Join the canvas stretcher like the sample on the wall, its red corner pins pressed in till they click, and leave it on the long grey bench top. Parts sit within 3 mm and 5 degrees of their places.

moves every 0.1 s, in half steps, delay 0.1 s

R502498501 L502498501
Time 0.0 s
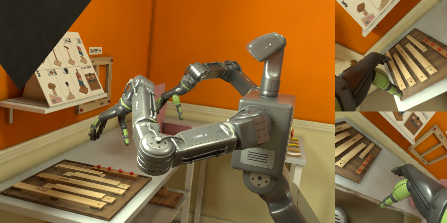C512 R511586640500600501406500535096t515488623i521606624m504606625r487607622l472604602e580539694 L463595562501600500593500464096t515512623i521394624m504394625r487393622l472396602e502580485

hold
Li501500500r500511501l500502501
Li502500500m501500500r500542494l502524507
Lm502500500r502564467l506554496
Li502500500r503552448l507562468
Lr502525456l504539454
Ll502512463
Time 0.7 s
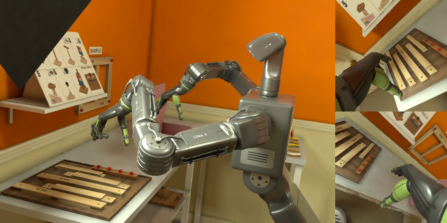C512 R511586640500600501406500535096t515488623i521606624m504606625r487607622l472604602e580539694 L463595562501600500593499464096t515512623i523395624m506394625r490460582l478458587e502580485

Lr500500495l500499483
Lt500499500i500501500m500501500r500499495l501499494
R508498507 L507498492500496500500t500488501i500515501m500512500
R516498517 L510498480500492500500
R529498536 L519496458500484500500t500486501i500513500m500512500
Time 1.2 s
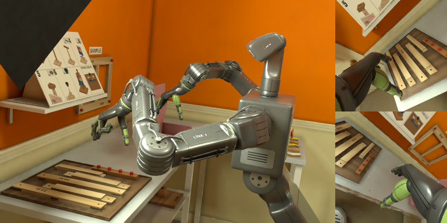C512 R512586641500600501406500535096t515488623i521606624m504606625r487607622l472604602e582539695 L463596561501600500594499466089t515506624i524404626m506400625r490460567l479461560e503580484

R544498557 L530496432499472502500t500487500i500510500m500512500
R555496570 L538496413499464502500t500494500i500505500m500511500
R557496575 L543498402500460500500t500494500i500505500m500505500
R555498574 L541498402500458500500t500498500i500501500
R553500574 L539498407498460499500t500489500i500505500m500503500r500500498l500500499
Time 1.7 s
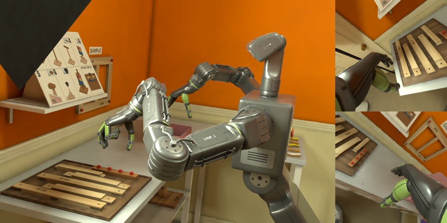C512 R523586656500600500406500534096t515488623i521606624m504606625r487607622l472604602e599547702 L471595543500600501600501491062t515493624i524415625m506415625r490460567l479461560e512578471

R555500574 L530498425499470498500t500499500i500501500m500501500r500500499l500501500
R555498574 L520498454499482498500t500490499i499505500m500506499r500500498l500500499
R555498574 L511500476498490499500t500503500i500498500m501500500r500500501l500500501
R555498576 L505500491t500503500
R555500574502502499500 Lr500500501
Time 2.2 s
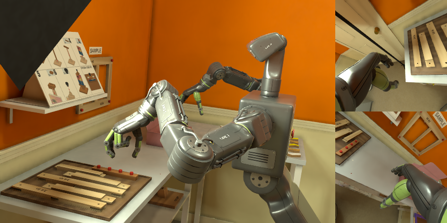C512 R538586678500600500406500534096t515488623i521606624m504606625r487607622l472604602e629562703 L478595526500600500599500516052t515485624i523419625m506418625r490460566l479461559e523573460

R554500572 L500498500500500500500m500499500
R544498557
R530498540
R517498522
hold
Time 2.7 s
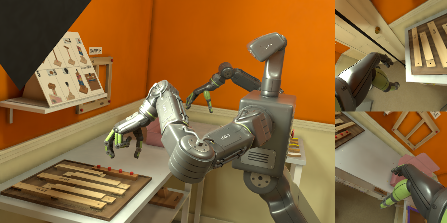C512 R549586693500600501406500535096t515488623i521606624m504606625r487607622l472604602e640568699 L478595526500600500599500516058t515489624i524417625m507416625r490460566l478461560e523573460

R500498500
hold
R500498500
hold
hold
hold
L501498498
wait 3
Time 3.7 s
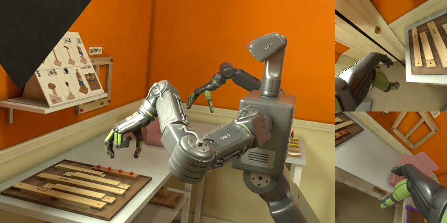C512 R549586694500600501406500535096t515488623i521606624m504606625r487607622l472604602e640568699 L478595526500600500599500516058t515489624i524417625m507416625r490460566l478461560e523573460

B502497498
B507488491
B515476483
B522465475
R497506516 B527456469
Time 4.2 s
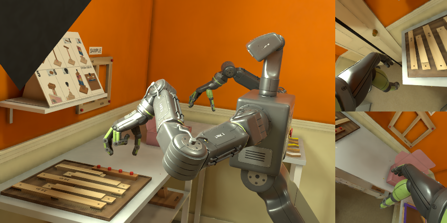C512 R552585702500600502408499538096t515488623i521606624m504606625r487607622l472604602e643568704 L476595536500600501599500513058t515489624i524417625m507416625r490460566l478461560e519573468

B530450464
B531447462
B531448462
L504498495 B529451465
B526456468
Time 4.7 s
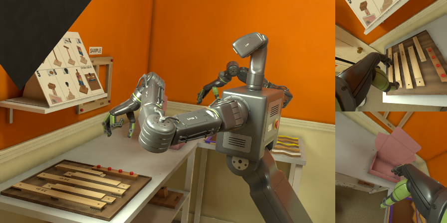C512 R567586744500600501414500551096t515488623i521606624m504606625r487607622l472604602e658568732 L467595591500600500600500498058t515489624i524417625m507416625r490460566l478461560e499573518

B521464474
B515475482
B509487491
hold
hold
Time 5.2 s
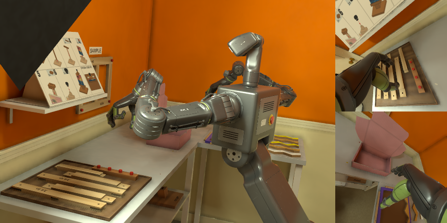C512 R576586760500600500417500556096t515488623i521606624m504606625r487607622l472604602e665568742 L466595614500600499600500492058t515489624i524417625m507416625r490460566l478461560e494573537

hold
hold
hold
hold
hold
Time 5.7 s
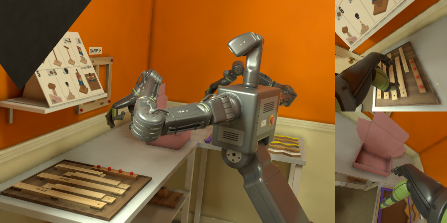C512 R575586759500600501417500556096t515488623i521606624m504606625r487607622l472604602e664568741 L466595612500600500600500492058t515489624i524417625m507416625r490460566l478461560e494573538

hold
hold
L491508487500492500500t500495500i500505500m500505500
L483518472500482500500
L467534449500466500500i500505500m500505500
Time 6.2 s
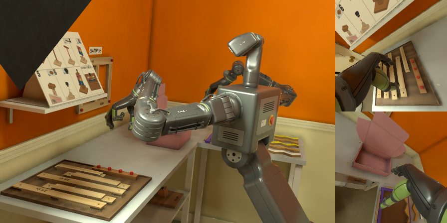C512 R575586759500600501417500556096t515488623i521606624m504606625r487607622l472604602e665568742 L464597609500600500600500498051t515486624i524420625m506420625r490460566l478461560e495573536

L454548428500452500500t501489499i500505500m500505499r500500499l500500499
L445558415500444500500t500499500i500501500m500501500l501500500
L443560410500442500500
L439562407500440500500
L441562410499440502500
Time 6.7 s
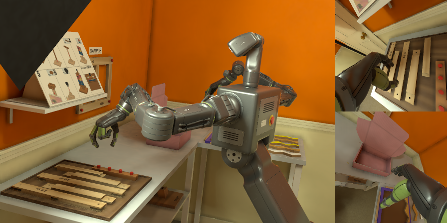C512 R575586758500600501417500556096t515488623i521606624m504606625r487607622l472604602e665568742 L450613587501600500588499547046t515483624i524423625m507422625r490460566l479461560e502570528

L440562412499440502500
L441562410500438500500
L441562410500440500500
L439562416499442502500
L432560434499450502500
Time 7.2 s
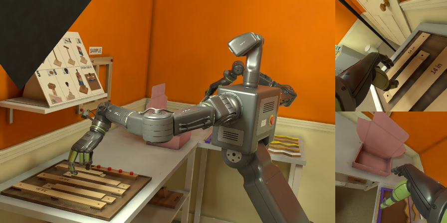C512 R575586758500600501417500556096t515488623i521606624m504606625r487607622l472604602e665568742 L434630563501600500549499587046t515484624i524422625m507422625r490460566l479461560e501575530

L427558456500460500500
L440542483500476500500
L460524501e475520536
L479508506
hold
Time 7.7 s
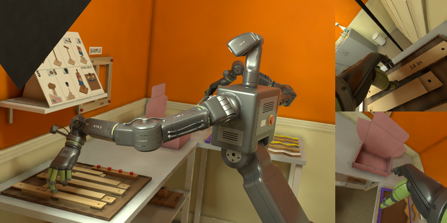C512 R575586758500600501417500556096t515488623i521606624m504606625r487607622l472604602e664568742 L420640557501600500531499595046t515484624i524422625m507422625r490460566l479461560e493583540

hold
hold
hold
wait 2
L501498502
hold
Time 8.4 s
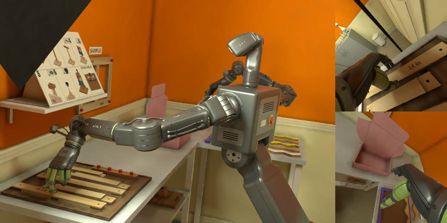C512 R575586758500600501417500556096t515488623i521606624m504606625r487607622l472604602e664568742 L420640557501600500531500595046t515484624i524422625m507422625r490460566l479461560e493583540

hold
L500496500
hold
L500506500
L501524498
L501534498500498500500
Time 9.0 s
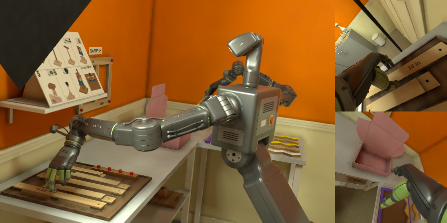C512 R575586758500600501417500556096t515488623i521606624m504606625r487607622l472604602e664568742 L420641557500600500532500595046t515484624i524422625m507422625r490460566l479461560e493584541

L501534498
L501524498
L501510498
hold
L502498501
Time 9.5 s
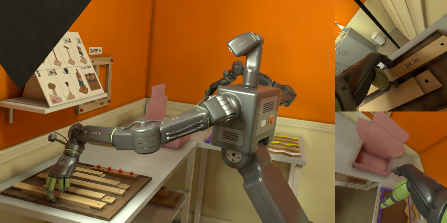C512 R575586758500600501417500556096t515488623i521606624m504606625r487607622l472604602e664568742 L420648557501600500531500595047t515484624i524422625m507422625r490460566l479461560e493586542

hold
Lt500495500i500505500m500505500
hold
Li500505500m500505500
Lt500502500i500505500m500505500
Li500505500m500505500
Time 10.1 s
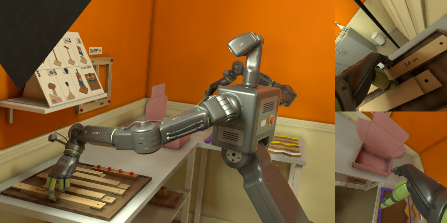C512 R575586758500600501417500556096t515488623i521606624m504606625r487607622l472604602e664568742 L420648557501600500531500595038t515481625i524427626m506427625r490460566l479461560e493586542

Lt500496499i500502499m500501499
Lt501484498i499503499m500502499r500500498l500500498
Lt502476495i499506499m500505498r500500497
L500488500t502477495i499509498m499509497l500500497
L502472501i499512497m499512496r500500497
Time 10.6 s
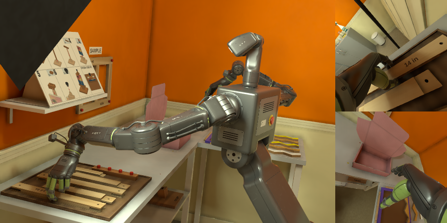C512 R575586758500600501417500556096t515488623i521606624m504606625r487607622l472604602e664568742 L420648557501600500531500595035t515478624i524428626m507428625r490460564l479461558e493586542

L511454512502504501500i499513497r500500497l501499498
L526442531500512500500l501499498
L545452553500522500500t501479495m500511497r500500497l501499498
L560474572500530500500
L572492588500536500500r500499497l500500498
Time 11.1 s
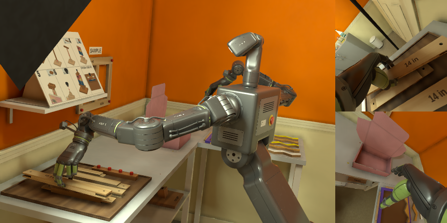C512 R575586758500600501417500556096t515488623i521606624m504606625r487607622l472604602e664568742 L429637567500600500544500590035t515479624i524429625m506429625r490460560l479460554e496581537

L580498598500538500500
L582500599500540500500t502478494r500499498l500500498
L583500601501540498500e492512514
L583500601501540498500e484514525
L583498601500540500500r499499499l500499499
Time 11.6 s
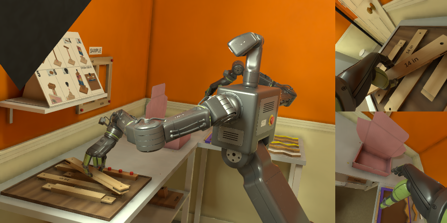C512 R575586758500600501417500556096t515488623i521606624m504606625r487607622l472604602e664568742 L448637592500600500571500570034t515479624i524429625m507429625r490459557l479460552e495583537

L583498601500540500500
L581500601501540498500
L581500601501542498500r500498499
L583500601501542498500
L581498601501540498500e471522585
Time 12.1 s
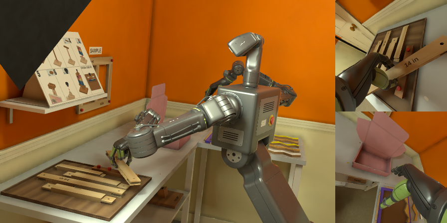C512 R575586759500600501417500556096t515488623i521606624m504606625r487607622l472604602e664568742 L470637619500600500592500538034t515478624i524429625m507429625r490457556l478459551e490592551

L583500601501540498500e464498596
L582498599502540501500e466486603
L583498601502540501500e474492609
L581498601501540498500e481484615
L581498601501540498500e485460623
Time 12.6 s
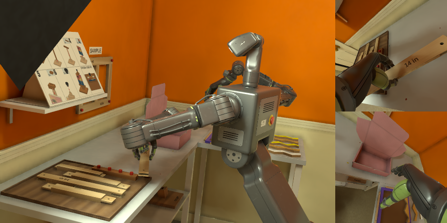C512 R575586759500600501417500556096t515488623i521606624m504606625r487607622l472604602e664568742 L492637647500600500600500501034t515478624i524429625m507429625r490457556l478459551e481594577

L584502599501540498500e490440626
L582510597501540498500e503432626
L567528578501534498500e513454600
L538550547502520501500e517498557
L518554518502508499500e512522522
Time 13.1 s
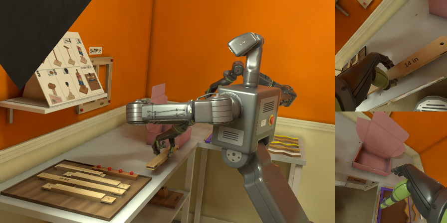C512 R575586759500600501417500556096t515488623i521606624m504606625r487607622l472604602e664568742 L512641672500600499595500468034t515478624i524429625m507429625r490457556l478459551e480581610

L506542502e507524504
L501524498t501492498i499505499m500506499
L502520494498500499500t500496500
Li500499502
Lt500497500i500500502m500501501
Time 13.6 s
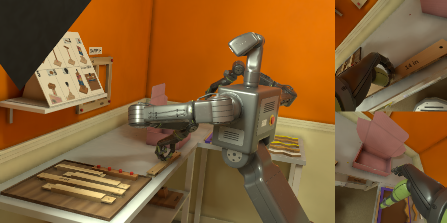C512 R575586758500600501417500556096t515488623i521606624m504606625r487607622l472604602e664568742 L513647674499600501594501466000t517455619i522445621m506444621r490457556l478459551e482584613

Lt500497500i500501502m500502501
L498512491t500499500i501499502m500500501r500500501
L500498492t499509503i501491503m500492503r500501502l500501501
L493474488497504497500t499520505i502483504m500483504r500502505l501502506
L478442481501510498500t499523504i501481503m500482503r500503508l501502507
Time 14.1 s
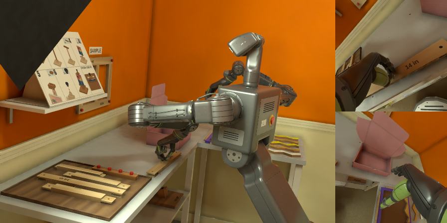C512 R575586759500600501417500556096t515488623i521606624m504606625r487607622l472604602e664568742 L513645673501600500593499464010t516463622i523438624m506438624r490458558l478460553e481583612

L456436464500524500500r500502507
L431460443499542502500l500500504e466442365
L411484426500554500500r500500502l500500502e482450320
L403494420500560500500e506456302
L402496421500560500500r500500501
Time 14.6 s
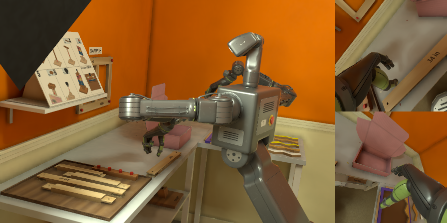C512 R575586759500600501417500556096t515488623i521606624m504606625r487607622l472604602e664568742 L493636658501600499572499431039t515480624i524426625m506426625r490460565l479461560e477569574

L412498429500556500500
Re499500502 L419498435500552500500e543472388
L431498444502544501500e537474423
L437498451502538501500
L441498454500536500500
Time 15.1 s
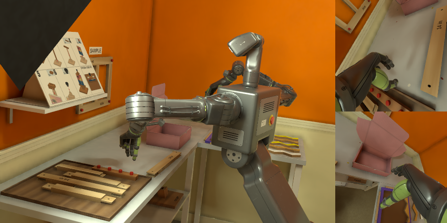C512 R575586759500600501417500556096t515488623i521606624m504606625r487607622l472604602e665568741 L474636643501600500539500408039t515480624i523426625m506426625r490460566l479461560e486564549

L443498454500536500500
L443498454500538500500
L443500454499538502500e506522485
L441500454499538502500e502528494
Re500504500 L429502444500544500500e495526509
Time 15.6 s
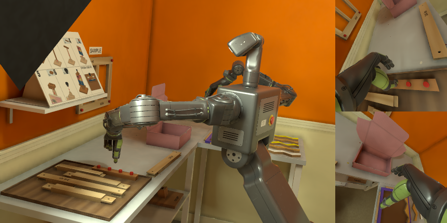C512 R575586759500600501417500556096t515488623i521606624m504606625r487607622l472604602e665568742 L457636629500600500504500400039t515480624i523426625m506426625r490460566l479461560e490566542

L417500441500550500500
L413510454502544501500
L412520474502532501500
L420522497500518500500
L432516513
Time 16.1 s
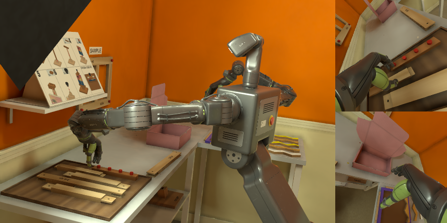C512 R575586758500600501417500556096t515488623i521606624m504606625r487607622l472604602e664569742 L436639619501600501472502404039t515480624i523426625m506426625r490460566l479461560e484571552

L446508515
L459502511
L478498504
hold
hold
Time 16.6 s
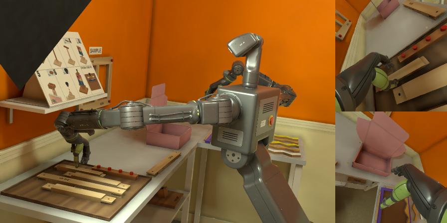C512 R575586759500600501417500556096t515488623i521606624m504606625r487607622l472604602e664569742 L425641622501600501471501404039t515480624i523426625m506426625r490460566l479461560e479575568

hold
L500498500
hold
L502502501
L502508499
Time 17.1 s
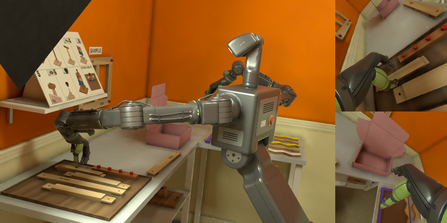C512 R575586759500600501417500556096t515488623i521606624m504606625r487607622l472604602e664569742 L425641622501600501471501404039t515480624i523426625m506426625r490460566l479461560e479575568

L502514499
L501518498
L501520498
L501520498
L502514499
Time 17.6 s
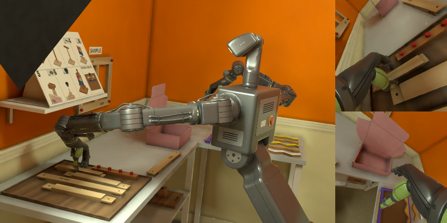C512 R575586759500600501417500556096t515488623i521606624m504606625r487607622l472604602e664569742 L425646622501600501471501404039t515480624i523426625m506426625r490460566l479461560e479578569

L502504501
hold
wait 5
L503496497
hold
L501498498
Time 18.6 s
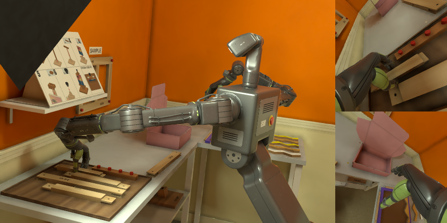C512 R575586759500600501417500556096t515488623i521606624m504606625r487607622l472604602e664569742 L425648622501600501471501404039t515480624i523426625m506426625r490460566l479461560e479579569

Le498494506
hold
hold
Lt500496500i500504500m500505500
hold
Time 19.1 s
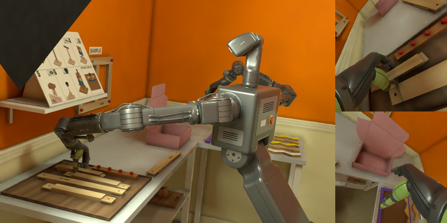C512 R575586759500600501417500556096t515488623i521606624m504606625r487607622l472604602e665568742 L425648622501600501471501404039t515480624i523426625m506426625r490460566l479461560e478578570

Lt500496500i500504500m500505500
Lt500497500i500504500m500505500
Lt500497500i500504500m500505500
Lt500497500i500504500m500505500
Lt500501500i500505500m500500499
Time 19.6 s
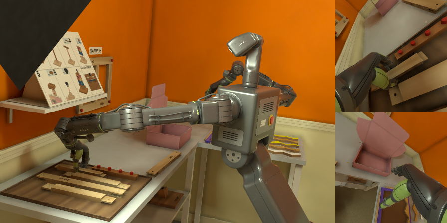C512 R575586759500600501417500556096t515488623i521606624m504606625r487607622l472604602e665568742 L425648622501600501471501404028t515476624i524432625m506433626r490460566l479461560e478578570

Lt500499500i500501500m500501499
Lt501490498i500503499m500505498r500500499l500500499
Lt501481495i499506498m500509497r500500497l501500497
L502496499t502477493i499509497m500511496
L502482499t502479494r500500497
L505468497i499510497m499511496r500500497l501500497
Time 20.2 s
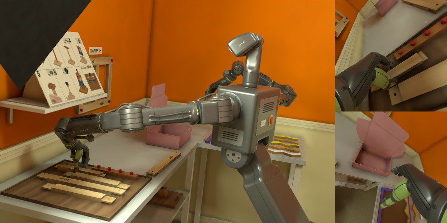C512 R575586759500600501417500556096t515488623i521606624m504606625r487607622l472604602e665568742 L425647622501600500471501404025t515474624i524434625m507434625r490460563l479461557e478577569

L526468491
L548476485r500500497
L562478481r500500497l500500498
L568474487
L572474517500502500500e520478454
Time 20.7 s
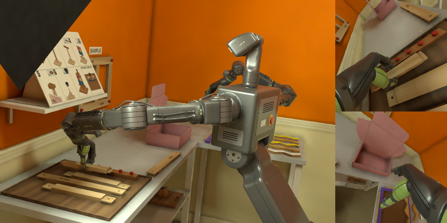C512 R575586758500600501417500556096t515488623i521606624m504606625r487607622l472604602e665568741 L435640619500600500471500404025t515474624i524434625m506435625r490460559l479461554e484572553

L572480554t501479494r500499498l500499498e506482485
L569486585e492488514
L565494600500502500500e484496535
L562498610500504500500r499499499l500499499e476494553
L560498609
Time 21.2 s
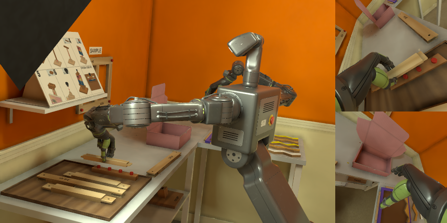C512 R575586759500600501417500556096t515488623i521606624m504606625r487607622l472604602e665568741 L452637635500600500469500405025t515474624i524434625m506435625r491460557l479460552e483569554

L562498608501502498500
L562496610502502499500r500498500l500499500
L562498608502504501500e482492584
L560498607e486486590
L560506607502502501500e492496598
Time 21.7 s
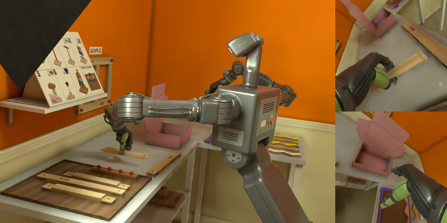C512 R575586759500600501417500556096t515488623i521606624m504606625r487607622l472604602e664568742 L469637668501600500466500406025t515474624i524434625m506435625r490457556l478458551e476567579

L556522595500502500500e499510589
L539540566e503522570
L520554531e504532543
L506546508e504528516
L501530498e502520507
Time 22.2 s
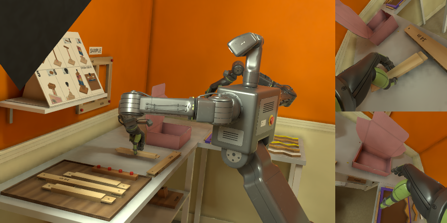C512 R575586759500600501417500556096t515488623i521606624m504606625r487607622l472604602e665568742 L480645687501600499465500406025t515474624i524434625m506435625r490457556l478458551e476571594

L508514494e501508498
L513502491e499498496
L510502493e500498494
L504502495
hold
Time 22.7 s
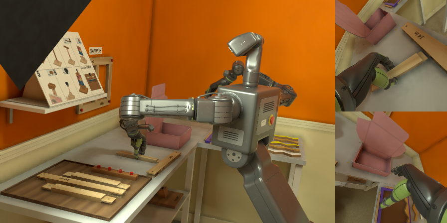C512 R575586759500600501417500556096t515488623i521606624m504606625r487607622l472604602e665568741 L481649686501600500465500406025t515474624i524435625m506435625r490457556l478458551e476573595

hold
L502500494500502500500
L504500493
L505500491500502500500
L507498490
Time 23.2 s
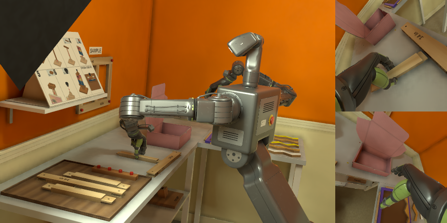C512 R575586759500600501417500556096t515488623i521606624m504606625r487607622l472604602e665568742 L482649686500600500465501406025t515474624i524435625m506435625r490457556l478458551e476573594

L512498489
L515498490
L518500489
L520500489
L515498492
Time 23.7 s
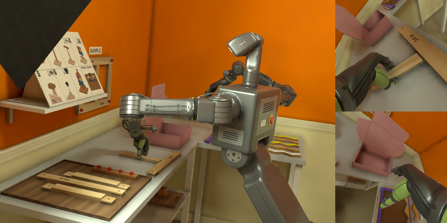C512 R575586759500600501417500556096t515488623i521606624m504606625r487607622l472604602e665568742 L485649684500600500464500407025t515474624i524435625m506435625r490457556l478458551e476572593

hold
hold
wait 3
L499500498e500498506
Le500498506
hold
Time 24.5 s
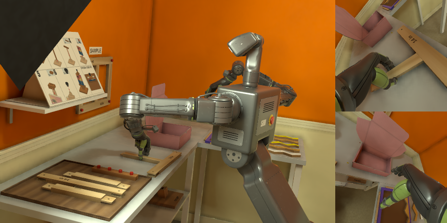C512 R575586759500600501417500556096t515488623i521606624m504606625r487607622l472604602e665568741 L486649684501600500464500407025t515474624i524435625m506435625r490457556l478458551e476571592

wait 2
Lt501489498i499505499m500506498
Lt500501500i500501500m500501500
Lt500502500i500498500m500498500
Lt500504500i500496500m500496500
Lt500509500i500488500m500488500r500501502l500501501
Lt500512500i500486500m500486500r500502504l500500503
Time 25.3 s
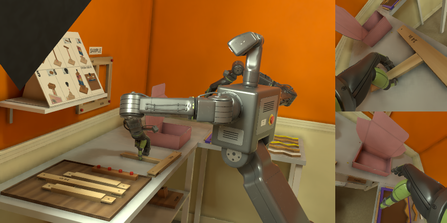C512 R575586759500600501417500556096t515488623i521606624m504606625r487607622l472604602e665568741 L486649684501600500464500407031t515478624i524432625m506432625r490457556l478458551e476571592

Lt500508500i500490500r500501503l500501504
Lm500495500r500503504l501503504
Lr500501505l501502505
hold
L501496498r500499503
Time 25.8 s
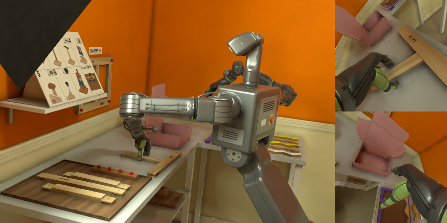C512 R575586759500600501417500556096t515488623i521606624m504606625r487607622l472604602e665568741 L486649684500600500464500407053t515488624i524420625m506419625r490460563l479461557e476571592

Lr500500502l500500502
L501494498
L501492496r500500501
L499480496
L499458496
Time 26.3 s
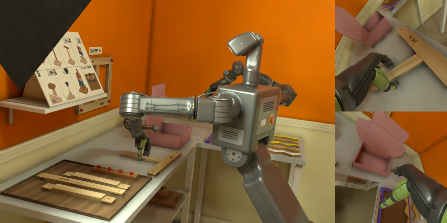C512 R575586759500600501417500556096t515488623i521606624m504606625r487607622l472604602e665568741 L486647683500600500464500407053t515488624i524420625m506419625r490460566l478461560e476570592

L490444476
Re499500502 L476444445e498468441
L464460415
L455480397500498500500
L451494390
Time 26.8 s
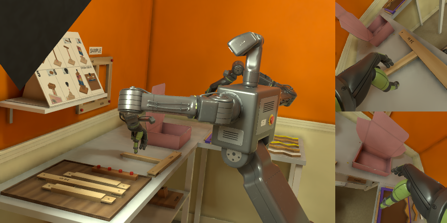C512 R575586759500600501417500556096t515488623i521606624m504606625r487607622l472604602e665568741 L481636670500600500464500407053t515488624i524420625m506419625r490460566l478461560e476564580

L450500385498498499500e522506402
Re498504501 L450500385499498498500e526504410
L451500388500496500500e533504416
L451500388e534506420
L449496387500498500500
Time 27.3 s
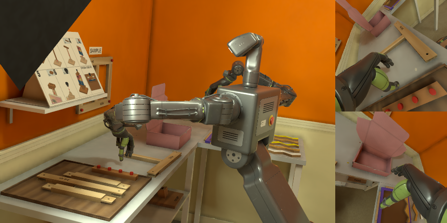C512 R575586759500600501417500556096t515488623i521606624m504606625r487607622l472604602e665569742 L467637640500600501467501406053t515488624i524420625m506419625r490460566l478461560e483566554

L449498387
L450500385498498499500
L449500387498496499500
L451500390
L451498390500498500500
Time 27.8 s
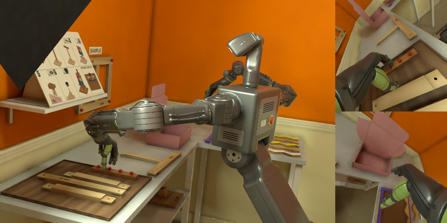C512 R575586758500600501417500556096t515488623i521606624m504606625r487607622l472604602e665568742 L453636606501600501470501405053t515488624i524420625m506419625r490460566l478461560e495568536

L449498387
L451498390498498499500
L455500397498498499500e501496496
L458502407500498500500e494496505
L463504420499498502500
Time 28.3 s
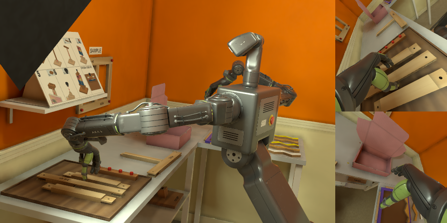C512 R575586758500600501417500556096t515488623i521606624m504606625r487607622l472604602e665568742 L441636580501600501471501404053t515488624i524420625m506419625r490460566l478461560e497569533

L474512440
L484520462
L492518483
L497508495
L501500498
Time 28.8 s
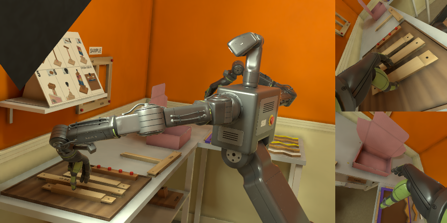C512 R575586758500600501417500556096t515488623i521606624m504606625r487607622l472604602e665568742 L436640568500600501472501404053t515488624i524420625m506419625r490460566l478461560e495570536

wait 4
L501498502
hold
hold
hold
L499512502
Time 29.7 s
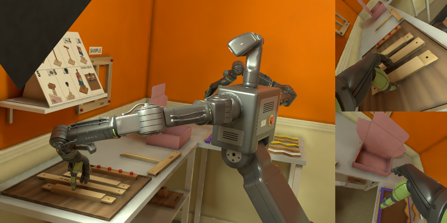C512 R575586758500600501417500556096t515488623i521606624m504606625r487607622l472604602e665568742 L436640568500600501472501404053t515488624i524420625m506419625r490460566l478461560e495570536

L499526502500498500500
L499530502
L502528501
L502516501
L500504500
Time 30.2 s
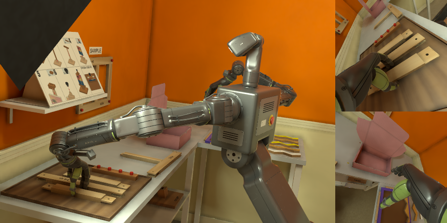C512 R575586758500600501417500556096t515488623i521606624m504606625r487607622l472604602e665568742 L435647568500600501473501404053t515488624i524420625m506420625r490460566l478461560e493572538

hold
hold
Lt500495500i500505500m500504500
hold
L502498501498500499500t500495500i500505500m500504500
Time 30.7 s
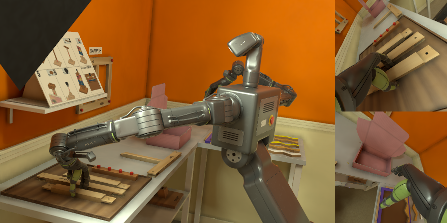C512 R575586758500600501417500556096t515488623i521606624m504606625r487607622l472604602e665568742 L435647568500600501473501404049t515486624i524422625m506421625r490460566l478461560e493572538

Lt500496500i500505500m500504500
Lt500496500i500505500m500504500
Lt500496500i500505500m500504500
Lt500496500i499500500m500504500
Lt500501500i500499500m500504500
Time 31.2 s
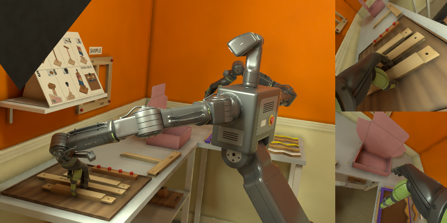C512 R575586758500600501417500556096t515488623i521606624m504606625r487607622l472604602e665568742 L435647568501600500473500404038t515480625i524428625m506428625r490460566l478461560e493572538

Lt500499500i500501500m501500500
Lt501490498i500506499m500503499r500500499l501500499
Lt501481496i499509498m500506498r500500497l501500497
Lt502477495i499511498m499509497
L502496501m500510497r500500497l501500497
L502482501t502479495i499512498m500511497r500500497l501500497
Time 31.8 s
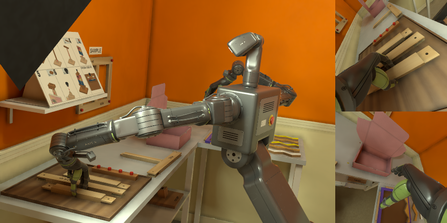C512 R575586758500600501417500556096t515488623i521606624m504606625r487607622l472604602e665568742 L435647568501600500473500404035t515478624i524429625m506428625r490460563l479461557e493572538

L503464505
L508450523r500500497l500500498
L516448546500502500500i498512497r500500497l500500498
L523464571
L528484589500502500500r500499498l500499498
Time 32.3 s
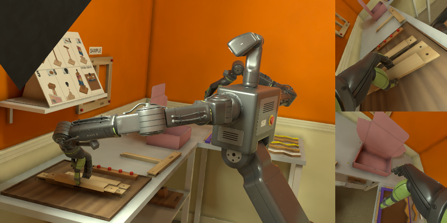C512 R575586758500600501417500556096t515488623i521606624m504606625r487607622l472604602e665568742 L438638575501600500472500404035t515478624i524429626m507429625r491460559l479461554e495569535

L532494605e491492510
L535496616502504501500e482492518
L538498621502504501500r499499499l500499499e475494528
L538500619
L538496619500502500500
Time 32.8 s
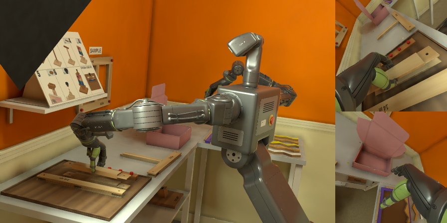C512 R575586758500600501417500556096t515488623i521606624m504606625r487607622l472604602e665568742 L447637608501600500469500405034t515478624i524429626m507429625r490459557l478459552e491568541

L538496619500504500500r500499499l500499499
L538498621502504499500e464494560
L536500619
L537508617502502501500
L536520606
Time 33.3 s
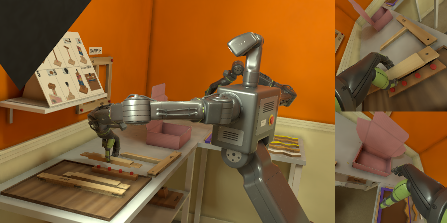C512 R575586759500600501417500556096t515488623i521606624m504606625r487607622l472604602e665568742 L456637638501600500467501406034t515478624i524429626m507429625r490458556l478458551e483567554

L525540572500502500500
L511554534e491522539
Re500500500 L504548509e496518520
L502530499
L508514494
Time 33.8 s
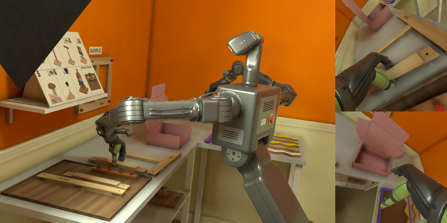C512 R575586759500600501417500556096t515488623i521606624m504606625r487607622l472604602e665568741 L460649652501600500466500406034t515479624i523429625m507429625r490458556l478458551e478572568

L513504491
L510504493
hold
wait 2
L504502493
L503502490
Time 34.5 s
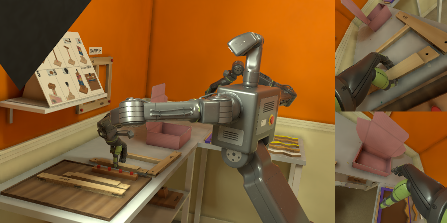C512 R575586759500600501417500556096t515488623i521606624m504606625r487607622l472604602e665568742 L462649652501600500466501406034t515479624i523430625m507429625r490458556l478458551e479572567

L503500490
L503500488500498500500
L508500488
L514500487
L520500487
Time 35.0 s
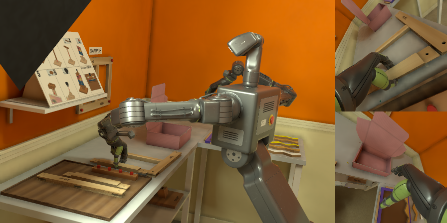C512 R575586759500600501417500556096t515488623i521606624m504606625r487607622l472604602e665568742 L463649650501600500467501406034t515479624i523430625m507429625r490458556l478458551e479572564

L525500486
L531500486
L534500485
L532500484e504488485
L527500487
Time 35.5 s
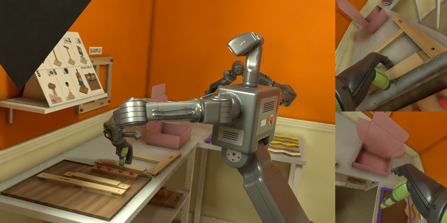C512 R575586759500600501417500556096t515488623i521606624m504606625r487607622l472604602e665568742 L470649647501600500467501406034t515479624i523430625m507429625r490458556l478458551e481570560

L517500490
Lt503478495m499510497r500499500
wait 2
Lt502489498i500506499m500505499
Lt500500499i500501500m501500500r500501500
L501498498t500502500i500498500m500498500
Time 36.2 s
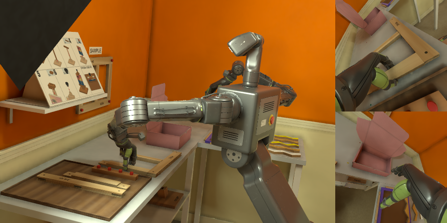C512 R575586759500600501417500556096t515488623i521606624m504606625r487607622l472604602e665568742 L473649646501600500467501406035t515479624i523429625m506429625r490457556l478458551e481569558

Lt500504500i500496500m500496500
L501498498499500502500t500508500i500490500m500491500r500501502l500501501
Ll501503503
L500498500500500500500t500504500i500495500m500495500r500501506l501502505
hold
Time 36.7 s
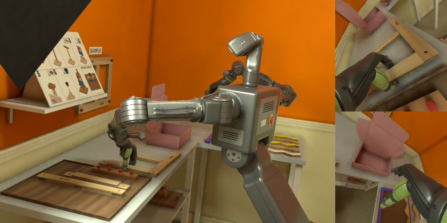C512 R575586759500600501417500556096t515488623i521606624m504606625r487607622l472604602e665568742 L473649646500600500467500406051t515487624i524421626m507421625r490459558l478459552e481569558

Lt500499500l500500502
L501496498r500500502l500500502
L501494498r500500502
L501490498l500500502
L499472496r500500502l500500502
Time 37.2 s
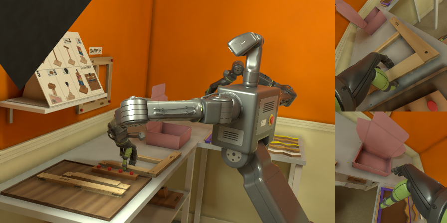C512 R575586759500600501417500556096t515488623i521606624m504606625r487607622l472604602e665568742 L473649646501600500467500406053t515487624i524419626m506419625r490460564l478461557e481569558

L496446491r500500502
L482438468
L461450434l501500501
L446472407500498500500
L437490394e529502444
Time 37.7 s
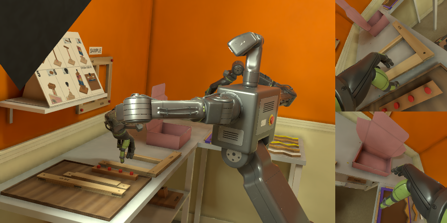C512 R575586759500600501417500556096t515488623i521606624m504606625r487607622l472604602e665568742 L468637639500600500467500406053t515487624i524419626m506419625r490460566l478461559e485566551

L434498389e529502452
L437498394500498500500e525504464
L443500404e518504474
L449504416e510502486
L462512437
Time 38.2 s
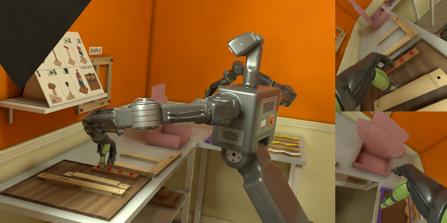C512 R575586758500600501417500556096t515488623i521606624m504606625r487607622l472604602e665568742 L451636608501600501469501405053t515487624i524419626m506419625r490459566l479461559e493567538

L476522460
L487520480
L496510493
hold
hold
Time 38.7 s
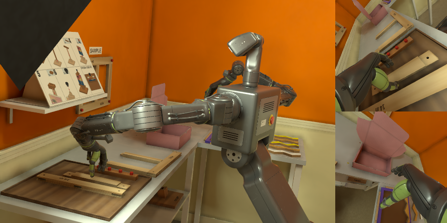C512 R575586758500600501417500556096t515488623i521606624m504606625r487607622l472604602e665568742 L446640600501600500468501405053t515487624i524419626m506419625r490459566l479461559e493568539

L502512501500498500500
L500526500
L501532498
L501528498
L502516499
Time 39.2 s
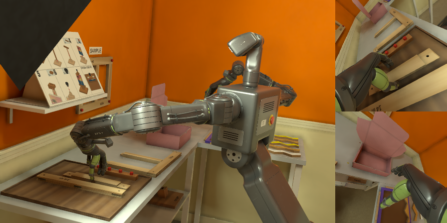C512 R575586758500600501417500556096t515488623i521606624m504606625r487607622l472604602e665568742 L446646600501600500469500405053t515487624i524419626m506419625r490459566l479461559e492570540

L500504500
hold
hold
Lt500495500i500505500m500505500
hold
Lt500495500i500505500m500505500
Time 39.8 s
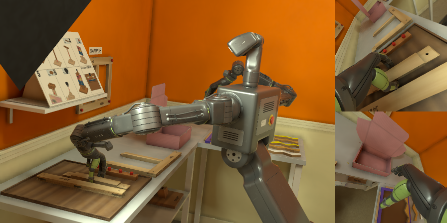C512 R575586758500600501417500556096t515488623i521606624m504606625r487607622l472604602e665568742 L446647600501600500469500405051t515486624i524420626m506420625r490459566l479461559e491570540

Lt500496500i500506500m500505500
Lt500496500i500506500m500505500
Lt500496500i500506500m500505500
Lt500501500i500501500m500505500
Lt500496499i500503499m500502499
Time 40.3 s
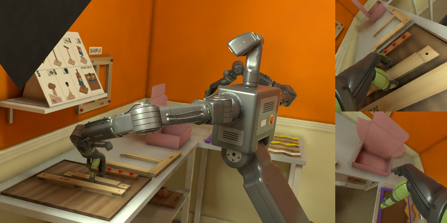C512 R575586758500600501417500556096t515488623i521606624m504606625r487607622l472604602e665568742 L446647601501600500469500405038t515482624i524429626m506429626r490459566l479461559e491570540

Lt501487498i499507498m500505498r500500498l500500498
Lt502478495i499510497m499507497r500500497
L502496501t502477495i499511498m499509497l500500497
L502480501i499512498m499510497r500500497
L503462503i499512497m500510497r500500497l501499498
L510452524l501499498
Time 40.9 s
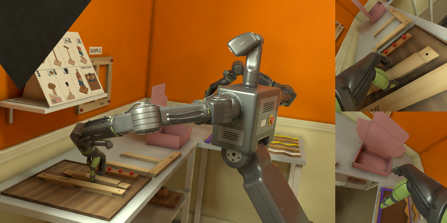C512 R575586758500600501417500556096t515488623i521606624m504606625r487607622l472604602e665568742 L446644601501600500469501405035t515480624i524430626m506430625r491460562l479461556e492569539

L519450549r500500497l501499498
L526464574500502500500e484486518
L533484593r499500497l500500498e474488532
L537494609e470492545
L541498616r499499498l500500498e467496557
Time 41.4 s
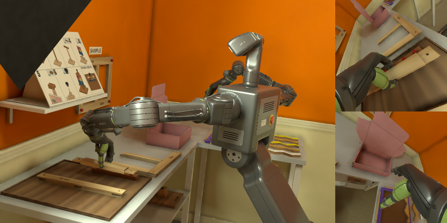C512 R575586758500600501417500556096t515488623i521606624m504606625r487607622l472604602e665568742 L453637622501600500469500405035t515480624i524430625m506430625r490460558l479460553e488566545

L543498619e466492567
L544498621500502500500
L544496621r500499499l500499499
L544496619
L544498619502500501500e477494593
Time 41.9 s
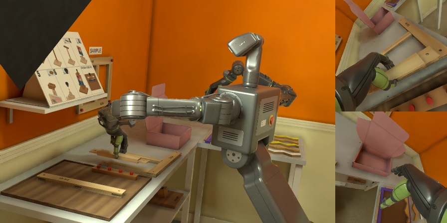C512 R575586759500600501417500556096t515488623i521606624m504606625r487607622l472604602e664569742 L463637652501600499468499405035t515480624i524430625m506430625r490459557l478459551e480565562

L544498619r500498499e482492603
L543496619502502501500e490494605
L543498619e498500608
L542494621e507498612
L543498619e516500617
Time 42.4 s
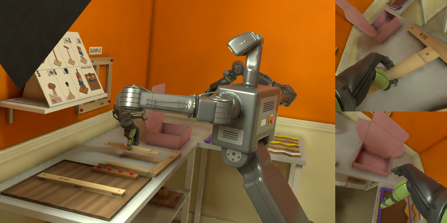C512 R575586759500600501417500556096t515488623i521606624m504606625r487607622l472604602e665568741 L474637685501600499467500406035t515480624i524430625m506430625r490457556l478458551e476564590

L541498616
L543496619502502501500
L542506614
L540518607e556532608
L526540574e551540584
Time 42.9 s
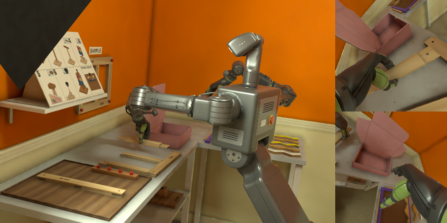C512 R575586759500600501417500556096t515488623i521606624m504606625r487607622l472604602e664569742 L485638718501600499466500406035t515480624i524430625m506430625r490457556l478458551e483568621

L512556537
L504550509
L501532498
L506512493
L515504492
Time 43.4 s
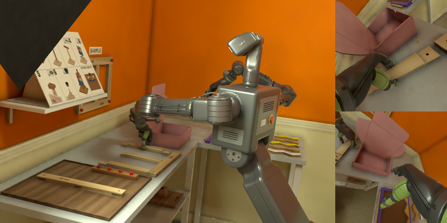C512 R575586759500600501417500556096t515488623i521606624m504606625r487607622l472604602e664568742 L488649726501600500466500406034t515480624i524431625m506430625r490457556l478458551e491578633

hold
L504502493
hold
Lt504478494
hold
L502502494
L502502492500498500500
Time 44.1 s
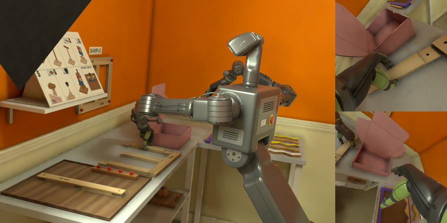C512 R575586759500600501417500556096t515488623i521606624m504606625r487607622l472604602e665568742 L490649725501600500466501406034t515480624i524431625m506430625r490457556l478458551e491577633

L502500492
L503500490500496500500
L505500489
L512500489
L520500489
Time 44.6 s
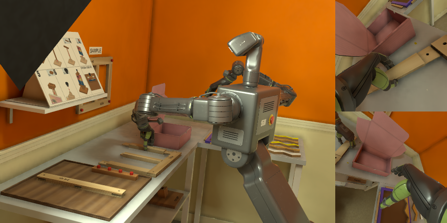C512 R575586759500600501417500556096t515488623i521606624m504606625r487607622l472604602e665568742 L490649724501600500468501405034t515480624i524430625m507430625r490457556l478458551e490576631

L527500487
L530500484e494480498
L532500484
L529500486
L525500486
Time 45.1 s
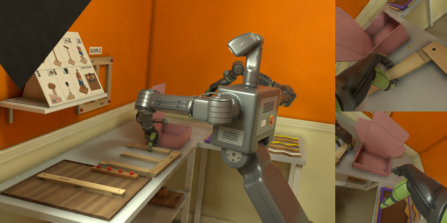C512 R575586759500600501417500556096t515488623i521606624m504606625r487607622l472604602e664569742 L498649722501600500468501405034t515480624i524430625m507430625r490457556l478458551e488571629

L515500490
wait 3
Lt501489498i499506499m500505499
L499498498t500499500i500501500m500501500
Lt500502500i500498500m500498500
Lt500504500i500496500m500496500
Lt500508500i500489500m500489500r500501502l500501501
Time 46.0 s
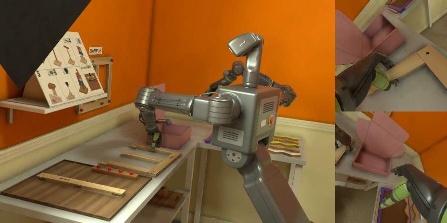C512 R575586759500600501417500556096t515488623i521606624m504606625r487607622l472604602e664569742 L500649720501600500468500405038t515482624i524429625m507428625r490457556l478458551e487570629

Lt500508500i500490500r500504504l501503503
Lt500504500m500494500r500501505l500502505
Li499498500r500501503l500501503
Lt500499500r500499505l500500502
Ll500499503
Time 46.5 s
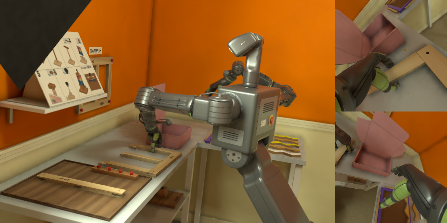C512 R575586759500600501417500556096t515488623i521606624m504606625r487607622l472604602e664569742 L500649720501600500468500405055t515489624i524418625m507419625r490459561l478461555e487570629

hold
L501496498r500500502
L501494498l501500501
L501490496r500501501
L500472494r500501501
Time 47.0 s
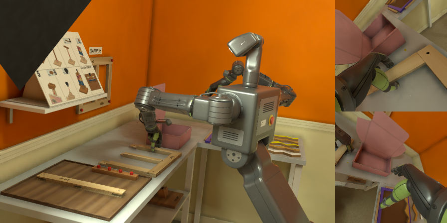C512 R575586759500600501417500556096t515488623i521606624m504606625r487607622l472604602e664569742 L500649721501600500468500405054t515488624i523418625m507419625r490459565l478460558e487569629

L498446491l500501501
L486438469e484448468
L470448433
L453468403
L445488388
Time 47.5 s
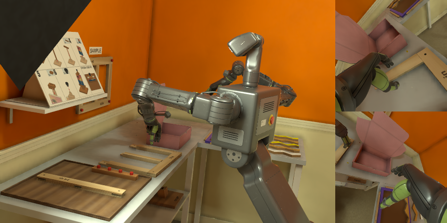C512 R575586759500600501417500556096t515488623i521606624m504606625r487607622l472604602e664568742 L497637713500600500468500405054t515488624i523418625m507419625r490460566l478461559e483560621

L442496383498498499500e469494391
L443498381e477498391
L446498384e486502392
L446500384500500500500e494506392
L444500384
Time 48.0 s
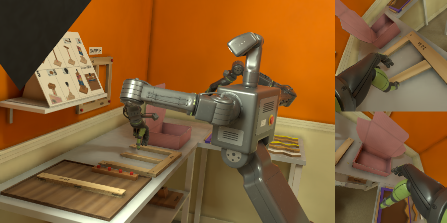C512 R575586759500600501417500556096t515488623i521606624m504606625r487607622l472604602e665568741 L481636679500600500469500405054t515488624i523418626m507419625r490460566l478461559e476558585

L442500383
L442500385498498499500e516516403
L442500383e522512409
L444498384e527512416
L446498386e531512422
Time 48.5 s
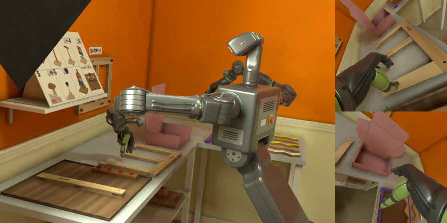C512 R575586759500600501417500556096t515488623i521606624m504606625r487607622l472604602e665568741 L467636651500600500470500405054t515488624i523418626m507419625r490460566l478461559e480562562

L444498384500498500500e530512432
L444500384e529510442
L444498386e527508452
L444500386e523508463
L444500386e519506472
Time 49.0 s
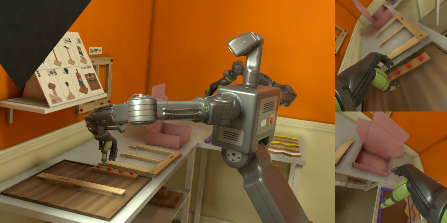C512 R575586758500600501417500556096t515488623i521606624m504606625r487607622l472604602e665568742 L450636617501600501471501404054t515488624i523418626m507419625r490460566l478461559e490566542

L442500385498498499500e514506479
L438504397e498506499
L428512417
L432516447500500500500
L447516482
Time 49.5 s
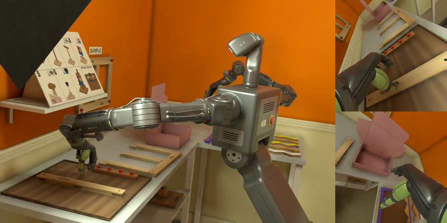C512 R575586758500600501417500556096t515488623i521606624m504606625r487607622l472604602e664569742 L433638590501600501472501404054t515488624i523418626m507419625r490460566l478461559e488568545

L468512501
L486504504
hold
hold
hold
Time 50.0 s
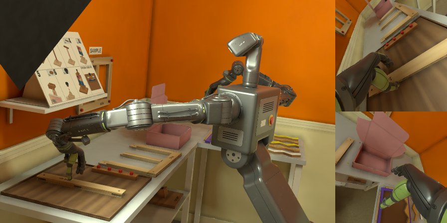C512 R575586759500600501417500556096t515488623i521606624m504606625r487607622l472604602e664569742 L427640589501600501472501404054t515488624i523418626m507419625r490460566l478461559e485570550

hold
L501514498
L501528498
L501532498
L500526500
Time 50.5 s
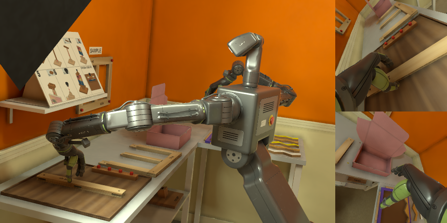C512 R575586758500600501417500556096t515488623i521606624m504606625r487607622l472604602e664569742 L427644588501600500472501404054t515488624i523418626m507419625r490460566l478461559e485572551

L502516501
hold
L502498499499498502500
hold
hold
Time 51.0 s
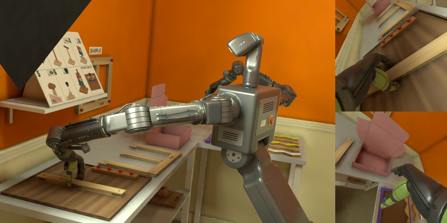C512 R575586758500600501417500556096t515488623i521606624m504606625r487607622l472604602e664569742 L427648589501600500473500404054t515488624i523418626m507419625r490460566l478461559e484574552

L500498500t500495500i500505500m500505500
hold
Lt500495500i500505500m500505500
Lt500496500i500505500m500505500
Lt500496500i500505500m500505500
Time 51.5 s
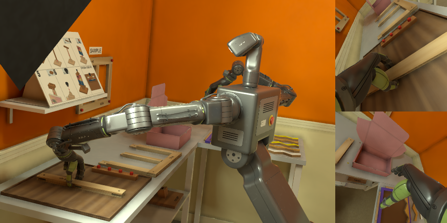C512 R575586758500600501417500556096t515488623i521606624m504606625r487607622l472604602e664569742 L427648589500600500473500404044t515483624i523424626m507424625r490460566l478461559e484574552

Li500505500m500505500
Lt500496500i500505500m500505500
Lt500501500i500506500m499500500
Lt500496499i500502499m500502499
Lt501487498i500505499m500505498r500500498l501499498
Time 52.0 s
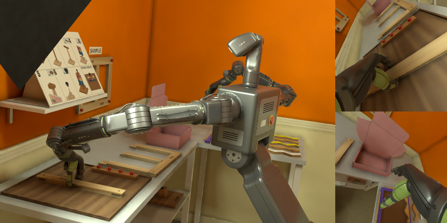C512 R575586758500600501417500556096t515488623i521606624m504606625r487607622l472604602e664569742 L427648589500600500473500404038t515482624i524430626m506429626r490460566l478461559e484574552

Lt501478496i499508498m500510497r500500497
Lt502478495i499510498l501499497
L502494501t501478495i499512497m499512497r500500497
L502480501r500500497l500500498
L502464499t502479495m499512496r500500497l500500498
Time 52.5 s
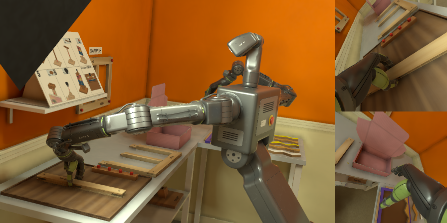C512 R575586758500600501417500556096t515488623i521606624m504606625r487607622l472604602e664569742 L427647589500600500473500404035t515479624i524430625m506430625r490460562l479460556e484574552

L509452496t502478495r500500497l500500498
L521446500
L539446518500488500500r500499497l500499498
L552452544500476500500
L543466581501464498500
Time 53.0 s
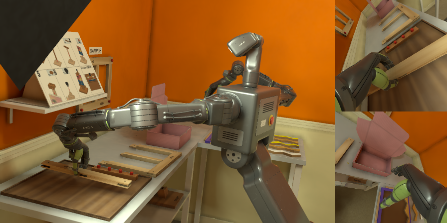C512 R575586758500600501417500556096t515488623i521606624m504606625r487607622l472604602e664569742 L432635591500600500479500402035t515480624i524430625m506430625r490459558l479459553e489568543

L524484611501454498500r499499498l500499498
L513496627500450500500
L513498629500448500500e480484532
L512498622501450498500r500498499e473476544
L511496618502452499500e466472559
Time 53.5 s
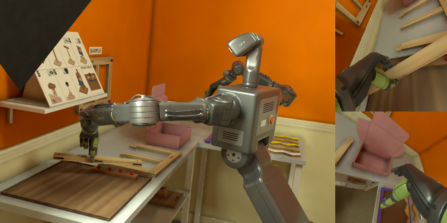C512 R575586759500600501417500556096t515488623i521606624m504606625r487607622l472604602e664569742 L438632624501600499526499403034t515480624i524430625m506430625r490458556l478458551e488564545

L511498612502454501500
L510496609500454500500
L510498609500454500500e467496584
L510496615500450500500e468516595
L511498620500448500500e473510615
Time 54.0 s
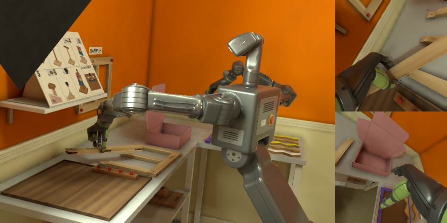C512 R575586759500600501417500556096t515488623i521606624m504606625r487607622l472604602e664568742 L440632652501600500559499420034t515480624i524430625m506430625r490457556l478458551e480559561

L509496626502446501500e481498636
L510502624502446501500
L510506622501448502500
L512528603500456500500
L508558567500470500500
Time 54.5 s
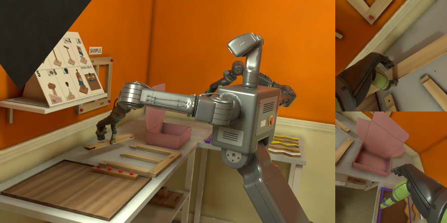C512 R575586759500600501417500556096t515488623i521606624m504606625r487607622l472604602e664569742 L442634686501600500589500455034t516480624i524430625m506430625r490457556l478458551e476562597

L502570530500484500500
L498556506e509528532
L499536498502498501500e506516516
L499524496
L506520495
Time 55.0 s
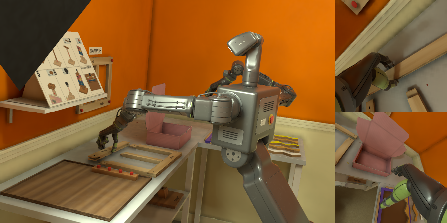C512 R575586759500600501417500556096t515488623i521606624m504606625r487607622l472604602e665568741 L443649692501600500594499465034t516480624i524430625m506430625r490457556l478458551e480571612

L510510495
L514502494
L510502493
hold
Li498511497m500510497
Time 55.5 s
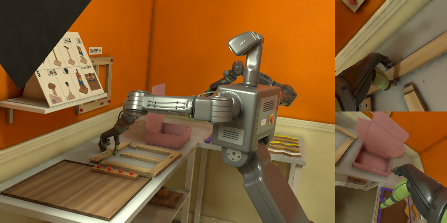C512 R575586759500600501417500556096t515488623i521606624m504606625r487607622l472604602e665568741 L445649692501600501594500465034t516480624i524430625m506430625r490457556l478458551e480572612

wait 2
L500502492
L503502490
L503502488
L508502488
L517502486
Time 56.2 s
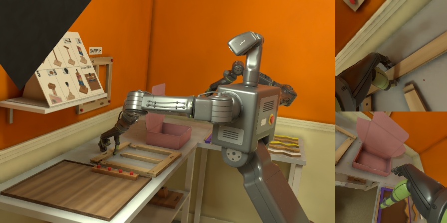C512 R575586759500600501417500556096t515488623i521606624m504606625r487607622l472604602e665568741 L445649691501600501594500465034t516480624i523430625m506430625r490457556l478458551e479571610

L523502486
L528500489
L524500490
L514502494
hold
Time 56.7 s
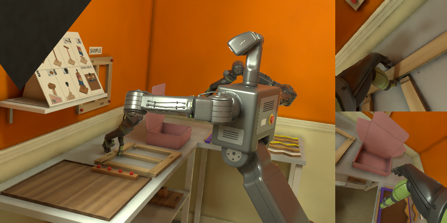C512 R575586759500600501417500556096t515488623i521606624m504606625r487607622l472604602e665568741 L451649689501600501594500465034t516480624i523430625m506430625r490457556l478458551e479571608

hold
L503500497500502500500
L507500496
L512500495
L515500492
L515500490
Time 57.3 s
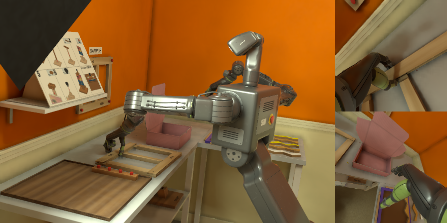C512 R575586759500600501417500556096t515488623i521606624m504606625r487607622l472604602e665568741 L452649689500600501594500465034t516480624i523430625m506430625r490457556l478458551e478571608

L518500489
L518500489
L515500490498502499500e499490502
L510500493t500477494e500490500
L506500495500500500500
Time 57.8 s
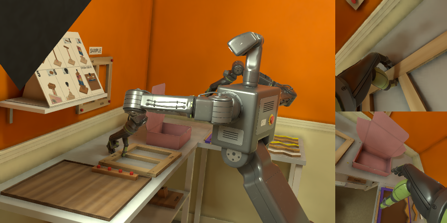C512 R575586759500600501417500556096t515488623i521606624m504606625r487607622l472604602e665568741 L456649687500600500593500464034t516479624i523430625m506430625r490457556l478458551e478569607

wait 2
Lt500483496i499508498m500508497
Lt500494499i500503499m500503499
Lt500501500i500499500m500499500
L501498498t500503500i500497500m500497500
Lt500505500i500495500m500495500
Lt500510500i500488500m500488500r500502504l500502504
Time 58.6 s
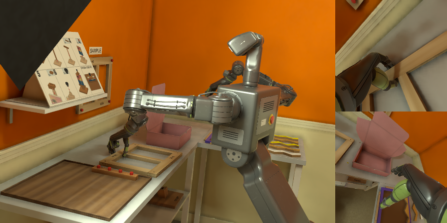C512 R575586759500600501417500556096t515488623i521606624m504606625r487607622l472604602e665568741 L457650687501600500593499464039t515482624i523427625m506427625r490457556l478458551e478569607

Lt500507500i500491500m500490500l500501503
Lt500504500m500494500r500502507l501502506
Lr500500504l500500503
Lr500500502l500500503
Lt500499500r500500502l500500502
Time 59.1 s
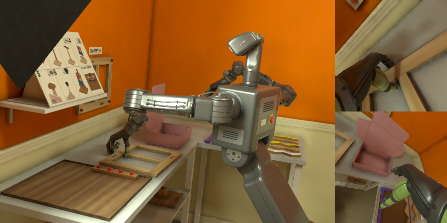C512 R575586759500600501417500556096t515488623i521606624m504606625r487607622l472604602e665568741 L457650687501600500593500464057t515489624i523418625m506417625r490459563l478460557e478569607

Lr500500502
hold
L499494498r500500502l501500501
L499490498
L501472498
L503456497r500501501l500501501
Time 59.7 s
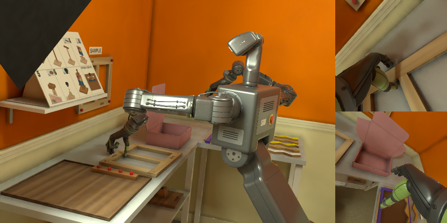C512 R575586759500600501417500556096t515488623i521606624m504606625r487607622l472604602e665568741 L456648687501600500593500464056t515489624i523418625m506417625r490459565l479460559e478569606

L501452496
L499462496
L501478498
L501492498
hold
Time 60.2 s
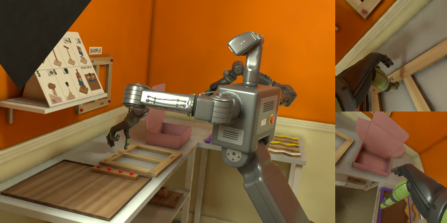C512 R575586759500600501417500556096t515488623i521606624m504606625r487607622l472604602e665568741 L456639687501600500593500464056t515489624i523418625m506417625r490460566l478461560e477564604

hold
hold
hold
L499498496
hold
L501498496
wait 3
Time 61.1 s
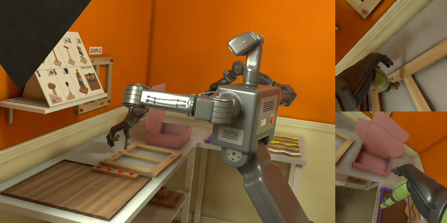C512 R575586759500600501417500556096t515488623i521606624m504606625r487607622l472604602e665568741 L456639687500600500593500464056t515489624i523418625m506417625r490460566l478461560e477564604

Lt500503501i500496501m499505498
Lt500510501i497489501m499518489
Lt500517500i494482500m499532472
Lt500519498i494482498m500533460
Lt500514498i495488497m502520462
Li497495498
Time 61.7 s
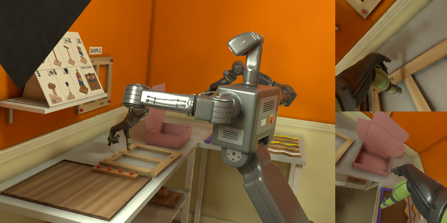C512 R575586759500600501417500556096t515488623i521606624m504606625r487607622l472604602e665568741 L456639687500600500593500464069t515509624i517396624m506455585r490460566l478461560e477564604

hold
Lm500500497
L502498494t500495501i500505501
L505498483500504500500t500484501i500512501
L510496465500508500500i500512501
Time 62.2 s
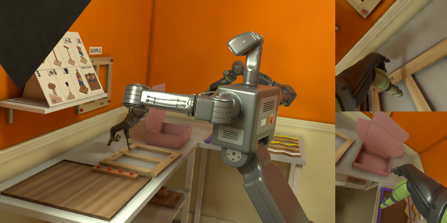C512 R575586759500600501417500556096t515488623i521606624m504606625r487607622l472604602e665568741 L457639685500600500593500463061t515506624i515402626m506456575r490460566l478461560e477564603

L519496435500516500500t500488500e490482433
L527496408500524500500t500488500i500508499
L534498391500528500500t500486500i500510499
L535498385501530498500t500487500i500510500
L535498385501530498500t500490500i500512500e520494368
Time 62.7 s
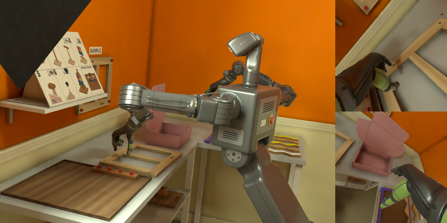C512 R575586759500600501417500556096t515488623i521606624m504606625r487607622l472604602e665568742 L463639665500600500584500447034t515486624i515417625m506456575r490460566l478461560e476561583

L536498383500530500500t500491500i500512500e533494366
L536496383500530500500t500499500i500505500
L535496387501530498500t500496499i500506499m500500499r500500499l500500499e565522363
L530500403501524498500t500498500i500504500m500500499r500499500l501500500
L524498424500520500500t500497500m500500501r500499500
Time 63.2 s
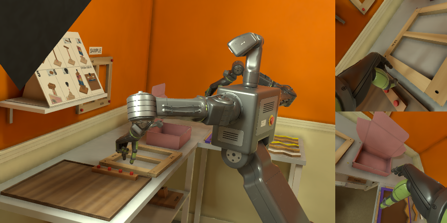C512 R575586758500600501417500556096t515488623i521606624m504606625r487607622l472604602e664569742 L474638632501600501565500424018t515477624i516430625m506457574r490460566l479461559e491564540

L516498446498514499500t500499500i500501500m500500501r500500501
L511500462499510498500t501490498i501509498m500500499r500500498l500499499
L510500467498508499500t499500500i499500500m500499500r500501500l500499500
L510500467500508500500t500494499i500507499m500500499r500500499l500500499
L509502469500508500500t499503501i499496501m500500501r500500501l500500501
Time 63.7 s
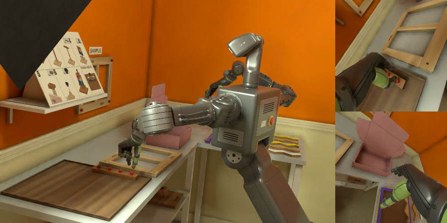C512 R575586759500600501417500556096t515488623i521606624m504606625r487607622l472604602e664569742 L478638621501600501557500418012t515472624i515434625m506456574r490460565l479461559e503568528

L508504473500506500500
L504504485
Li500499500
Lt500501500
hold
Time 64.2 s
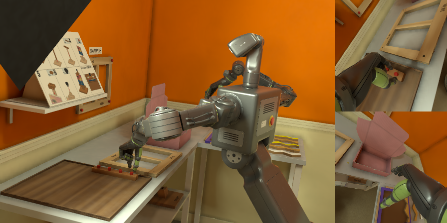C512 R575586758500600501417500556096t515488623i521606624m504606625r487607622l472604602e664569742 L479639617501600501555500416014t515474624i515433625m506456574r490460566l479461560e507569524

hold
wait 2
L499500502
L499500502500502500500
hold
hold
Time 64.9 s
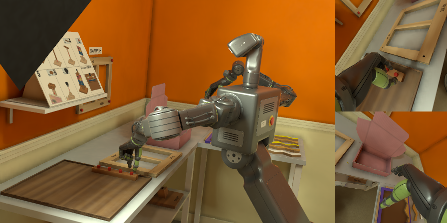C512 R575586758500600501417500556096t515488623i521606624m504606625r487607622l472604602e664569742 L479639618501600501554500416014t515474624i515433625m506456574r490460566l479461560e506569525

L498510499
L500520500498500499500
L500522500
L498518499
L500510500
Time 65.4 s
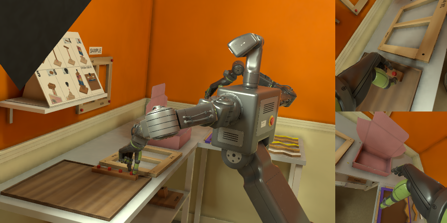C512 R575586758500600501417500556096t515488623i521606624m504606625r487607622l472604602e664569742 L479643618501600500554499416014t515474624i515433625m506456574r490460566l479461560e505569526

hold
hold
hold
Lt500495500i500509500
hold
Li500505500
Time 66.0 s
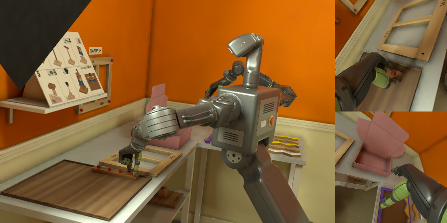C512 R575586758500600501417500556096t515488623i521606624m504606625r487607622l472604602e664569742 L479644618501600500554499416010t515472624i515436625m506456574r490460566l479461560e504569526

Lt500496500i500503500
Lt500496500i500501500
Lt500496500i500501500
Lt501497499i501505499
Lt501490497i502513496m500500497r500500498l500500498
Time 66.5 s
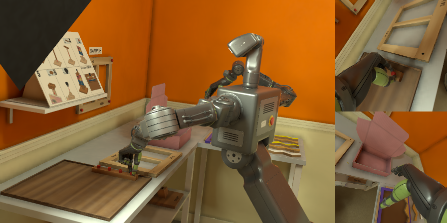C512 R575586758500600501417500556096t515488623i521606624m504606625r487607622l472604602e664569742 L479644618501600500554499416004t515467624i516440626m506456574r490460566l479461560e504569526

Lt502483493i504520492r500500497
Lt502480492i504521491m500500497l501500497
L501500498t502480493i503521491m500500497r500500497
Lm500500497r500500497l501499497
Lt506485495i497518492m500500497
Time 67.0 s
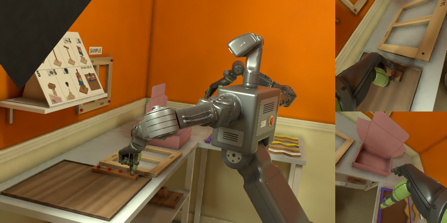C512 R575586758500600501417500556096t515488623i521606624m504606625r487607622l472604602e664569742 L479644618501600500554499416000t512464623i523444625m506456570r490460562l479461557e504569526

Lt508492498i495511495m500500497r500500497l500500498
Lt509495499i495508497m500500497l500500498
Lt504495499i501505499m500500499r500500499l500500499
Lt495497499i504501500m500500502r500500501l500500501
Lt494499499i505500500m500500502
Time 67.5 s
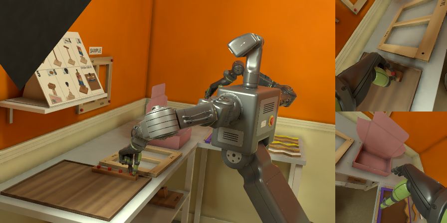C512 R575586758500600501417500556096t515488623i521606624m504606625r487607622l472604602e664569742 L479644617501600500554499416003t515467624i518441626m506456567r491460560l479460554e505569526

Lt496501499i503498500
Lt500504500i501494500m500500502r500500502l500500502
Lt503506500i497493499m500500504r500500503
Lt503504501i496495500m500500504r499499503
Lt503502501m500500504r500500502l500500502
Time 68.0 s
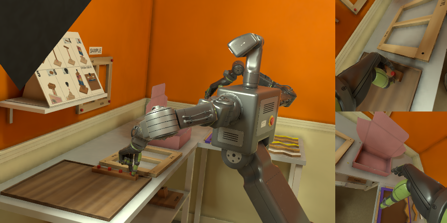C512 R575586758500600501417500556096t515488623i521606624m504606625r487607622l472604602e664569742 L479644617501600500554499416010t512471624i520436625m506456571r491460563l478460557e504569526

Li497500500r500500502
Lr500500502
Li498500500l500500501
hold
Lr500500501
Lt500494500i500506500l501501501
Lt501494500
Lt501494500i501507500
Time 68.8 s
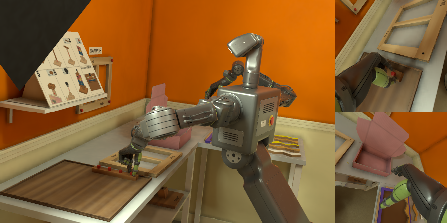C512 R575586758500600501417500556096t515488623i521606624m504606625r487607622l472604602e664569742 L479644618501600500554499416008t514470625i515436626m506456574r490460566l479461559e504569526

Lt501497499i501505499
Lt501490497i502511497m500500498r500500498l500500498
Lt502483494i503517493m500500497r500500497
Lt502480493i503520492m500500497l501500497
Lm500500497r500500497
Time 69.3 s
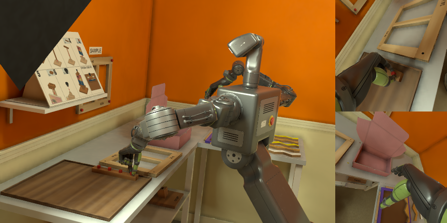C512 R575586758500600501417500556096t515488623i521606624m504606625r487607622l472604602e664569742 L479644617501600500554499416002t515466624i516442625m506456572r490460564l479461558e504569526

Lt502479492i503519492m500500497r500500497l501499497
Lm500500497r500500497
Lm500500497r500500497l500500498
L500490500t502481493m500500497r500500497l500500498
L500474500
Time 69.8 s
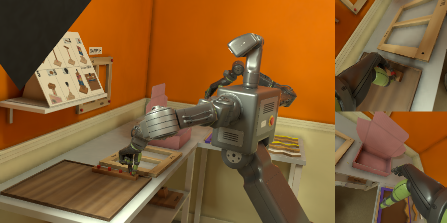C512 R575586758500600501417500556096t515488623i521606624m504606625r487607622l472604602e664569742 L479644617501600500554499416001t515465624i516442625m507456568r490460560l479460554e504569526

L500460513i504518493m500500497r500499497l500499498
L504456537
L509464563t502482493i503517493m500500497
L512480587t502482494m500499498r499499499l500499499
L518494603
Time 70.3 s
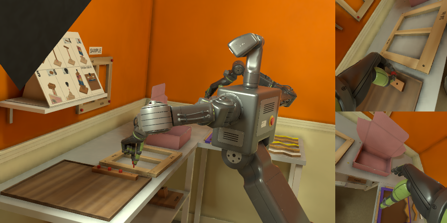C512 R575586758500600501417500556096t515488623i521606624m504606625r487607622l472604602e664569742 L480635630501600500554499416001t514465624i517441625m507456563r490459557l479459552e495565535

L525500614t504482494r499499499
L534500618
L542498614
L551498613t503483494i502516494r500499499
L558498609t503484494
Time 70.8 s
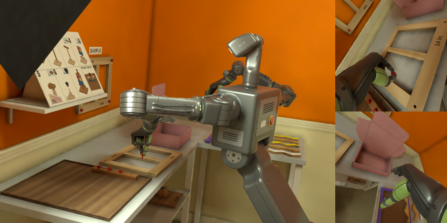C512 R575586759500600501417500556096t515488623i521606624m504606625r487607622l472604602e664569742 L490635661501600499554499416002t515465624i516441625m507455563r490458556l478459551e478564571

L565498606e487506638
L570498604i503515494r500499500e500502637
L576498597i503516494e513506633
L581498594t502482494i503517493e523512628
L581498586t503481493i503519492e534512620
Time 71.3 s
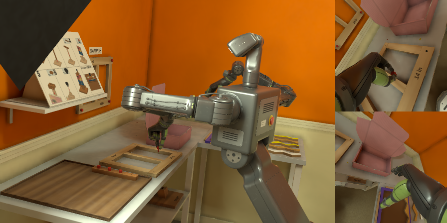C512 R575586759500600501417500556096t515488623i521606624m504606625r487607622l472604602e664569742 L508635690501600499554499416002t516465624i516441625m507455563r490457556l478459551e478566607

L583496580t503480493i503520492e541508610
L578500569
L567502557
L550508542
L532516526t502482493i503519492
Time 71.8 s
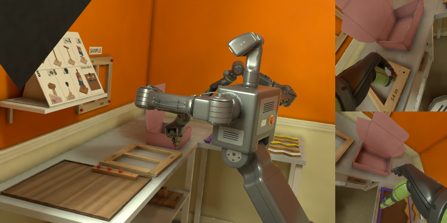C512 R575586759500600501417500556096t515488623i521606624m504606625r487607622l472604602e664568742 L527636708501600499554499416002t516465624i516441625m507455563r490457556l478459551e489569631

L518516511i503518493
Lt501483494i503517493
hold
L499498498
hold
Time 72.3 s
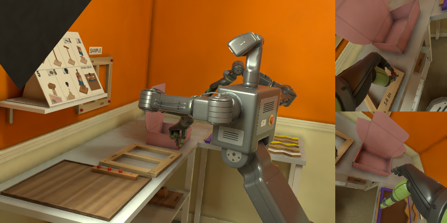C512 R575586759500600501417500556096t515488623i521606624m504606625r487607622l472604602e664568742 L529638710501600500554499416002t516465624i516441625m507455563r490457556l478459551e490571633

L499500498t501482493i503519493
L499504496
L497506495
L497508495
L499512498t502484494i503518493e505502506
L501514498t502485495i503517494
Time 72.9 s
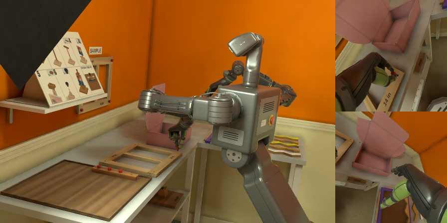C512 R575586759500600501417500556096t515488623i521606624m504606625r487607622l472604602e664568742 L529640709501600500554499416002t515465624i516441626m507455563r490457556l478459551e490572633

L501510498i503516494
L501510496
Lt501486495i502515494
L499502496
hold
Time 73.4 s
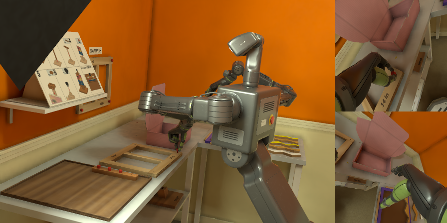C512 R575586759500600501417500556096t515488623i521606624m504606625r487607622l472604602e664568742 L529643710501600500554499416002t516465624i516441625m507455563r490457556l478459551e491574633

Lt502482494i503517494
Lt502480493i503519493
L501502496t502479492i503519492
L501508496t502480493i504520492
L504512495t502482493i504519492
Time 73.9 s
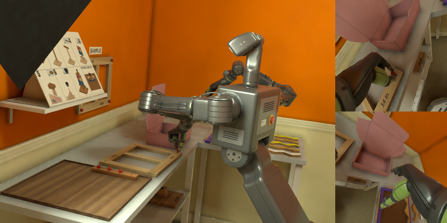C512 R575586759500600501417500556096t515488623i521606624m504606625r487607622l472604602e664568742 L529643710501600500554500416002t516465624i516441625m507455563r490457556l478459551e491574633

L504514493
Lt503483494i501518493
L502510494t505482494i500518493
Lt506480493i501519492
hold
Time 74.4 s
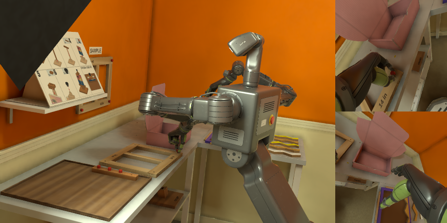C512 R575586759500600501417500556096t515488623i521606624m504606625r487607622l472604602e664568742 L529645709501600500554499416002t514465624i517442625m507455563r490457556l478459551e491575633

hold
L501498498t505482493
hold
Lt508483494i497520491
hold
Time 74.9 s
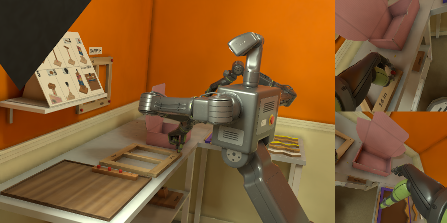C512 R575586759500600501417500556096t515488623i521606624m504606625r487607622l472604602e664568742 L529645709501600500554499416000t513464623i522442626m507455563r490457556l478459551e491575633

Lt509482493
Li503518493
hold
Lt501480493
Lt500486496i502513496
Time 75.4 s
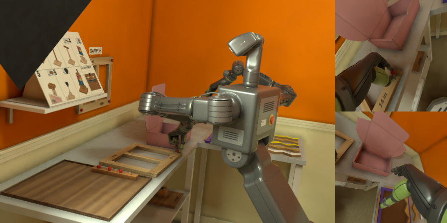C512 R575586759500600501417500556096t515488623i521606624m504606625r487607622l472604602e664568742 L529645709501600500554499416002t520465624i516441625m507455563r490457556l478459551e491575633

Lt500496499i501504499
L501502496t500502500i500499500
Lt500504500i500497500
Lt500506500i499495500m500500501
Lt497508500i499492499m500500502r500500503l500501504
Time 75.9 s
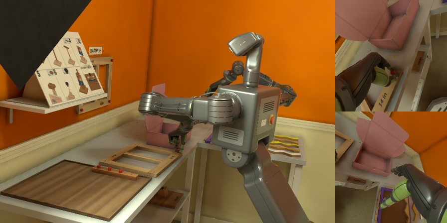C512 R575586759500600501417500556096t515488623i521606624m504606625r487607622l472604602e664568742 L529646709501600500554499416006t519468624i516439626m507455563r490457556l478459551e491575633

Lt497506500i499491499m500501507r500501504l500501503
Lt497503500i500493500m500501504r500504505l500502506
Lt498501500i500498500m500501507r500502505
Li500502501m500500505r500500504l501501504
Lt499500500m500500505r500499503
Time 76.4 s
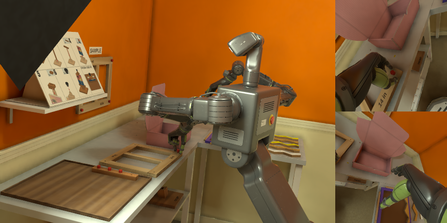C512 R575586759500600501417500556096t515488623i521606624m504606625r487607622l472604602e664568742 L529646709501600500554499416016t516474624i515430625m507456569r490460562l478461557e491575633

L501496498r500500502l501500502
L501496498i500502500m499500502r500500502
L501492498
L501484496r500501501
L504472493r500501501
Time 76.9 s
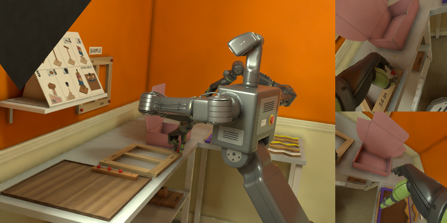C512 R575586759500600501417500556096t515488623i521606624m504606625r487607622l472604602e664568742 L529644709501600500554499416015t515474624i515432626m506457574r490459566l479461560e491575633

L508468488
L514484479
L517504476
L512518481
L503524488
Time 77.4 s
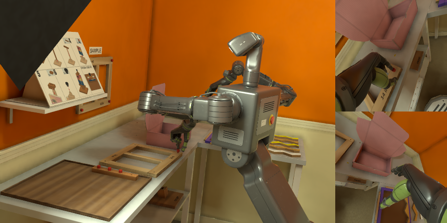C512 R575586759500600501417500556096t515488623i521606624m504606625r487607622l472604602e664568742 L532641705501600501554500416015t515475624i515433626m506457574r490460566l479461560e490574632

L501532488e502514501
L501538488i500499500e503512503
Le503512503
hold
Li500499501
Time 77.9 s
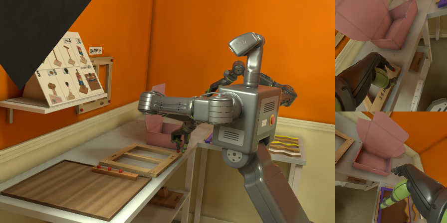C512 R575586758500600501417500556096t515488623i521606624m504606625r487607622l472604602e664568742 L532643705499600503554502416015t515475624i515433625m506456574r490460566l479461560e490574632

hold
L500522492
L502510494i500498502
L499496496i500497502
L491480489
L480468477
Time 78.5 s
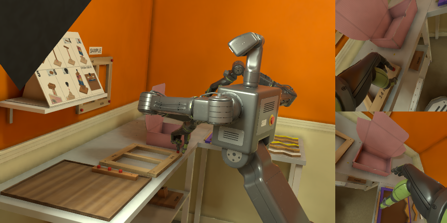C512 R575586759500600501417500556096t515488623i521606624m504606625r487607622l472604602e664568742 L532643704500600500554500416016t515475624i515431626m506456574r490460566l479461560e489573631

L471472462i500501499
L465486450
L453494438i500502499e468488439
L445498430e464486423
L434500418e462484401
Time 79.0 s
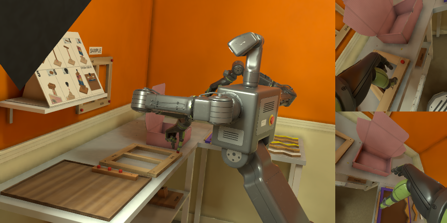C512 R575586759500600501417500556096t515488623i521606624m504606625r487607622l472604602e664568742 L524638694501600500554499416015t515474624i516432625m506456574r490460566l479461560e483570620

L427498408e464482381
L424498403e474486367
L425500401500500500500e486488363
L424498403e500486363
L423500400e513486356
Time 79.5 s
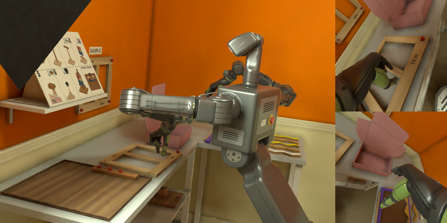C512 R575586759500600501417500556096t515488623i521606624m504606625r487607622l472604602e665568742 L503638667501600500554500416015t515474624i516432625m506456574r490460566l479461560e476565580

L423500400e528488362
L423498400e541488368
L424500403e550494373
L427498406e557498391
L436498419e552506415
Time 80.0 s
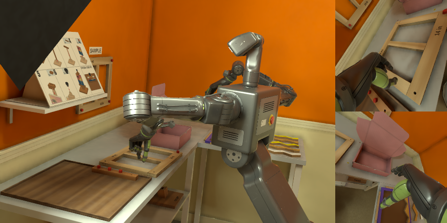C512 R575586759500600501417500556096t515488623i521606624m504606625r487607622l472604602e665568741 L484638644501600500554500416015t515474624i516432625m506456574r490460566l479461560e485564551

L449500433e545516432
L461500449
L471500464500500500500
L475500472
L479500473
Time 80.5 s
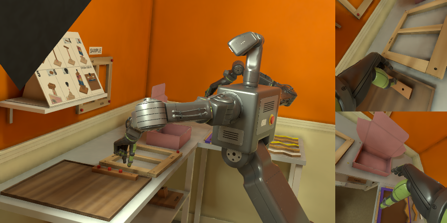C512 R575586758500600501417500556096t515488623i521606624m504606625r487607622l472604602e665568741 L471638626501600501554500416015t515474624i516432625m506456574r490460566l479461560e497566533

L481504474
L485504479
L491502487
hold
hold
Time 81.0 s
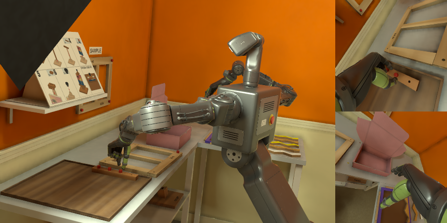C512 R575586758500600501417500556096t515488623i521606624m504606625r487607622l472604602e665568741 L467639621501600501554500416015t515474624i516432625m506456574r490460566l479461560e499566531

L500500500
L500510500
L502520501
L502522501
L500518500
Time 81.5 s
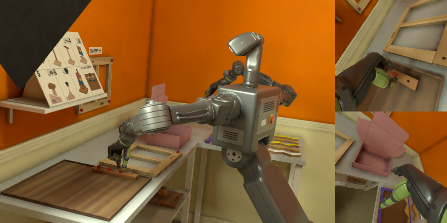C512 R575586758500600501417500556096t515488623i521606624m504606625r487607622l472604602e665568741 L467643622501600501554500416015t515474624i516432625m506456574r490460566l479461560e498567532

L499510498
hold
L500498500499500502500
hold
hold
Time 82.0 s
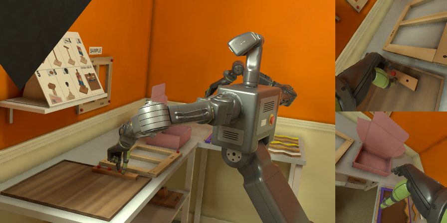C512 R575586758500600501417500556096t515488623i521606624m504606625r487607622l472604602e665568741 L467644621501600500554500416015t515474624i516432625m506456574r490460566l479461560e498567532

Lt500494500i500505500
Lt500498500i500501500
Lt500491498i500508498m500500498r500499498l500500498
Lt500496500i500504500m501500500r500499500l500500499
Ll500500501
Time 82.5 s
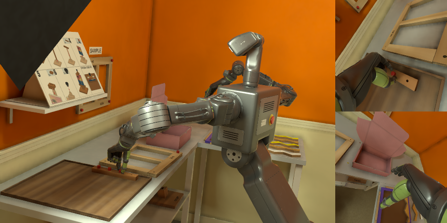C512 R575586758500600501417500556096t515488623i521606624m504606625r487607622l472604602e665568741 L467644621500600500554500416005t515467623i516438624m506456573r490459565l479461559e498567532

Lt500499501i500501501m500500501r500500501l500500501
Lt500497500i500504500
Lt500493498i501508498m500500499r500500499l500500499
Lt501485495i502515495m500500497r500500497l501500497
Lt502479492i504520492
Lm500500497r500500497
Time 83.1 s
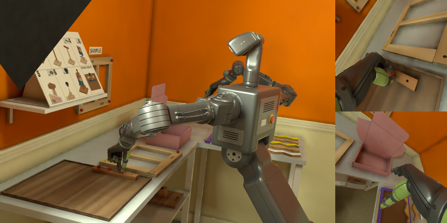C512 R575586758500600501417500556096t515488623i521606624m504606625r487607622l472604602e665568741 L467644621500600500554500416002t515465624i516441625m506456572r490459564l479461558e498567532

Li503520492m500500497r500500497l501500497
Lm500500497
Lt504485495i500517493m500500497r500500497
Lt504490497i500511496m500500497r500500497l500500498
Lt503494499i500507498r500500498
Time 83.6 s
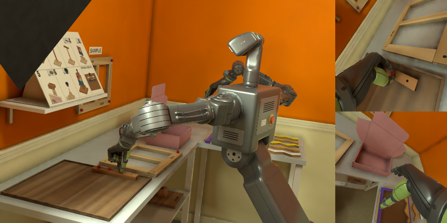C512 R575586758500600501417500556096t515488623i521606624m504606625r487607622l472604602e665568741 L467644621500600500554500416001t514465624i517441625m506456568r490460560l479461554e498567532

Lt500498499i500502499m500500501r500500501l501500500
Lt498500499i501499500l500500501
Lt498502499i501497500
Lt499502500i501497500l500500501
Li500498500
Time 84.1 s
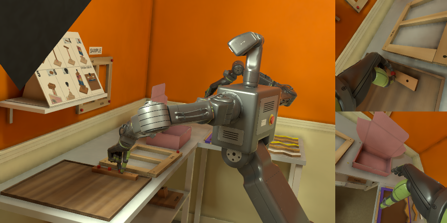C512 R575586758500600501417500556096t515488623i521606624m504606625r487607622l472604602e665568741 L467644621500600500554500416004t514467624i516439625m507456568r491460561l479461554e498567532

Lt500502500m500500502r500500501l500500501
Lt501502500i499499500m500501503r500500502l500500502
Li499499500m500501503r499499503l500500503
Lt501501501i499499500m500500502r499500503
Lm500500502l500500502
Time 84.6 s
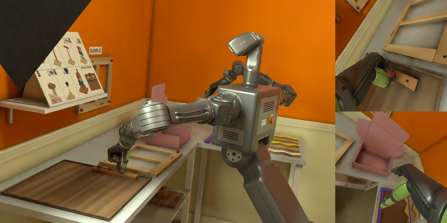C512 R575586758500600501417500556096t515488623i521606624m504606625r487607622l472604602e665568741 L467644621500600500554500416008t514470624i516436625m507457571r490460563l479461557e498567532

Lt501496500i500505500m500499503r500501502l500500502
Lt501495500i500505500r500500502
Lt501495500i500505500
Lt501495499i501504499
Lt501488496i502512496m500500497r500500497l501500498
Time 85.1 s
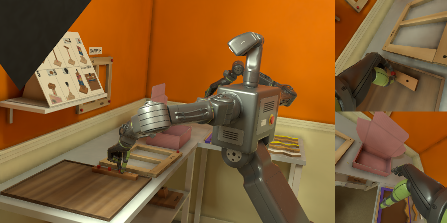C512 R575586758500600501417500556096t515488623i521606624m504606625r487607622l472604602e665568741 L467644621500600500554500416004t515467625i516440626m507456574r490460566l478461559e498567532

Lt502481493i503519492
Lt502481493i503520492m500500497l501499497
Lt502480493i504520492m500500497r500500497l501500497
Lm500500497
Lm500500497r500500497l500500498
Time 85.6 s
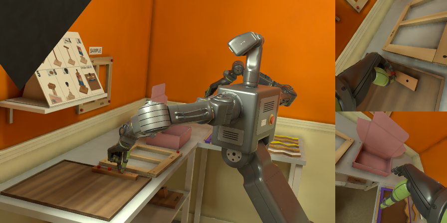C512 R575586758500600501417500556096t515488623i521606624m504606625r487607622l472604602e665568741 L467644621500600500554500416001t514464624i519441625m507456569r490460562l479461556e498567532

Lt503484494i500517493m500500497r500500497l500500498
L500496500t504492498i498509497m500500497l500500498
L500482500t505493498i498507497m500500497r500499497l500499498
L499466504m500500497l500499498
L502458523i501507498m500500497
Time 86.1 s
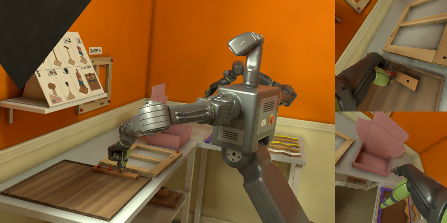C512 R575586758500600501417500556096t515488623i521606624m504606625r487607622l472604602e665568741 L467642622500600500554500416002t515466624i516441625m507456565r490460558l478460553e498567532

L504458551
L507472577t500491497i501509497m500499499r500499499l500499499e451478563
L506488593
L506496608
L508500621t501490497r500499499
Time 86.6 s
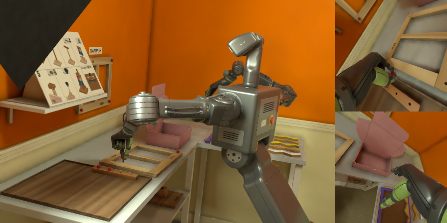C512 R575586758500600501417500556096t515488623i521606624m504606625r487607622l472604602e665568742 L468635640501600500554500416003t516466624i516441625m507455563r490458557l478459551e489563543

L510500624t501489497i502511497
L512498624t501487496i502513496r499499499e463494629
L510496624t501485495i503515495e475496630
L510496624t501483494i503517493e486498625
L512498624t501481493i503519492
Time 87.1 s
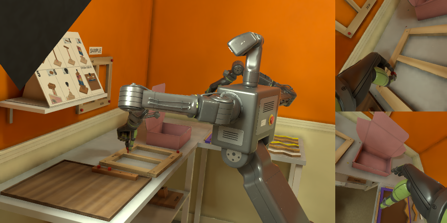C512 R575586759500600501417500556096t515488623i521606624m504606625r487607622l472604602e664568742 L470635674501600500554499416002t516465624i516441625m507455563r490457556l478459551e477561577

L510498624i503519492
L510496624t503480492i503519492
L508498621e527512620
L508498617e536512613
L508498609502500501500e543518604
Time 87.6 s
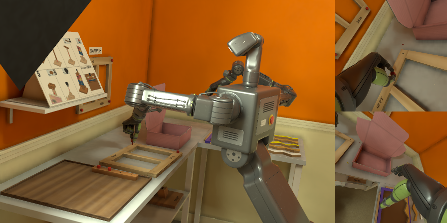C512 R575586759500600501417500556096t515488623i521606624m504606625r487607622l472604602e665568742 L472635708501600499554499416001t514465624i516442625m507455563r489457556l478459551e479563610

L506502593e546522593
L503506574
L502512551
L500518529
L499510512t504483494i503516494
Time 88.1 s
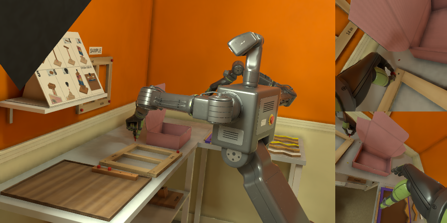C512 R575586759500600501417500556096t515488623i521606624m504606625r487607622l472604602e665568742 L473638730501600500554499416001t514465624i516442625m507455563r489457556l478459551e491570634

Lt504490497i502510497m500500499r500499500
Lt503492498i501508498
L499498496
hold
Lt501492498i501508497
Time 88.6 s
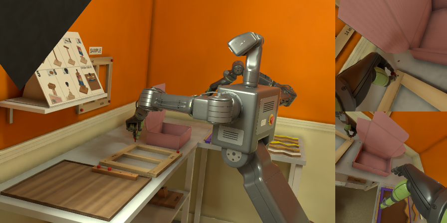C512 R575586759500600501417500556096t515488623i521606624m504606625r487607622l472604602e665568742 L473639730501600500554500416003t516465624i516441626m507455562r490457556l478459551e491571635

Lm500500501
L499496496t501493498i501507498
Lt501492498
L501496496t501491497
Li502508497
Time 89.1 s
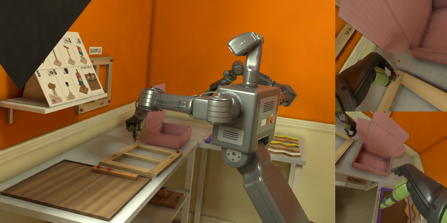C512 R575586759500600501417500556096t515488623i521606624m504606625r487607622l472604602e665568742 L473638730501600500554500416003t516465624i516440626m507455563r490457556l478459551e491571634

Lt500493498i501508497
L501500498
L501504498t501492498i501509497
L501506496t501491497
L501508496
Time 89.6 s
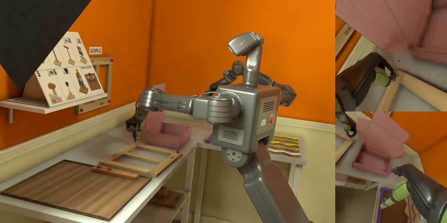C512 R575586759500600501417500556096t515488623i521606624m504606625r487607622l472604602e665568742 L473639730501600500554500416003t515466624i516441625m507455563r490457556l478459551e491571635

L501512496
L501512498
L501510498
L501508498500500500500
hold
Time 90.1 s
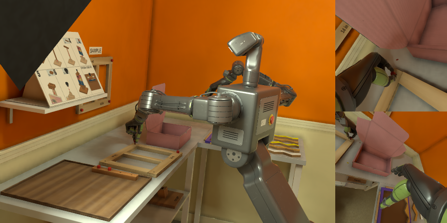C512 R575586759500600501417500556096t515488623i521606624m504606625r487607622l472604602e665568742 L473643730501600500554500416002t515465624i516441625m507455563r490457556l478459551e492573635

L501502496
Lt501489497i502511497
L499500496t501490497i502510497
Lt501488497i502512496
L501504496t502485495i502516494
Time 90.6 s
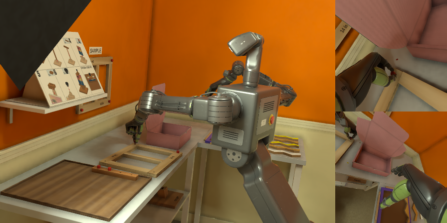C512 R575586759500600501417500556096t515488623i521606624m504606625r487607622l472604602e665568742 L473643730501600500554500416002t515465624i516441625m507455563r490457556l478459551e492574635

L502508494t502483494i502518493
L504510495t502481493i503519492
L502510494t503480493i504520492
Lt503481493
hold
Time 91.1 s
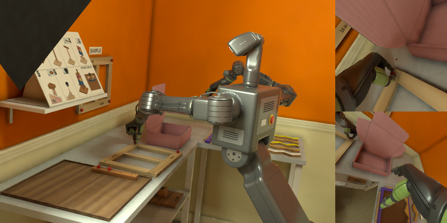C512 R575586759500600501417500556096t515488623i521606624m504606625r487607622l472604602e664568742 L473644730500600500554500416001t514464624i519441625m507455563r490457556l478459551e492574635

hold
Lt502491497i499511496
Lt501500500i499500500
L501500496t501502500i499497500
Lt501504500i500496500
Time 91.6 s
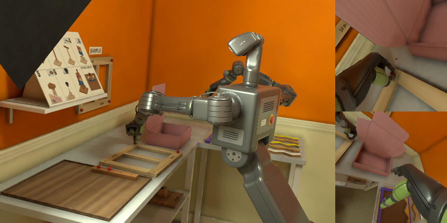C512 R575586759500600501417500556096t515488623i521606624m504606625r487607622l472604602e665568742 L473644730500600500554500416003t513465624i519440626m507455563r490457556l478459551e492574635

Lt502508500i500492500m500501503r500501502l500501501
Lt502509500i499491500m500501507r500500504l501503503
Lt501506501i497495500m500502507r500501504l501502505
Li497499500m499500506r501503504
Lm499500505r500503504
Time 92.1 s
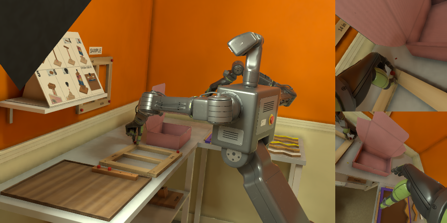C512 R575586759500600501417500556096t515488623i521606624m504606625r487607622l472604602e665568742 L473645730501600500554500416015t515474624i517431625m507457570r490458560l478461555e492575635

Li499501500r500501504l500500502
L501496496r500500504
Lr500500502l500500502
L501492498r500500502
L501488498l501500502
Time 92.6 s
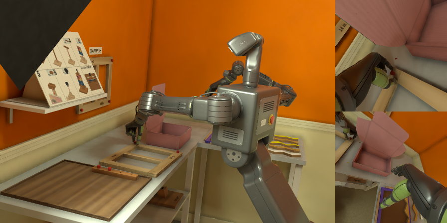C512 R575586759500600501417500556096t515488623i521606624m504606625r487607622l472604602e665568742 L473644730501600500554500416015t515474625i515432626m506457574r490460565l478461558e492574635

L504480493
L509474484
L511480478
L513500477e489488486
L511518482
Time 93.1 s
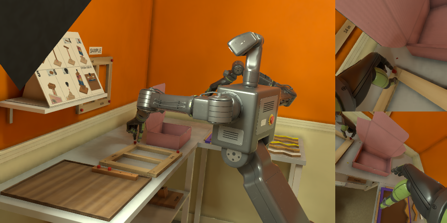C512 R575586759500600501417500556096t515488623i521606624m504606625r487607622l472604602e665568742 L475641727501600500554500416015t515474625i515432626m506457574r490460566l479461559e489571632

L507524490
L503530488
L504538487i499500500
L504540487
hold
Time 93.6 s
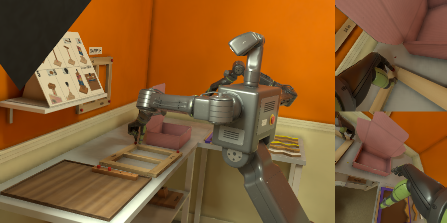C512 R576586758500600501417500556096t515488623i521606624m504606625r487607622l472604602e665568742 L477642726499600503554503416015t515474625i515432625m506456574r490460566l479461559e488572630

Li500500501
hold
hold
L497528489
L495520490i500500501
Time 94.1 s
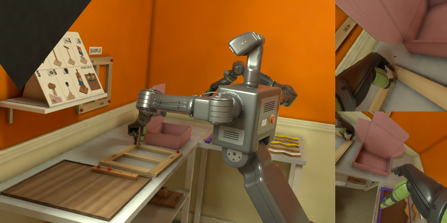C512 R575586758500600501417500556096t515488623i521606624m504606625r487607622l472604602e664568742 L477643726499600503554503416015t515474625i515432625m506456574r490460566l479461559e488572630

L495520490
L497524489
L500530487
L502534486i499499501
hold
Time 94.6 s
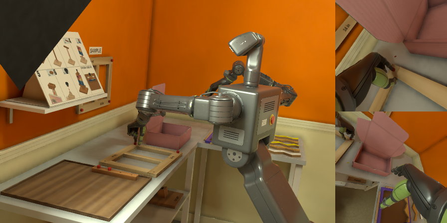C512 R575586758500600501417500556096t515488623i521606624m504606625r487607622l472604602e664568742 L476643726500600503554503416015t515474625i515432625m506457574r490460566l479461559e488572630

L501536488
hold
hold
L498522491
L496506493
L493488490
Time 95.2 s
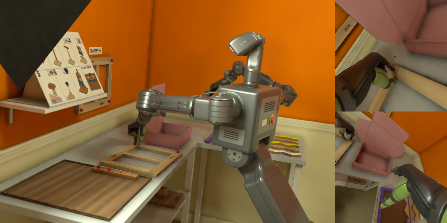C512 R575586758500600501417500556096t515488623i521606624m504606625r487607622l472604602e665568742 L477643725500600503554502416015t515474625i515432626m506457574r490460566l479461559e488572630

L490470483e493472490
L492468464
L489478445i500501499
L488490434
L486496427
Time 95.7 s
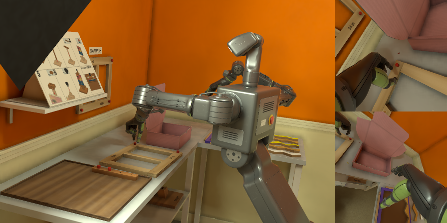C512 R575586759500600501417500556096t515488623i521606624m504606625r487607622l472604602e664568742 L474638716500600500554500416015t515474625i515432626m506457574r490460566l479461559e482566620

L481498409e470484418
L476498391e470480402
L475498380e475488393
L475498378e483494387
L475500378e493492390
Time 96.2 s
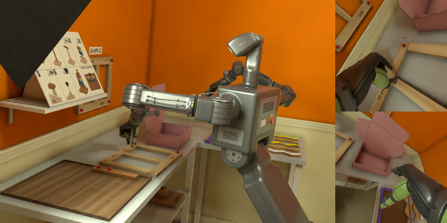C512 R575586759500600501417500556096t515488623i521606624m504606625r487607622l472604602e664568742 L469638693500600500554500416015t515474625i515433625m506456574r490460566l479461559e476563599

L475500378e501494388
L475498378e511496384
L475498380e520496389
L475500380e529496388
L476498383e537500396
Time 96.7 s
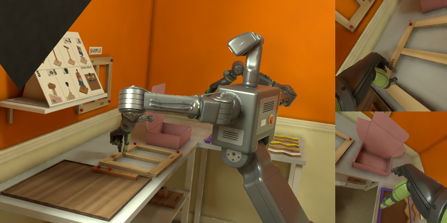C512 R575586759500600501417500556096t515488623i521606624m504606625r487607622l472604602e665568741 L462638660501600500554500416015t515474625i515433625m506456574r490460566l479461559e478562567

L478500396e538500411
L484502412e536504427
L487496436
L491500454
L491504460
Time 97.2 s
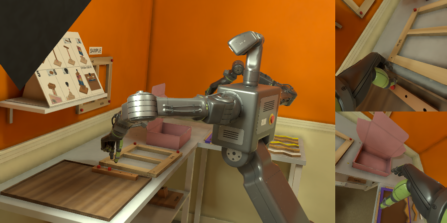C512 R575586758500600501417500556096t515488623i521606624m504606625r487607622l472604602e665567741 L457638633501600500554500416015t515474625i515433625m506456574r490460566l479461559e489563543

L492500464
L495502467
L495502474
L496502484501500498500
L499500496
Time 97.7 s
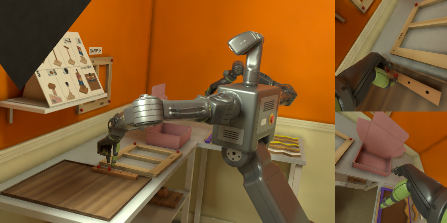C512 R575586758500600501417500556096t515488623i521606624m504606625r487607622l472604602e665568741 L455639625501600500554500416015t515474625i515433625m506456574r490460566l479461559e493564538

hold
hold
hold
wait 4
L499510502
L499520502499502502500
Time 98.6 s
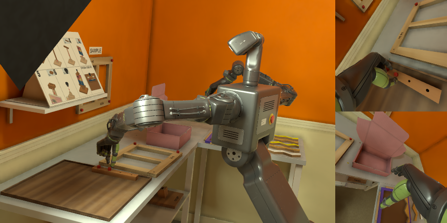C512 R575586758500600501417500556096t515488623i521606624m504606625r487607622l472604602e665567741 L455639625502600500554499416015t515474625i515433625m506456574r490460566l479461559e493564538

L500522500
L501518498
L501510498
hold
hold
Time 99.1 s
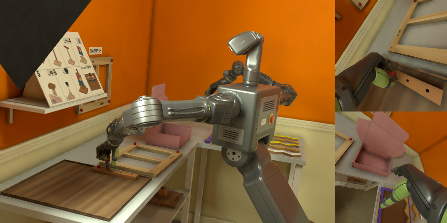C512 R575586758500600501417500556096t515488623i521606624m504606625r487607622l472604602e665567741 L455644625501600500553500416015t515474625i515433625m506456574r490460566l479461559e492565539

Lt500494500i500505500
hold
Lt500494500i500505500
Lt500494500i500505500
Lt500497500
Lt501493498i501506498r500500499
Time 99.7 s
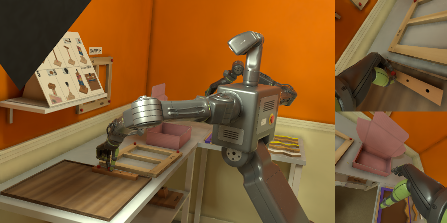C512 R575586758500600501417500556096t515488623i521606624m504606625r487607622l472604602e665567741 L455644625501600500553500415004t515467625i515439626m506456574r490460566l479461559e492565539

Lt501486495i502514495m500500497r500500497l500500498
Lt502479492i504519492
Li504519492m500500497r500500497l501500497
Li503520492m500500497r500500497l501499497
Lm500500497r500500497
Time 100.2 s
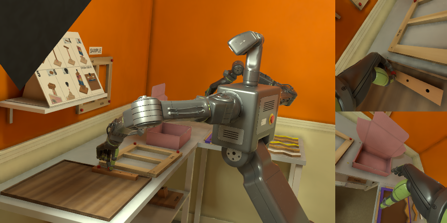C512 R575586758500600501417500556096t515488623i521606624m504606625r487607622l472604602e665567741 L455644625501600500553500415001t515464624i518441625m506456571r490460563l479461557e492565539

Lm500500497r500500497l500500498
Lt504480492m500500497r500500497l500500498
L502496501
L500484500m500500497r500499497l500499498
L504468499
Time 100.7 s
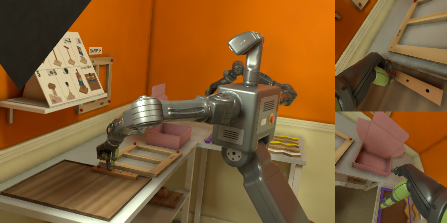C512 R575586758500600501417500556096t515488623i521606624m504606625r487607622l472604602e665568741 L455644625501600500553500415001t515464624i516441625m506456566r490460559l479460553e492565539

L520456504500512500500m500500497l500499498
L538456507500528500500
L554470509500540500500t502481493m500499498r499499499l500499499
L565488513500548500500
L573496515500554500500
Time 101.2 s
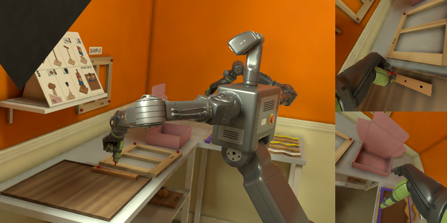C512 R575586758500600501417500556096t515488623i521606624m504606625r487607622l472604602e665567741 L464635627501600500533500406001t516464624i516441625m506455563r490459557l478459551e495564536

L582500518500562500500r500498499
L588500519501566498500
L587500517501566498500e483494524
L582498518500562500500e480492527
L577500516500558500500e477494529
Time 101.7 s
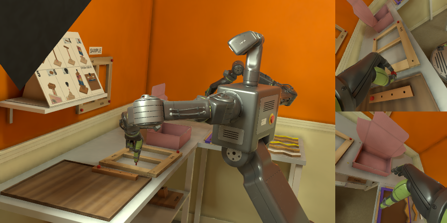C512 R575586758500600501417500556096t515488623i521606624m504606625r487607622l472604602e665567741 L484635632501600500482500402001t516464624i516441625m506455563r490457556l478458551e493563538

L567504513501550498500e479498529
L555506512502542499500
L538514507500530500500
L524518503500518500500
L512512501
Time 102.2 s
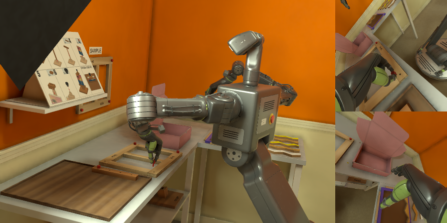C512 R575586759500600501417500556096t515488623i521606624m504606625r487607622l472604602e665567741 L500636635501600500442500418001t516464624i516441625m506455563r490457556l478458551e487563547

hold
L501498498500500500500
hold
hold
L498502499
L496506499
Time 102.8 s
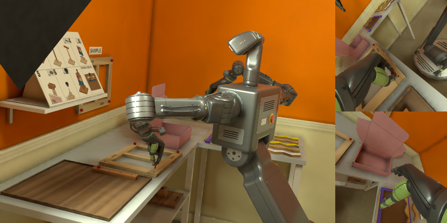C512 R575586759500600501417500556096t515488623i521606624m504606625r487607622l472604602e665567741 L502638636501600500440500420001t516464624i516441625m506455563r490457556l478458551e486564548

L497510497
L499512498
L499512498
L499512498
L501512498
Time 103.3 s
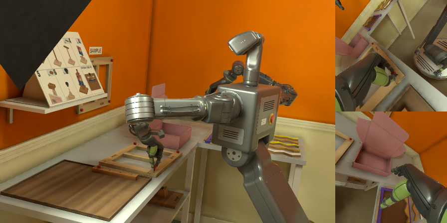C512 R575586759500600501417500556096t515488623i521606624m504606625r487607622l472604602e665567741 L501642635501600500440500420001t516464624i516441625m506455563r490457556l478458551e486565549

L501510498
hold
hold
hold
hold
L499498498
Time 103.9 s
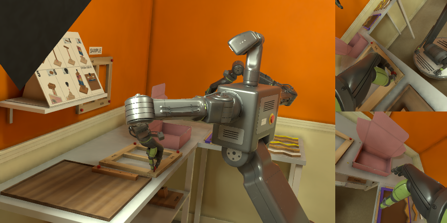C512 R575586759500600501417500556096t515488623i521606624m504606625r487607622l472604602e665567741 L501643635501600500440500420001t516464624i516441625m506455563r490457556l478458551e486565549

hold
hold
hold
L501504496
L499508496t501481493
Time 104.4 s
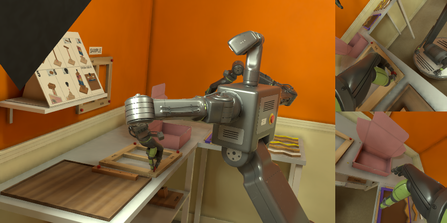C512 R575586759500600501417500556096t515488623i521606624m504606625r487607622l472604602e665567741 L501643635501600500440500420001t516464624i516441625m506455563r490457556l478458551e486565549

L500512494
L500514494
L499510496
hold
hold
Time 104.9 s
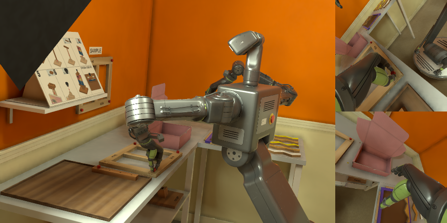C512 R575586759500600501417500556096t515488623i521606624m504606625r487607622l472604602e665567741 L501644635501600500440501420001t515464624i516441625m506455563r490457556l478458551e486566548

L501500498500500500500
hold
L499500498
hold
L501500498
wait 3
Lt502486496i503514495
L501502498t501496499i501504499
L499506496t500501500i500499500
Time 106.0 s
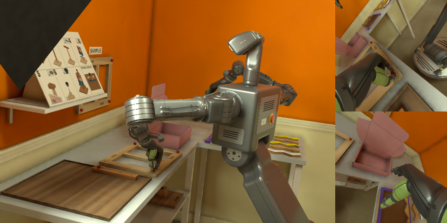C512 R575586759500600501417500556096t515488623i521606624m504606625r487607622l472604602e665567741 L501644635501600500440501420002t515464624i516441625m506455563r490457556l478458551e486566548

Lt500503500i499497500
Lt500507500i499495500m500500501
Lt500509500i499492500m500500502r500501502l500501501
Lt500507500m500501507r500502506l501502505
Li500497500m500501504r500502504l500502504
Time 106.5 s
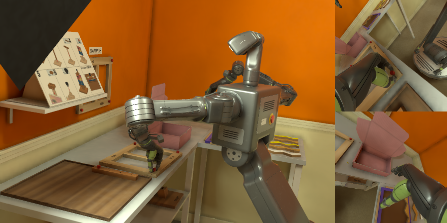C512 R575586759500600501417500556096t515488623i521606624m504606625r487607622l472604602e665567741 L501645634501600500440501420013t515472624i515433625m506455564r490457557l478459551e486566548

Lt500501500i500501500m500501507r500502507l501502504
Lm500500505l501502503
L500496500m500500505r500500505l501501503
Lr500500502
L501496498m500500502
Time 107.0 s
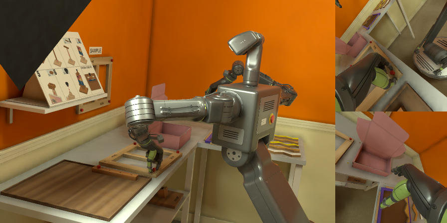C512 R575586759500600501417500556096t515488623i521606624m504606625r487607622l472604602e665567741 L501645634501600500440501420015t515475624i515432625m506457572r490460565l479462557e486566548

L501494498r500500501l500499501
L501488498
L499476496
L494468492l500500501
L488482484
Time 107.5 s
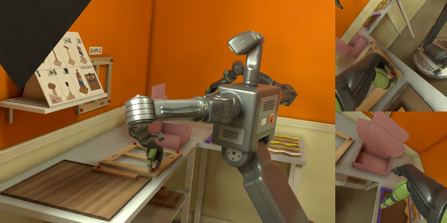C512 R575586759500600501417500556096t515488623i521606624m504606625r487607622l472604602e665567741 L501641634501600500440501420015t515475624i515432625m506457574r490460566l479461559e487565546

L483504478
L489520482498500499500
L496524491
L498526493
L496530493
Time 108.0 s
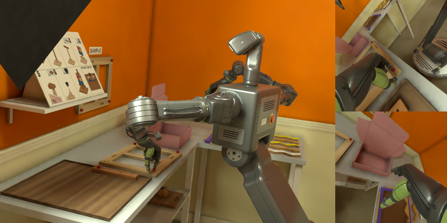C512 R575586758500600501417500556096t515488623i521606624m504606625r487607622l472604602e665567741 L499642631501600501440501420015t515475624i515433625m506457574r490460566l478461560e489566544

L496528493498500501500i500499501
Li500498501
hold
hold
L497508495i499497502
L496494499
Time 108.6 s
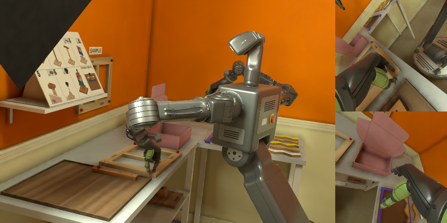C512 R575586759500600501417500556096t515488623i521606624m504606625r487607622l472604602e665567741 L499643631502600502440502420014t515475624i515433624m506457574r490460566l478461560e489567544

L487480500496492501500
L475470501498484501500
L463474498499476502500i500501499
L455486497499470502500e508492486
L442496498500464500500e508494488
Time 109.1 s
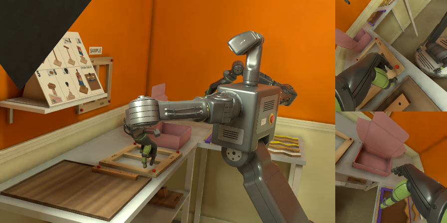C512 R575586759500600501417500556096t515488623i521606624m504606625r487607622l472604602e665567741 L494639631501600500448500414016t515475624i515431626m506457574r490460566l478461560e490565542

L432498499500458500500e509496492
L418500497500448500500e509498492
L407498496500440500500e504496495
L399498496500436500500e500494500
L401498496502436501500e496492507
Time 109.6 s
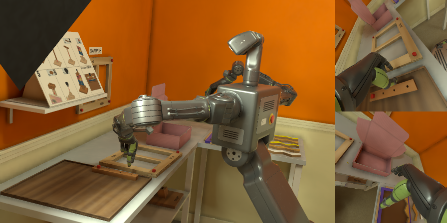C512 R575586758500600501417500556096t515488623i521606624m504606625r487607622l472604602e665567741 L474638630502600500490500400015t515475624i515432625m506457574r490460566l478461560e492564540

L413500498499444502500
L425498499499452502500
L446498499499464502500
L461498499500474500500
L467498499500480500500
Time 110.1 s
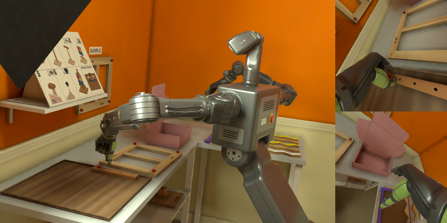C512 R575586759500600501417500556096t515488623i521606624m504606625r487607622l472604602e665567741 L451638629501600500540500408015t515475624i515432625m506457574r490460566l478461560e489563543

L469500499499480502500
L473502498499482502500
L480504498500486500500
L488504499502492501500
hold
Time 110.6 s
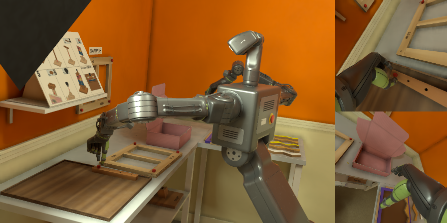C512 R575586759500600501417500556096t515488623i521606624m504606625r487607622l472604602e665567741 L444639629501600500553499415015t515475624i515432625m506457574r490460566l478461560e488562545

hold
hold
L501508498
L501518498498500501500
L501520498
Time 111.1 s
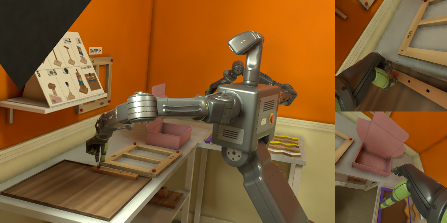C512 R575586759500600501417500556096t515488623i521606624m504606625r487607622l472604602e665567741 L443641629501600501554500416015t515475624i515432625m506457574r490460566l478461560e488563545

L502516499
L502510499
hold
hold
Lt500495500i500506500
Lt501498500i501503500
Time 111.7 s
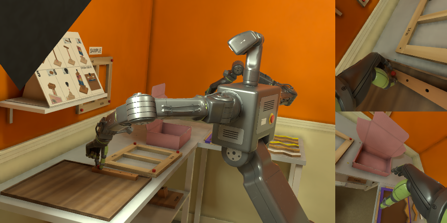C512 R575586759500600501417500556096t515488623i521606624m504606625r487607622l472604602e665567741 L443644629501600500554500416014t515474624i515433625m506457574r490460566l478461560e487564546

Lt501491498i502509498m500500498r500500498l501499499
Lt500496500i501505500m499500500r500500499l501500500
Lm500500501
L501498498m500500501r500500501
Lt500497500i500503500
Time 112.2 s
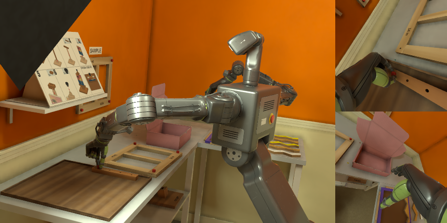C512 R575586759500600501417500556096t515488623i521606624m504606625r487607622l472604602e665567741 L443644629501600500554500416005t515468624i516439626m506457574r490460566l479461560e487564546

Lt500497499i500504499
Lt501490497i501512496m500500498r500500498l500499498
Lt502482493i503519492m500500497r500500497l500500497
Lt502481493i504520492m500500497
Lt502481493m500500497r500500497l501500497
Li503520492m500500497r500500497
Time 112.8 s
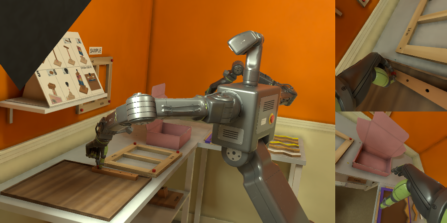C512 R575586759500600501417500556096t515488623i521606624m504606625r487607622l472604602e665567741 L443644629501600500554500416001t515465623i518442625m506456571r490460563l479461557e487564546

Lm500500497l501499498
Lm500500497r500500497l500500498
L501496498t504489497i500513495m500500497l500500498
L501482498t504493498i500508497m500500497r500499497l500500498
L501466502m500500497r500499497l500499498
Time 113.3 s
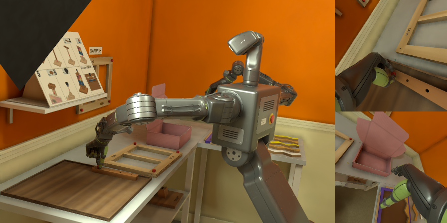C512 R575586759500600501417500556096t515488623i521606624m504606625r487607622l472604602e665567741 L443644629501600500554500416001t514466624i517442625m506456567r490460559l479460554e487564546

L505456524t501492497m500500497e494478513
L506456550t500491497i501509497m500499498r499499498l500499499e485476529
L508470571m500499498l500499499
L509488584501500498500i502510497r499498499
L509500582t500490497
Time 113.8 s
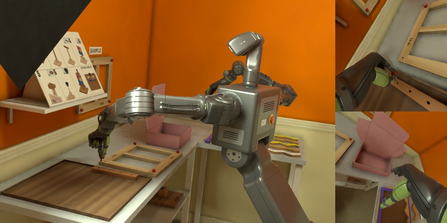C512 R575586758500600501417500556096t515488623i521606624m504606625r487607622l472604602e665568741 L444635641501600500554500416003t516466624i516442625m507455563r490458556l478459551e483559556

L508508573i502511496
L507514554t500489497
L506518531i501512496
L503512511t501488497
Lt501487496i502512496
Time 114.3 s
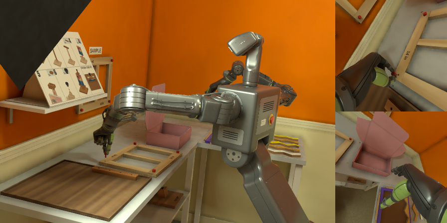C512 R575586759500600501417500556096t515488623i521606624m504606625r487607622l472604602e665568741 L446638656501600500554499416003t516467624i516442625m507455562r490457556l478459551e479561567

hold
L501498498i502513495
Lt501487496i503514495
L500502500t501486496
L499504498t501486495i503515494
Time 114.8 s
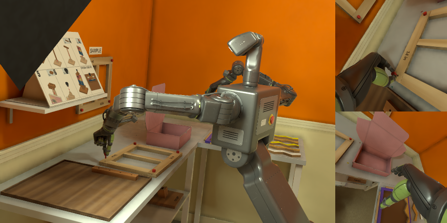C512 R575586759500600501417500556096t515488623i521606624m504606625r487607622l472604602e665568741 L446638656501600500554499416002t516466624i517442625m507455562r490457556l478459551e478561567

L499508498
L499510498t501485495i501516494
L499512498
L501512498t502484495
L501510496499500502500i503517493
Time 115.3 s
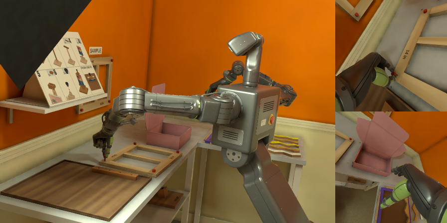C512 R575586759500600501417500556096t515488623i521606624m504606625r487607622l472604602e665568741 L445642656501600500554499416002t515466624i516442625m507455562r490457556l478459551e478562568

L501508496t502483494
hold
Lt502482493i503518492
L501502498t502481493i503519492
hold
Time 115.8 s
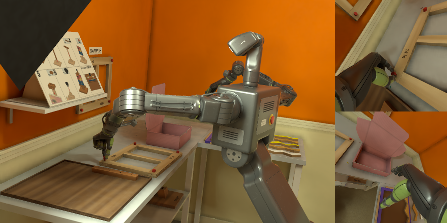C512 R575586759500600501417500556096t515488623i521606624m504606625r487607622l472604602e665568741 L445643656500600500554500416002t515466624i516442625m507455562r490457556l478459551e478563568

hold
L501506496e499496504
L504512495
L504516495
L504518493
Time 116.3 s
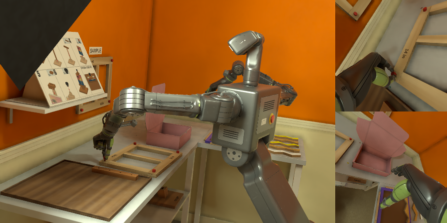C512 R575586759500600501417500556096t515488623i521606624m504606625r487607622l472604602e665567741 L445643656500600500554500416002t515466624i516442625m507455562r490457556l478459551e478562569

hold
L502510494
hold
hold
L500508494t501490497i502510497
Lt501500500i500501500
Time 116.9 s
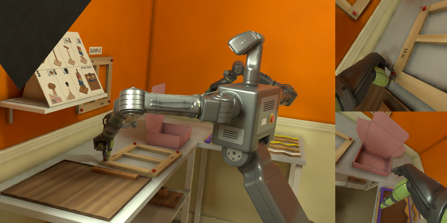C512 R575586759500600501417500556096t515488623i521606624m504606625r487607622l472604602e665567741 L446644656500600501554500416002t515466624i516442625m507455562r490457556l478459551e478563569

L500506494t500502500i500498500
L502504494t500504500i499496500
L501500496t500507500i500493500m500500502r500501502l500501501
L501492496i500492500m500501507r501503503l501503503
L501482498i500494500m500501505r500502506l500502505
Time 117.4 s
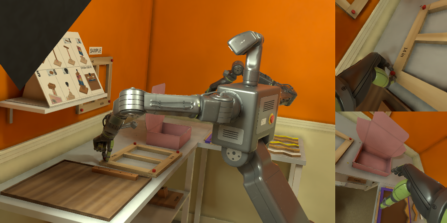C512 R575586759500600501417500556096t515488623i521606624m504606625r487607622l472604602e665567741 L446645655501600500554499416008t515470624i515437625m507455563r490458556l478459551e478563569

L503474497i500498500m500502505r500501504l500501503
L510474488m500500505l500500502
L514482479m500500505r500500502l501499503
L512500479t500500501m500499504r500500502
L511516484r500500502l500499503
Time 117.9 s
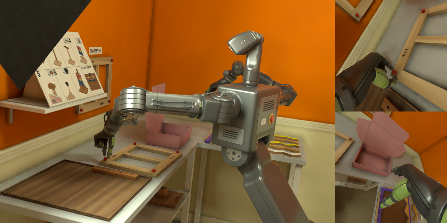C512 R575586759500600501417500556096t515488623i521606624m504606625r487607622l472604602e665567741 L447640653500600500554500416014t515474624i516432625m507457572r490460562l478461556e479561565

L507524490r500500502l500500502
L505526489r500500502
L506534487i499500500r500500502
L506540485l501501500
L504540485
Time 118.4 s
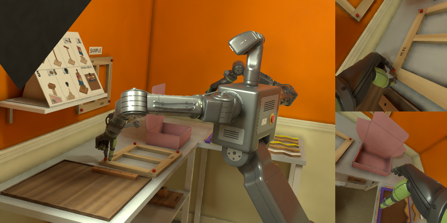C512 R576586759500600501417500556096t515488623i521606624m504606625r487607622l472604602e665567741 L449642652498600503553503415015t515474625i515432625m507456574r490460565l478460559e480564562

L503540484i500500501
hold
hold
L499532483
L495526482i500501502
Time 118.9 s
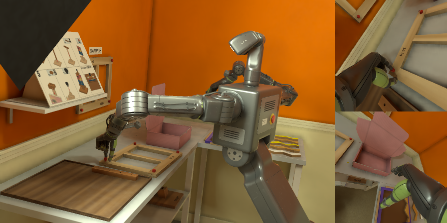C512 R576586759500600501417500556096t515488623i521606624m504606625r487607622l472604602e665567741 L449642652498600504553504415015t515474625i515431625m507456574r490460566l479461559e480564562

L495526482
L497530482
L501538482e497502510
L503544482i500504500
L503546482i500505499
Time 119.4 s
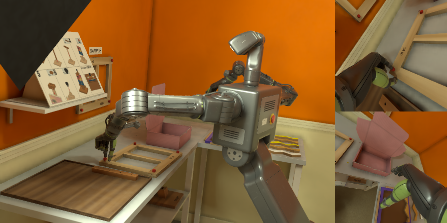C512 R576586759500600501417500556096t515488623i521606624m504606625r487607622l472604602e665567741 L448642651498600504553505415016t515474625i515429627m507456574r490460566l479461559e480563562

Li501506499
hold
Li501508499
L501542482
L502534480i501508498
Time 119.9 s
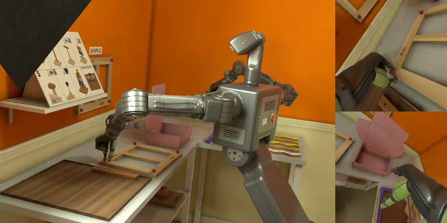C512 R576586758500600501417500556096t515488623i521606624m504606625r487607622l472604602e665567741 L448642652498600505553506415016t515474625i515429626m507456574r490460566l479461559e480563561

L500526479i501509498
L500528479
L501532482i501508499
L505538483
L506544481
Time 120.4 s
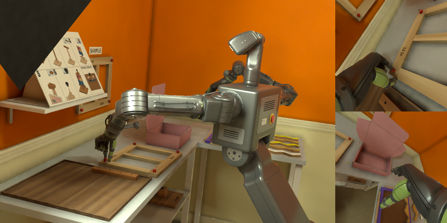C512 R575586759500600501417500556096t515488623i521606624m504606625r487607622l472604602e665567741 L448643651498600504553504415014t515474625i515433625m507456574r490460566l479461559e480563561

L506546481i500506500
hold
hold
hold
L500536479
L498528479
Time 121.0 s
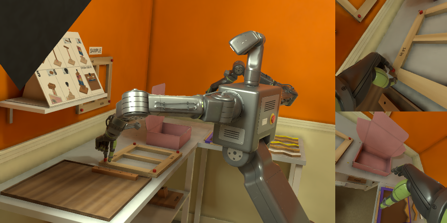C512 R576586759500600501417500556096t515488623i521606624m504606625r487607622l472604602e665567741 L449643651498600505553505415014t515474625i515433625m507456574r490460566l479461559e480564561

L497530480
L499534481
L502542480i500505500
L504550478
L504550478
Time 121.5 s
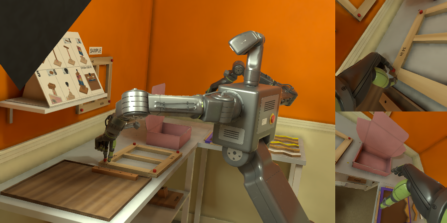C512 R576586759500600501417500556096t515488623i521606624m504606625r487607622l472604602e665567741 L448643650498600505553505415014t515474625i515433625m507456574r490460566l479461559e480564560

hold
Li500503500
hold
Li500502500
L500530485i500501500
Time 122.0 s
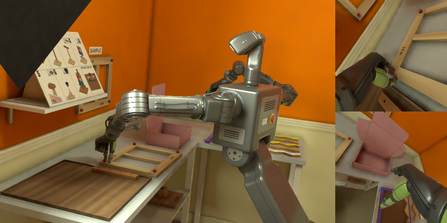C512 R576586758500600501417500556096t515488623i521606624m504606625r487607622l472604602e665567741 L449643650498600505553505415013t515474625i515435625m507456574r490460566l479461559e481564560

L497516489
L495496494i500501500
L494476498e497480510
L497462503e501472504
Re500504500 L499460502i500498500e502478499
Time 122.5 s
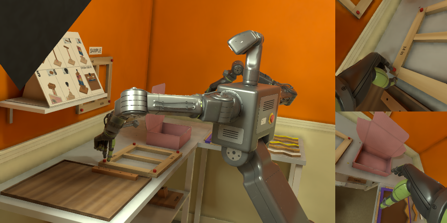C512 R574586759500600501417500556096t515488623i521606624m504606625r487607622l472604602e665567741 L448640649500600500554500416013t515474625i515435625m507456574r490460566l479461559e480562561

L503478497
hold
hold
hold
L495504509
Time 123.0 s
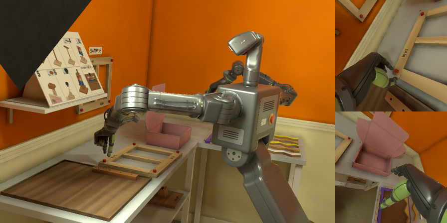C512 R575586759500600501417500556096t515488623i521606624m504606625r487607622l472604602e665567741 L447637649501600500554500416014t515474625i515433625m507456574r490460566l479461559e481559561

L491508518
L489514518
L492518514
L496512507
L500502500
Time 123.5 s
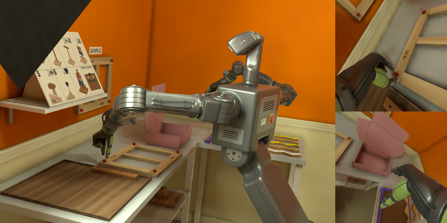C512 R575586759500600501417500556096t515488623i521606624m504606625r487607622l472604602e665567741 L445640653501600500554499416014t515474625i515433625m507456574r490460566l479461559e479561565

hold
hold
hold
hold
L501508498
L501516498
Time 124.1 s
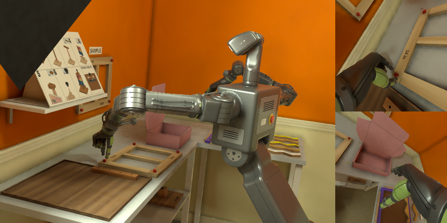C512 R575586759500600501417500556096t515488623i521606624m504606625r487607622l472604602e665567741 L445641653500600500554500416014t515474625i515433625m507456574r490460566l479461559e479561566

L501516498
L501514498
L501512498
L501508498
L501504498
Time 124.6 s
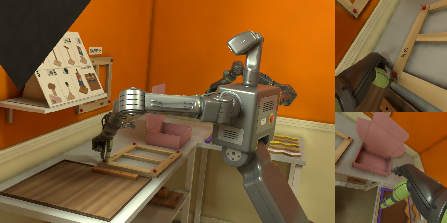C512 R575586759500600501417500556096t515488623i521606624m504606625r487607622l472604602e665567741 L445645653501600500554500416014t515474625i515433625m507456574r490460566l479461559e478563567

hold
hold
hold
Lt500494500i500505500
hold
Lt499494500i500505500
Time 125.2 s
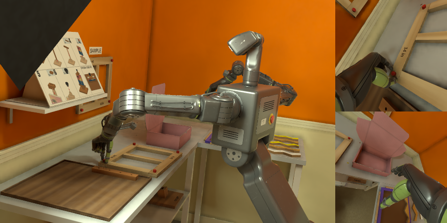C512 R575586759500600501417500556096t515488623i521606624m504606625r487607622l472604602e665567741 L445646653501600500554500416009t515470625i515436626m507456574r490460566l479461559e478563567

Lt500494500i501506500
Lt500496499i501504499
Lt501489497i502510497m500500498r500500498l500499498
Lt502482493i503517493m500500497r500500497l500500497
Lt502480492i503519492m500500497l501500497
Lt502480492i503519492m500500497r500500497l501500497
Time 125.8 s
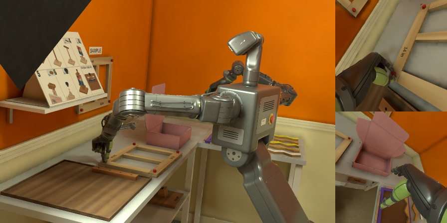C512 R575586759500600501417500556096t515488623i521606624m504606625r487607622l472604602e665567741 L445646653501600500554500416002t515465624i517440625m507456572r490460563l479461557e478563567

Li503520492m500500497r500500497
L502496501m500500497l500500498
Lt501483494i501517494m500500497r500500497l500500498
L503496505t501490497i500511497m500500497l500499498
L505498506t501492498i500509497m500500497r500499497l500499498
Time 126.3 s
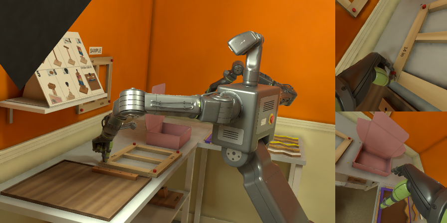C512 R575586759500600501417500556096t515488623i521606624m504606625r487607622l472604602e665567741 L445645653500600500554500416001t515465624i516440625m507456567r490460559l479461554e478563567

L505498506m500500497l500499498
L503498505i501509497
L503498503i500508497m500499498r500499499l500499499
hold
hold
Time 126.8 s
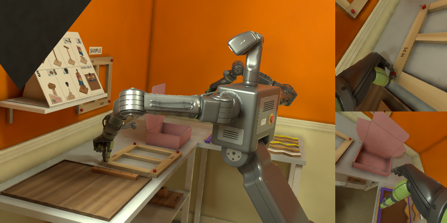C512 R575586759500600501417500556096t515488623i521606624m504606625r487607622l472604602e665567741 L446646655500600500554500416003t515466625i516441625m507456564r490459557l478459552e478564568

Li501508498r499499499
hold
Lt501495499i501504499r500499500
Lt500501500i500500499r501501500
Lt500502500i500498500
Lt500504500i499496500
Lt500508500i499493500m500500502r500501502l500501501
Lm500503504r499501503l500501504
Lt500504500m500500505r499501507l500501503
Li500499500m500502506l501501506
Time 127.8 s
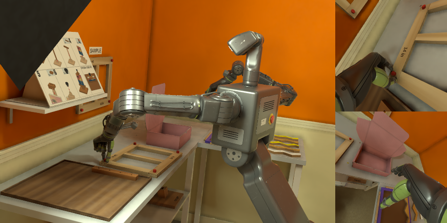C512 R575586759500600501417500556096t515488623i521606624m504606625r487607622l472604602e665567741 L446645655501600500554500416014t515474625i515433625m507457566r490460559l478460553e478564568

Lm499500507r500500504
Lr500500502l501501504
Lr500500502l500500502
Lm500499502
hold
L501490498
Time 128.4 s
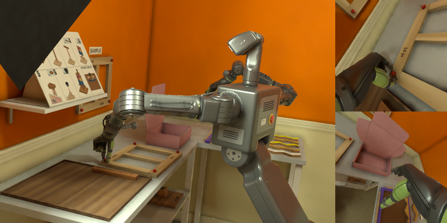C512 R575586759500600501417500556096t515488623i521606624m504606625r487607622l472604602e665567741 L446646655501600500554500416015t515474625i515432625m506457573r490460565l479461559e478564568

L501480498
L501470498
L502468499
L502476499
L501488498
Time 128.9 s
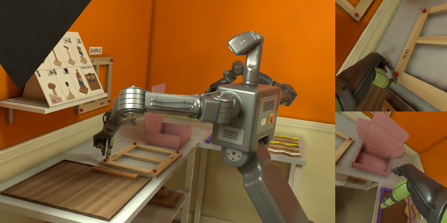C512 R575586759500600501417500556096t515488623i521606624m504606625r487607622l472604602e665567741 L446640655500600500554500416015t515474625i515432625m506457574r490460565l479461559e479561567

hold
hold
L501482498t500512500i500489500e500488500
Re501500498 L506460500t500521500i500479500e504476495
L529432502e507470483
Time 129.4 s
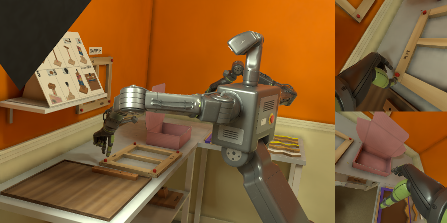C512 R575586759500600501417500556096t515488623i521606624m504606625r487607622l472604602e665567741 L446636655500600500554500416023t515480625i515426625m506456574r490460565l479461559e479558566

L558420502e511468476
L588424507e511468476
L610448507e508476486
L618456509e504478499
L610462509e501480504
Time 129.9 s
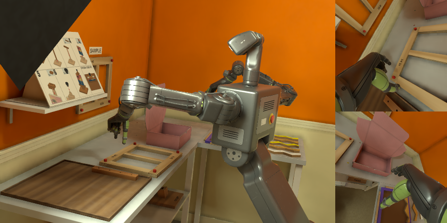C512 R575586759500600501417500556096t515488623i521606624m504606625r487607622l472604602e665567741 L466620657500600500554500416047t515495625i515411625m506456574r490460565l479461559e481551562

L581472507e499484510
L551484502500500500500e499490510
L525492501
hold
L501498498
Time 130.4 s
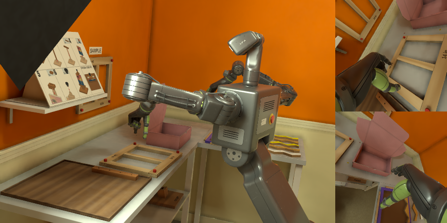C512 R575586759500600501417500556096t515488623i521606624m504606625r487607622l472604602e665567741 L482614659500600500554500416047t515495625i515411625m506456574r490460565l479461559e481549564

hold
hold
hold
hold
hold
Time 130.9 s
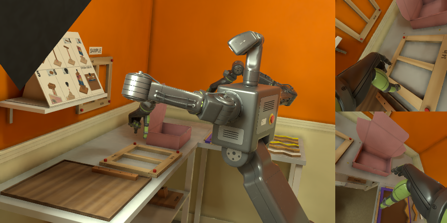C512 R575586759500600501417500556096t515488623i521606624m504606625r487607622l472604602e665567741 L482614659500600500554500416047t515495625i515411625m506456574r490460565l479461559e481549564

hold
hold
hold
hold
hold
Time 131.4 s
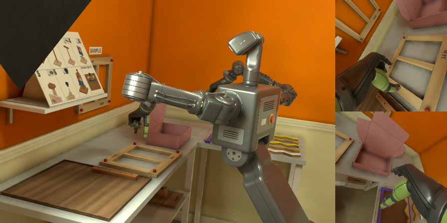C512 R575586759500600501417500556096t515488623i521606624m504606625r487607622l472604602e665567741 L482614659500600500554500416047t515495625i515411625m506456574r490460565l479461559e481549564

done
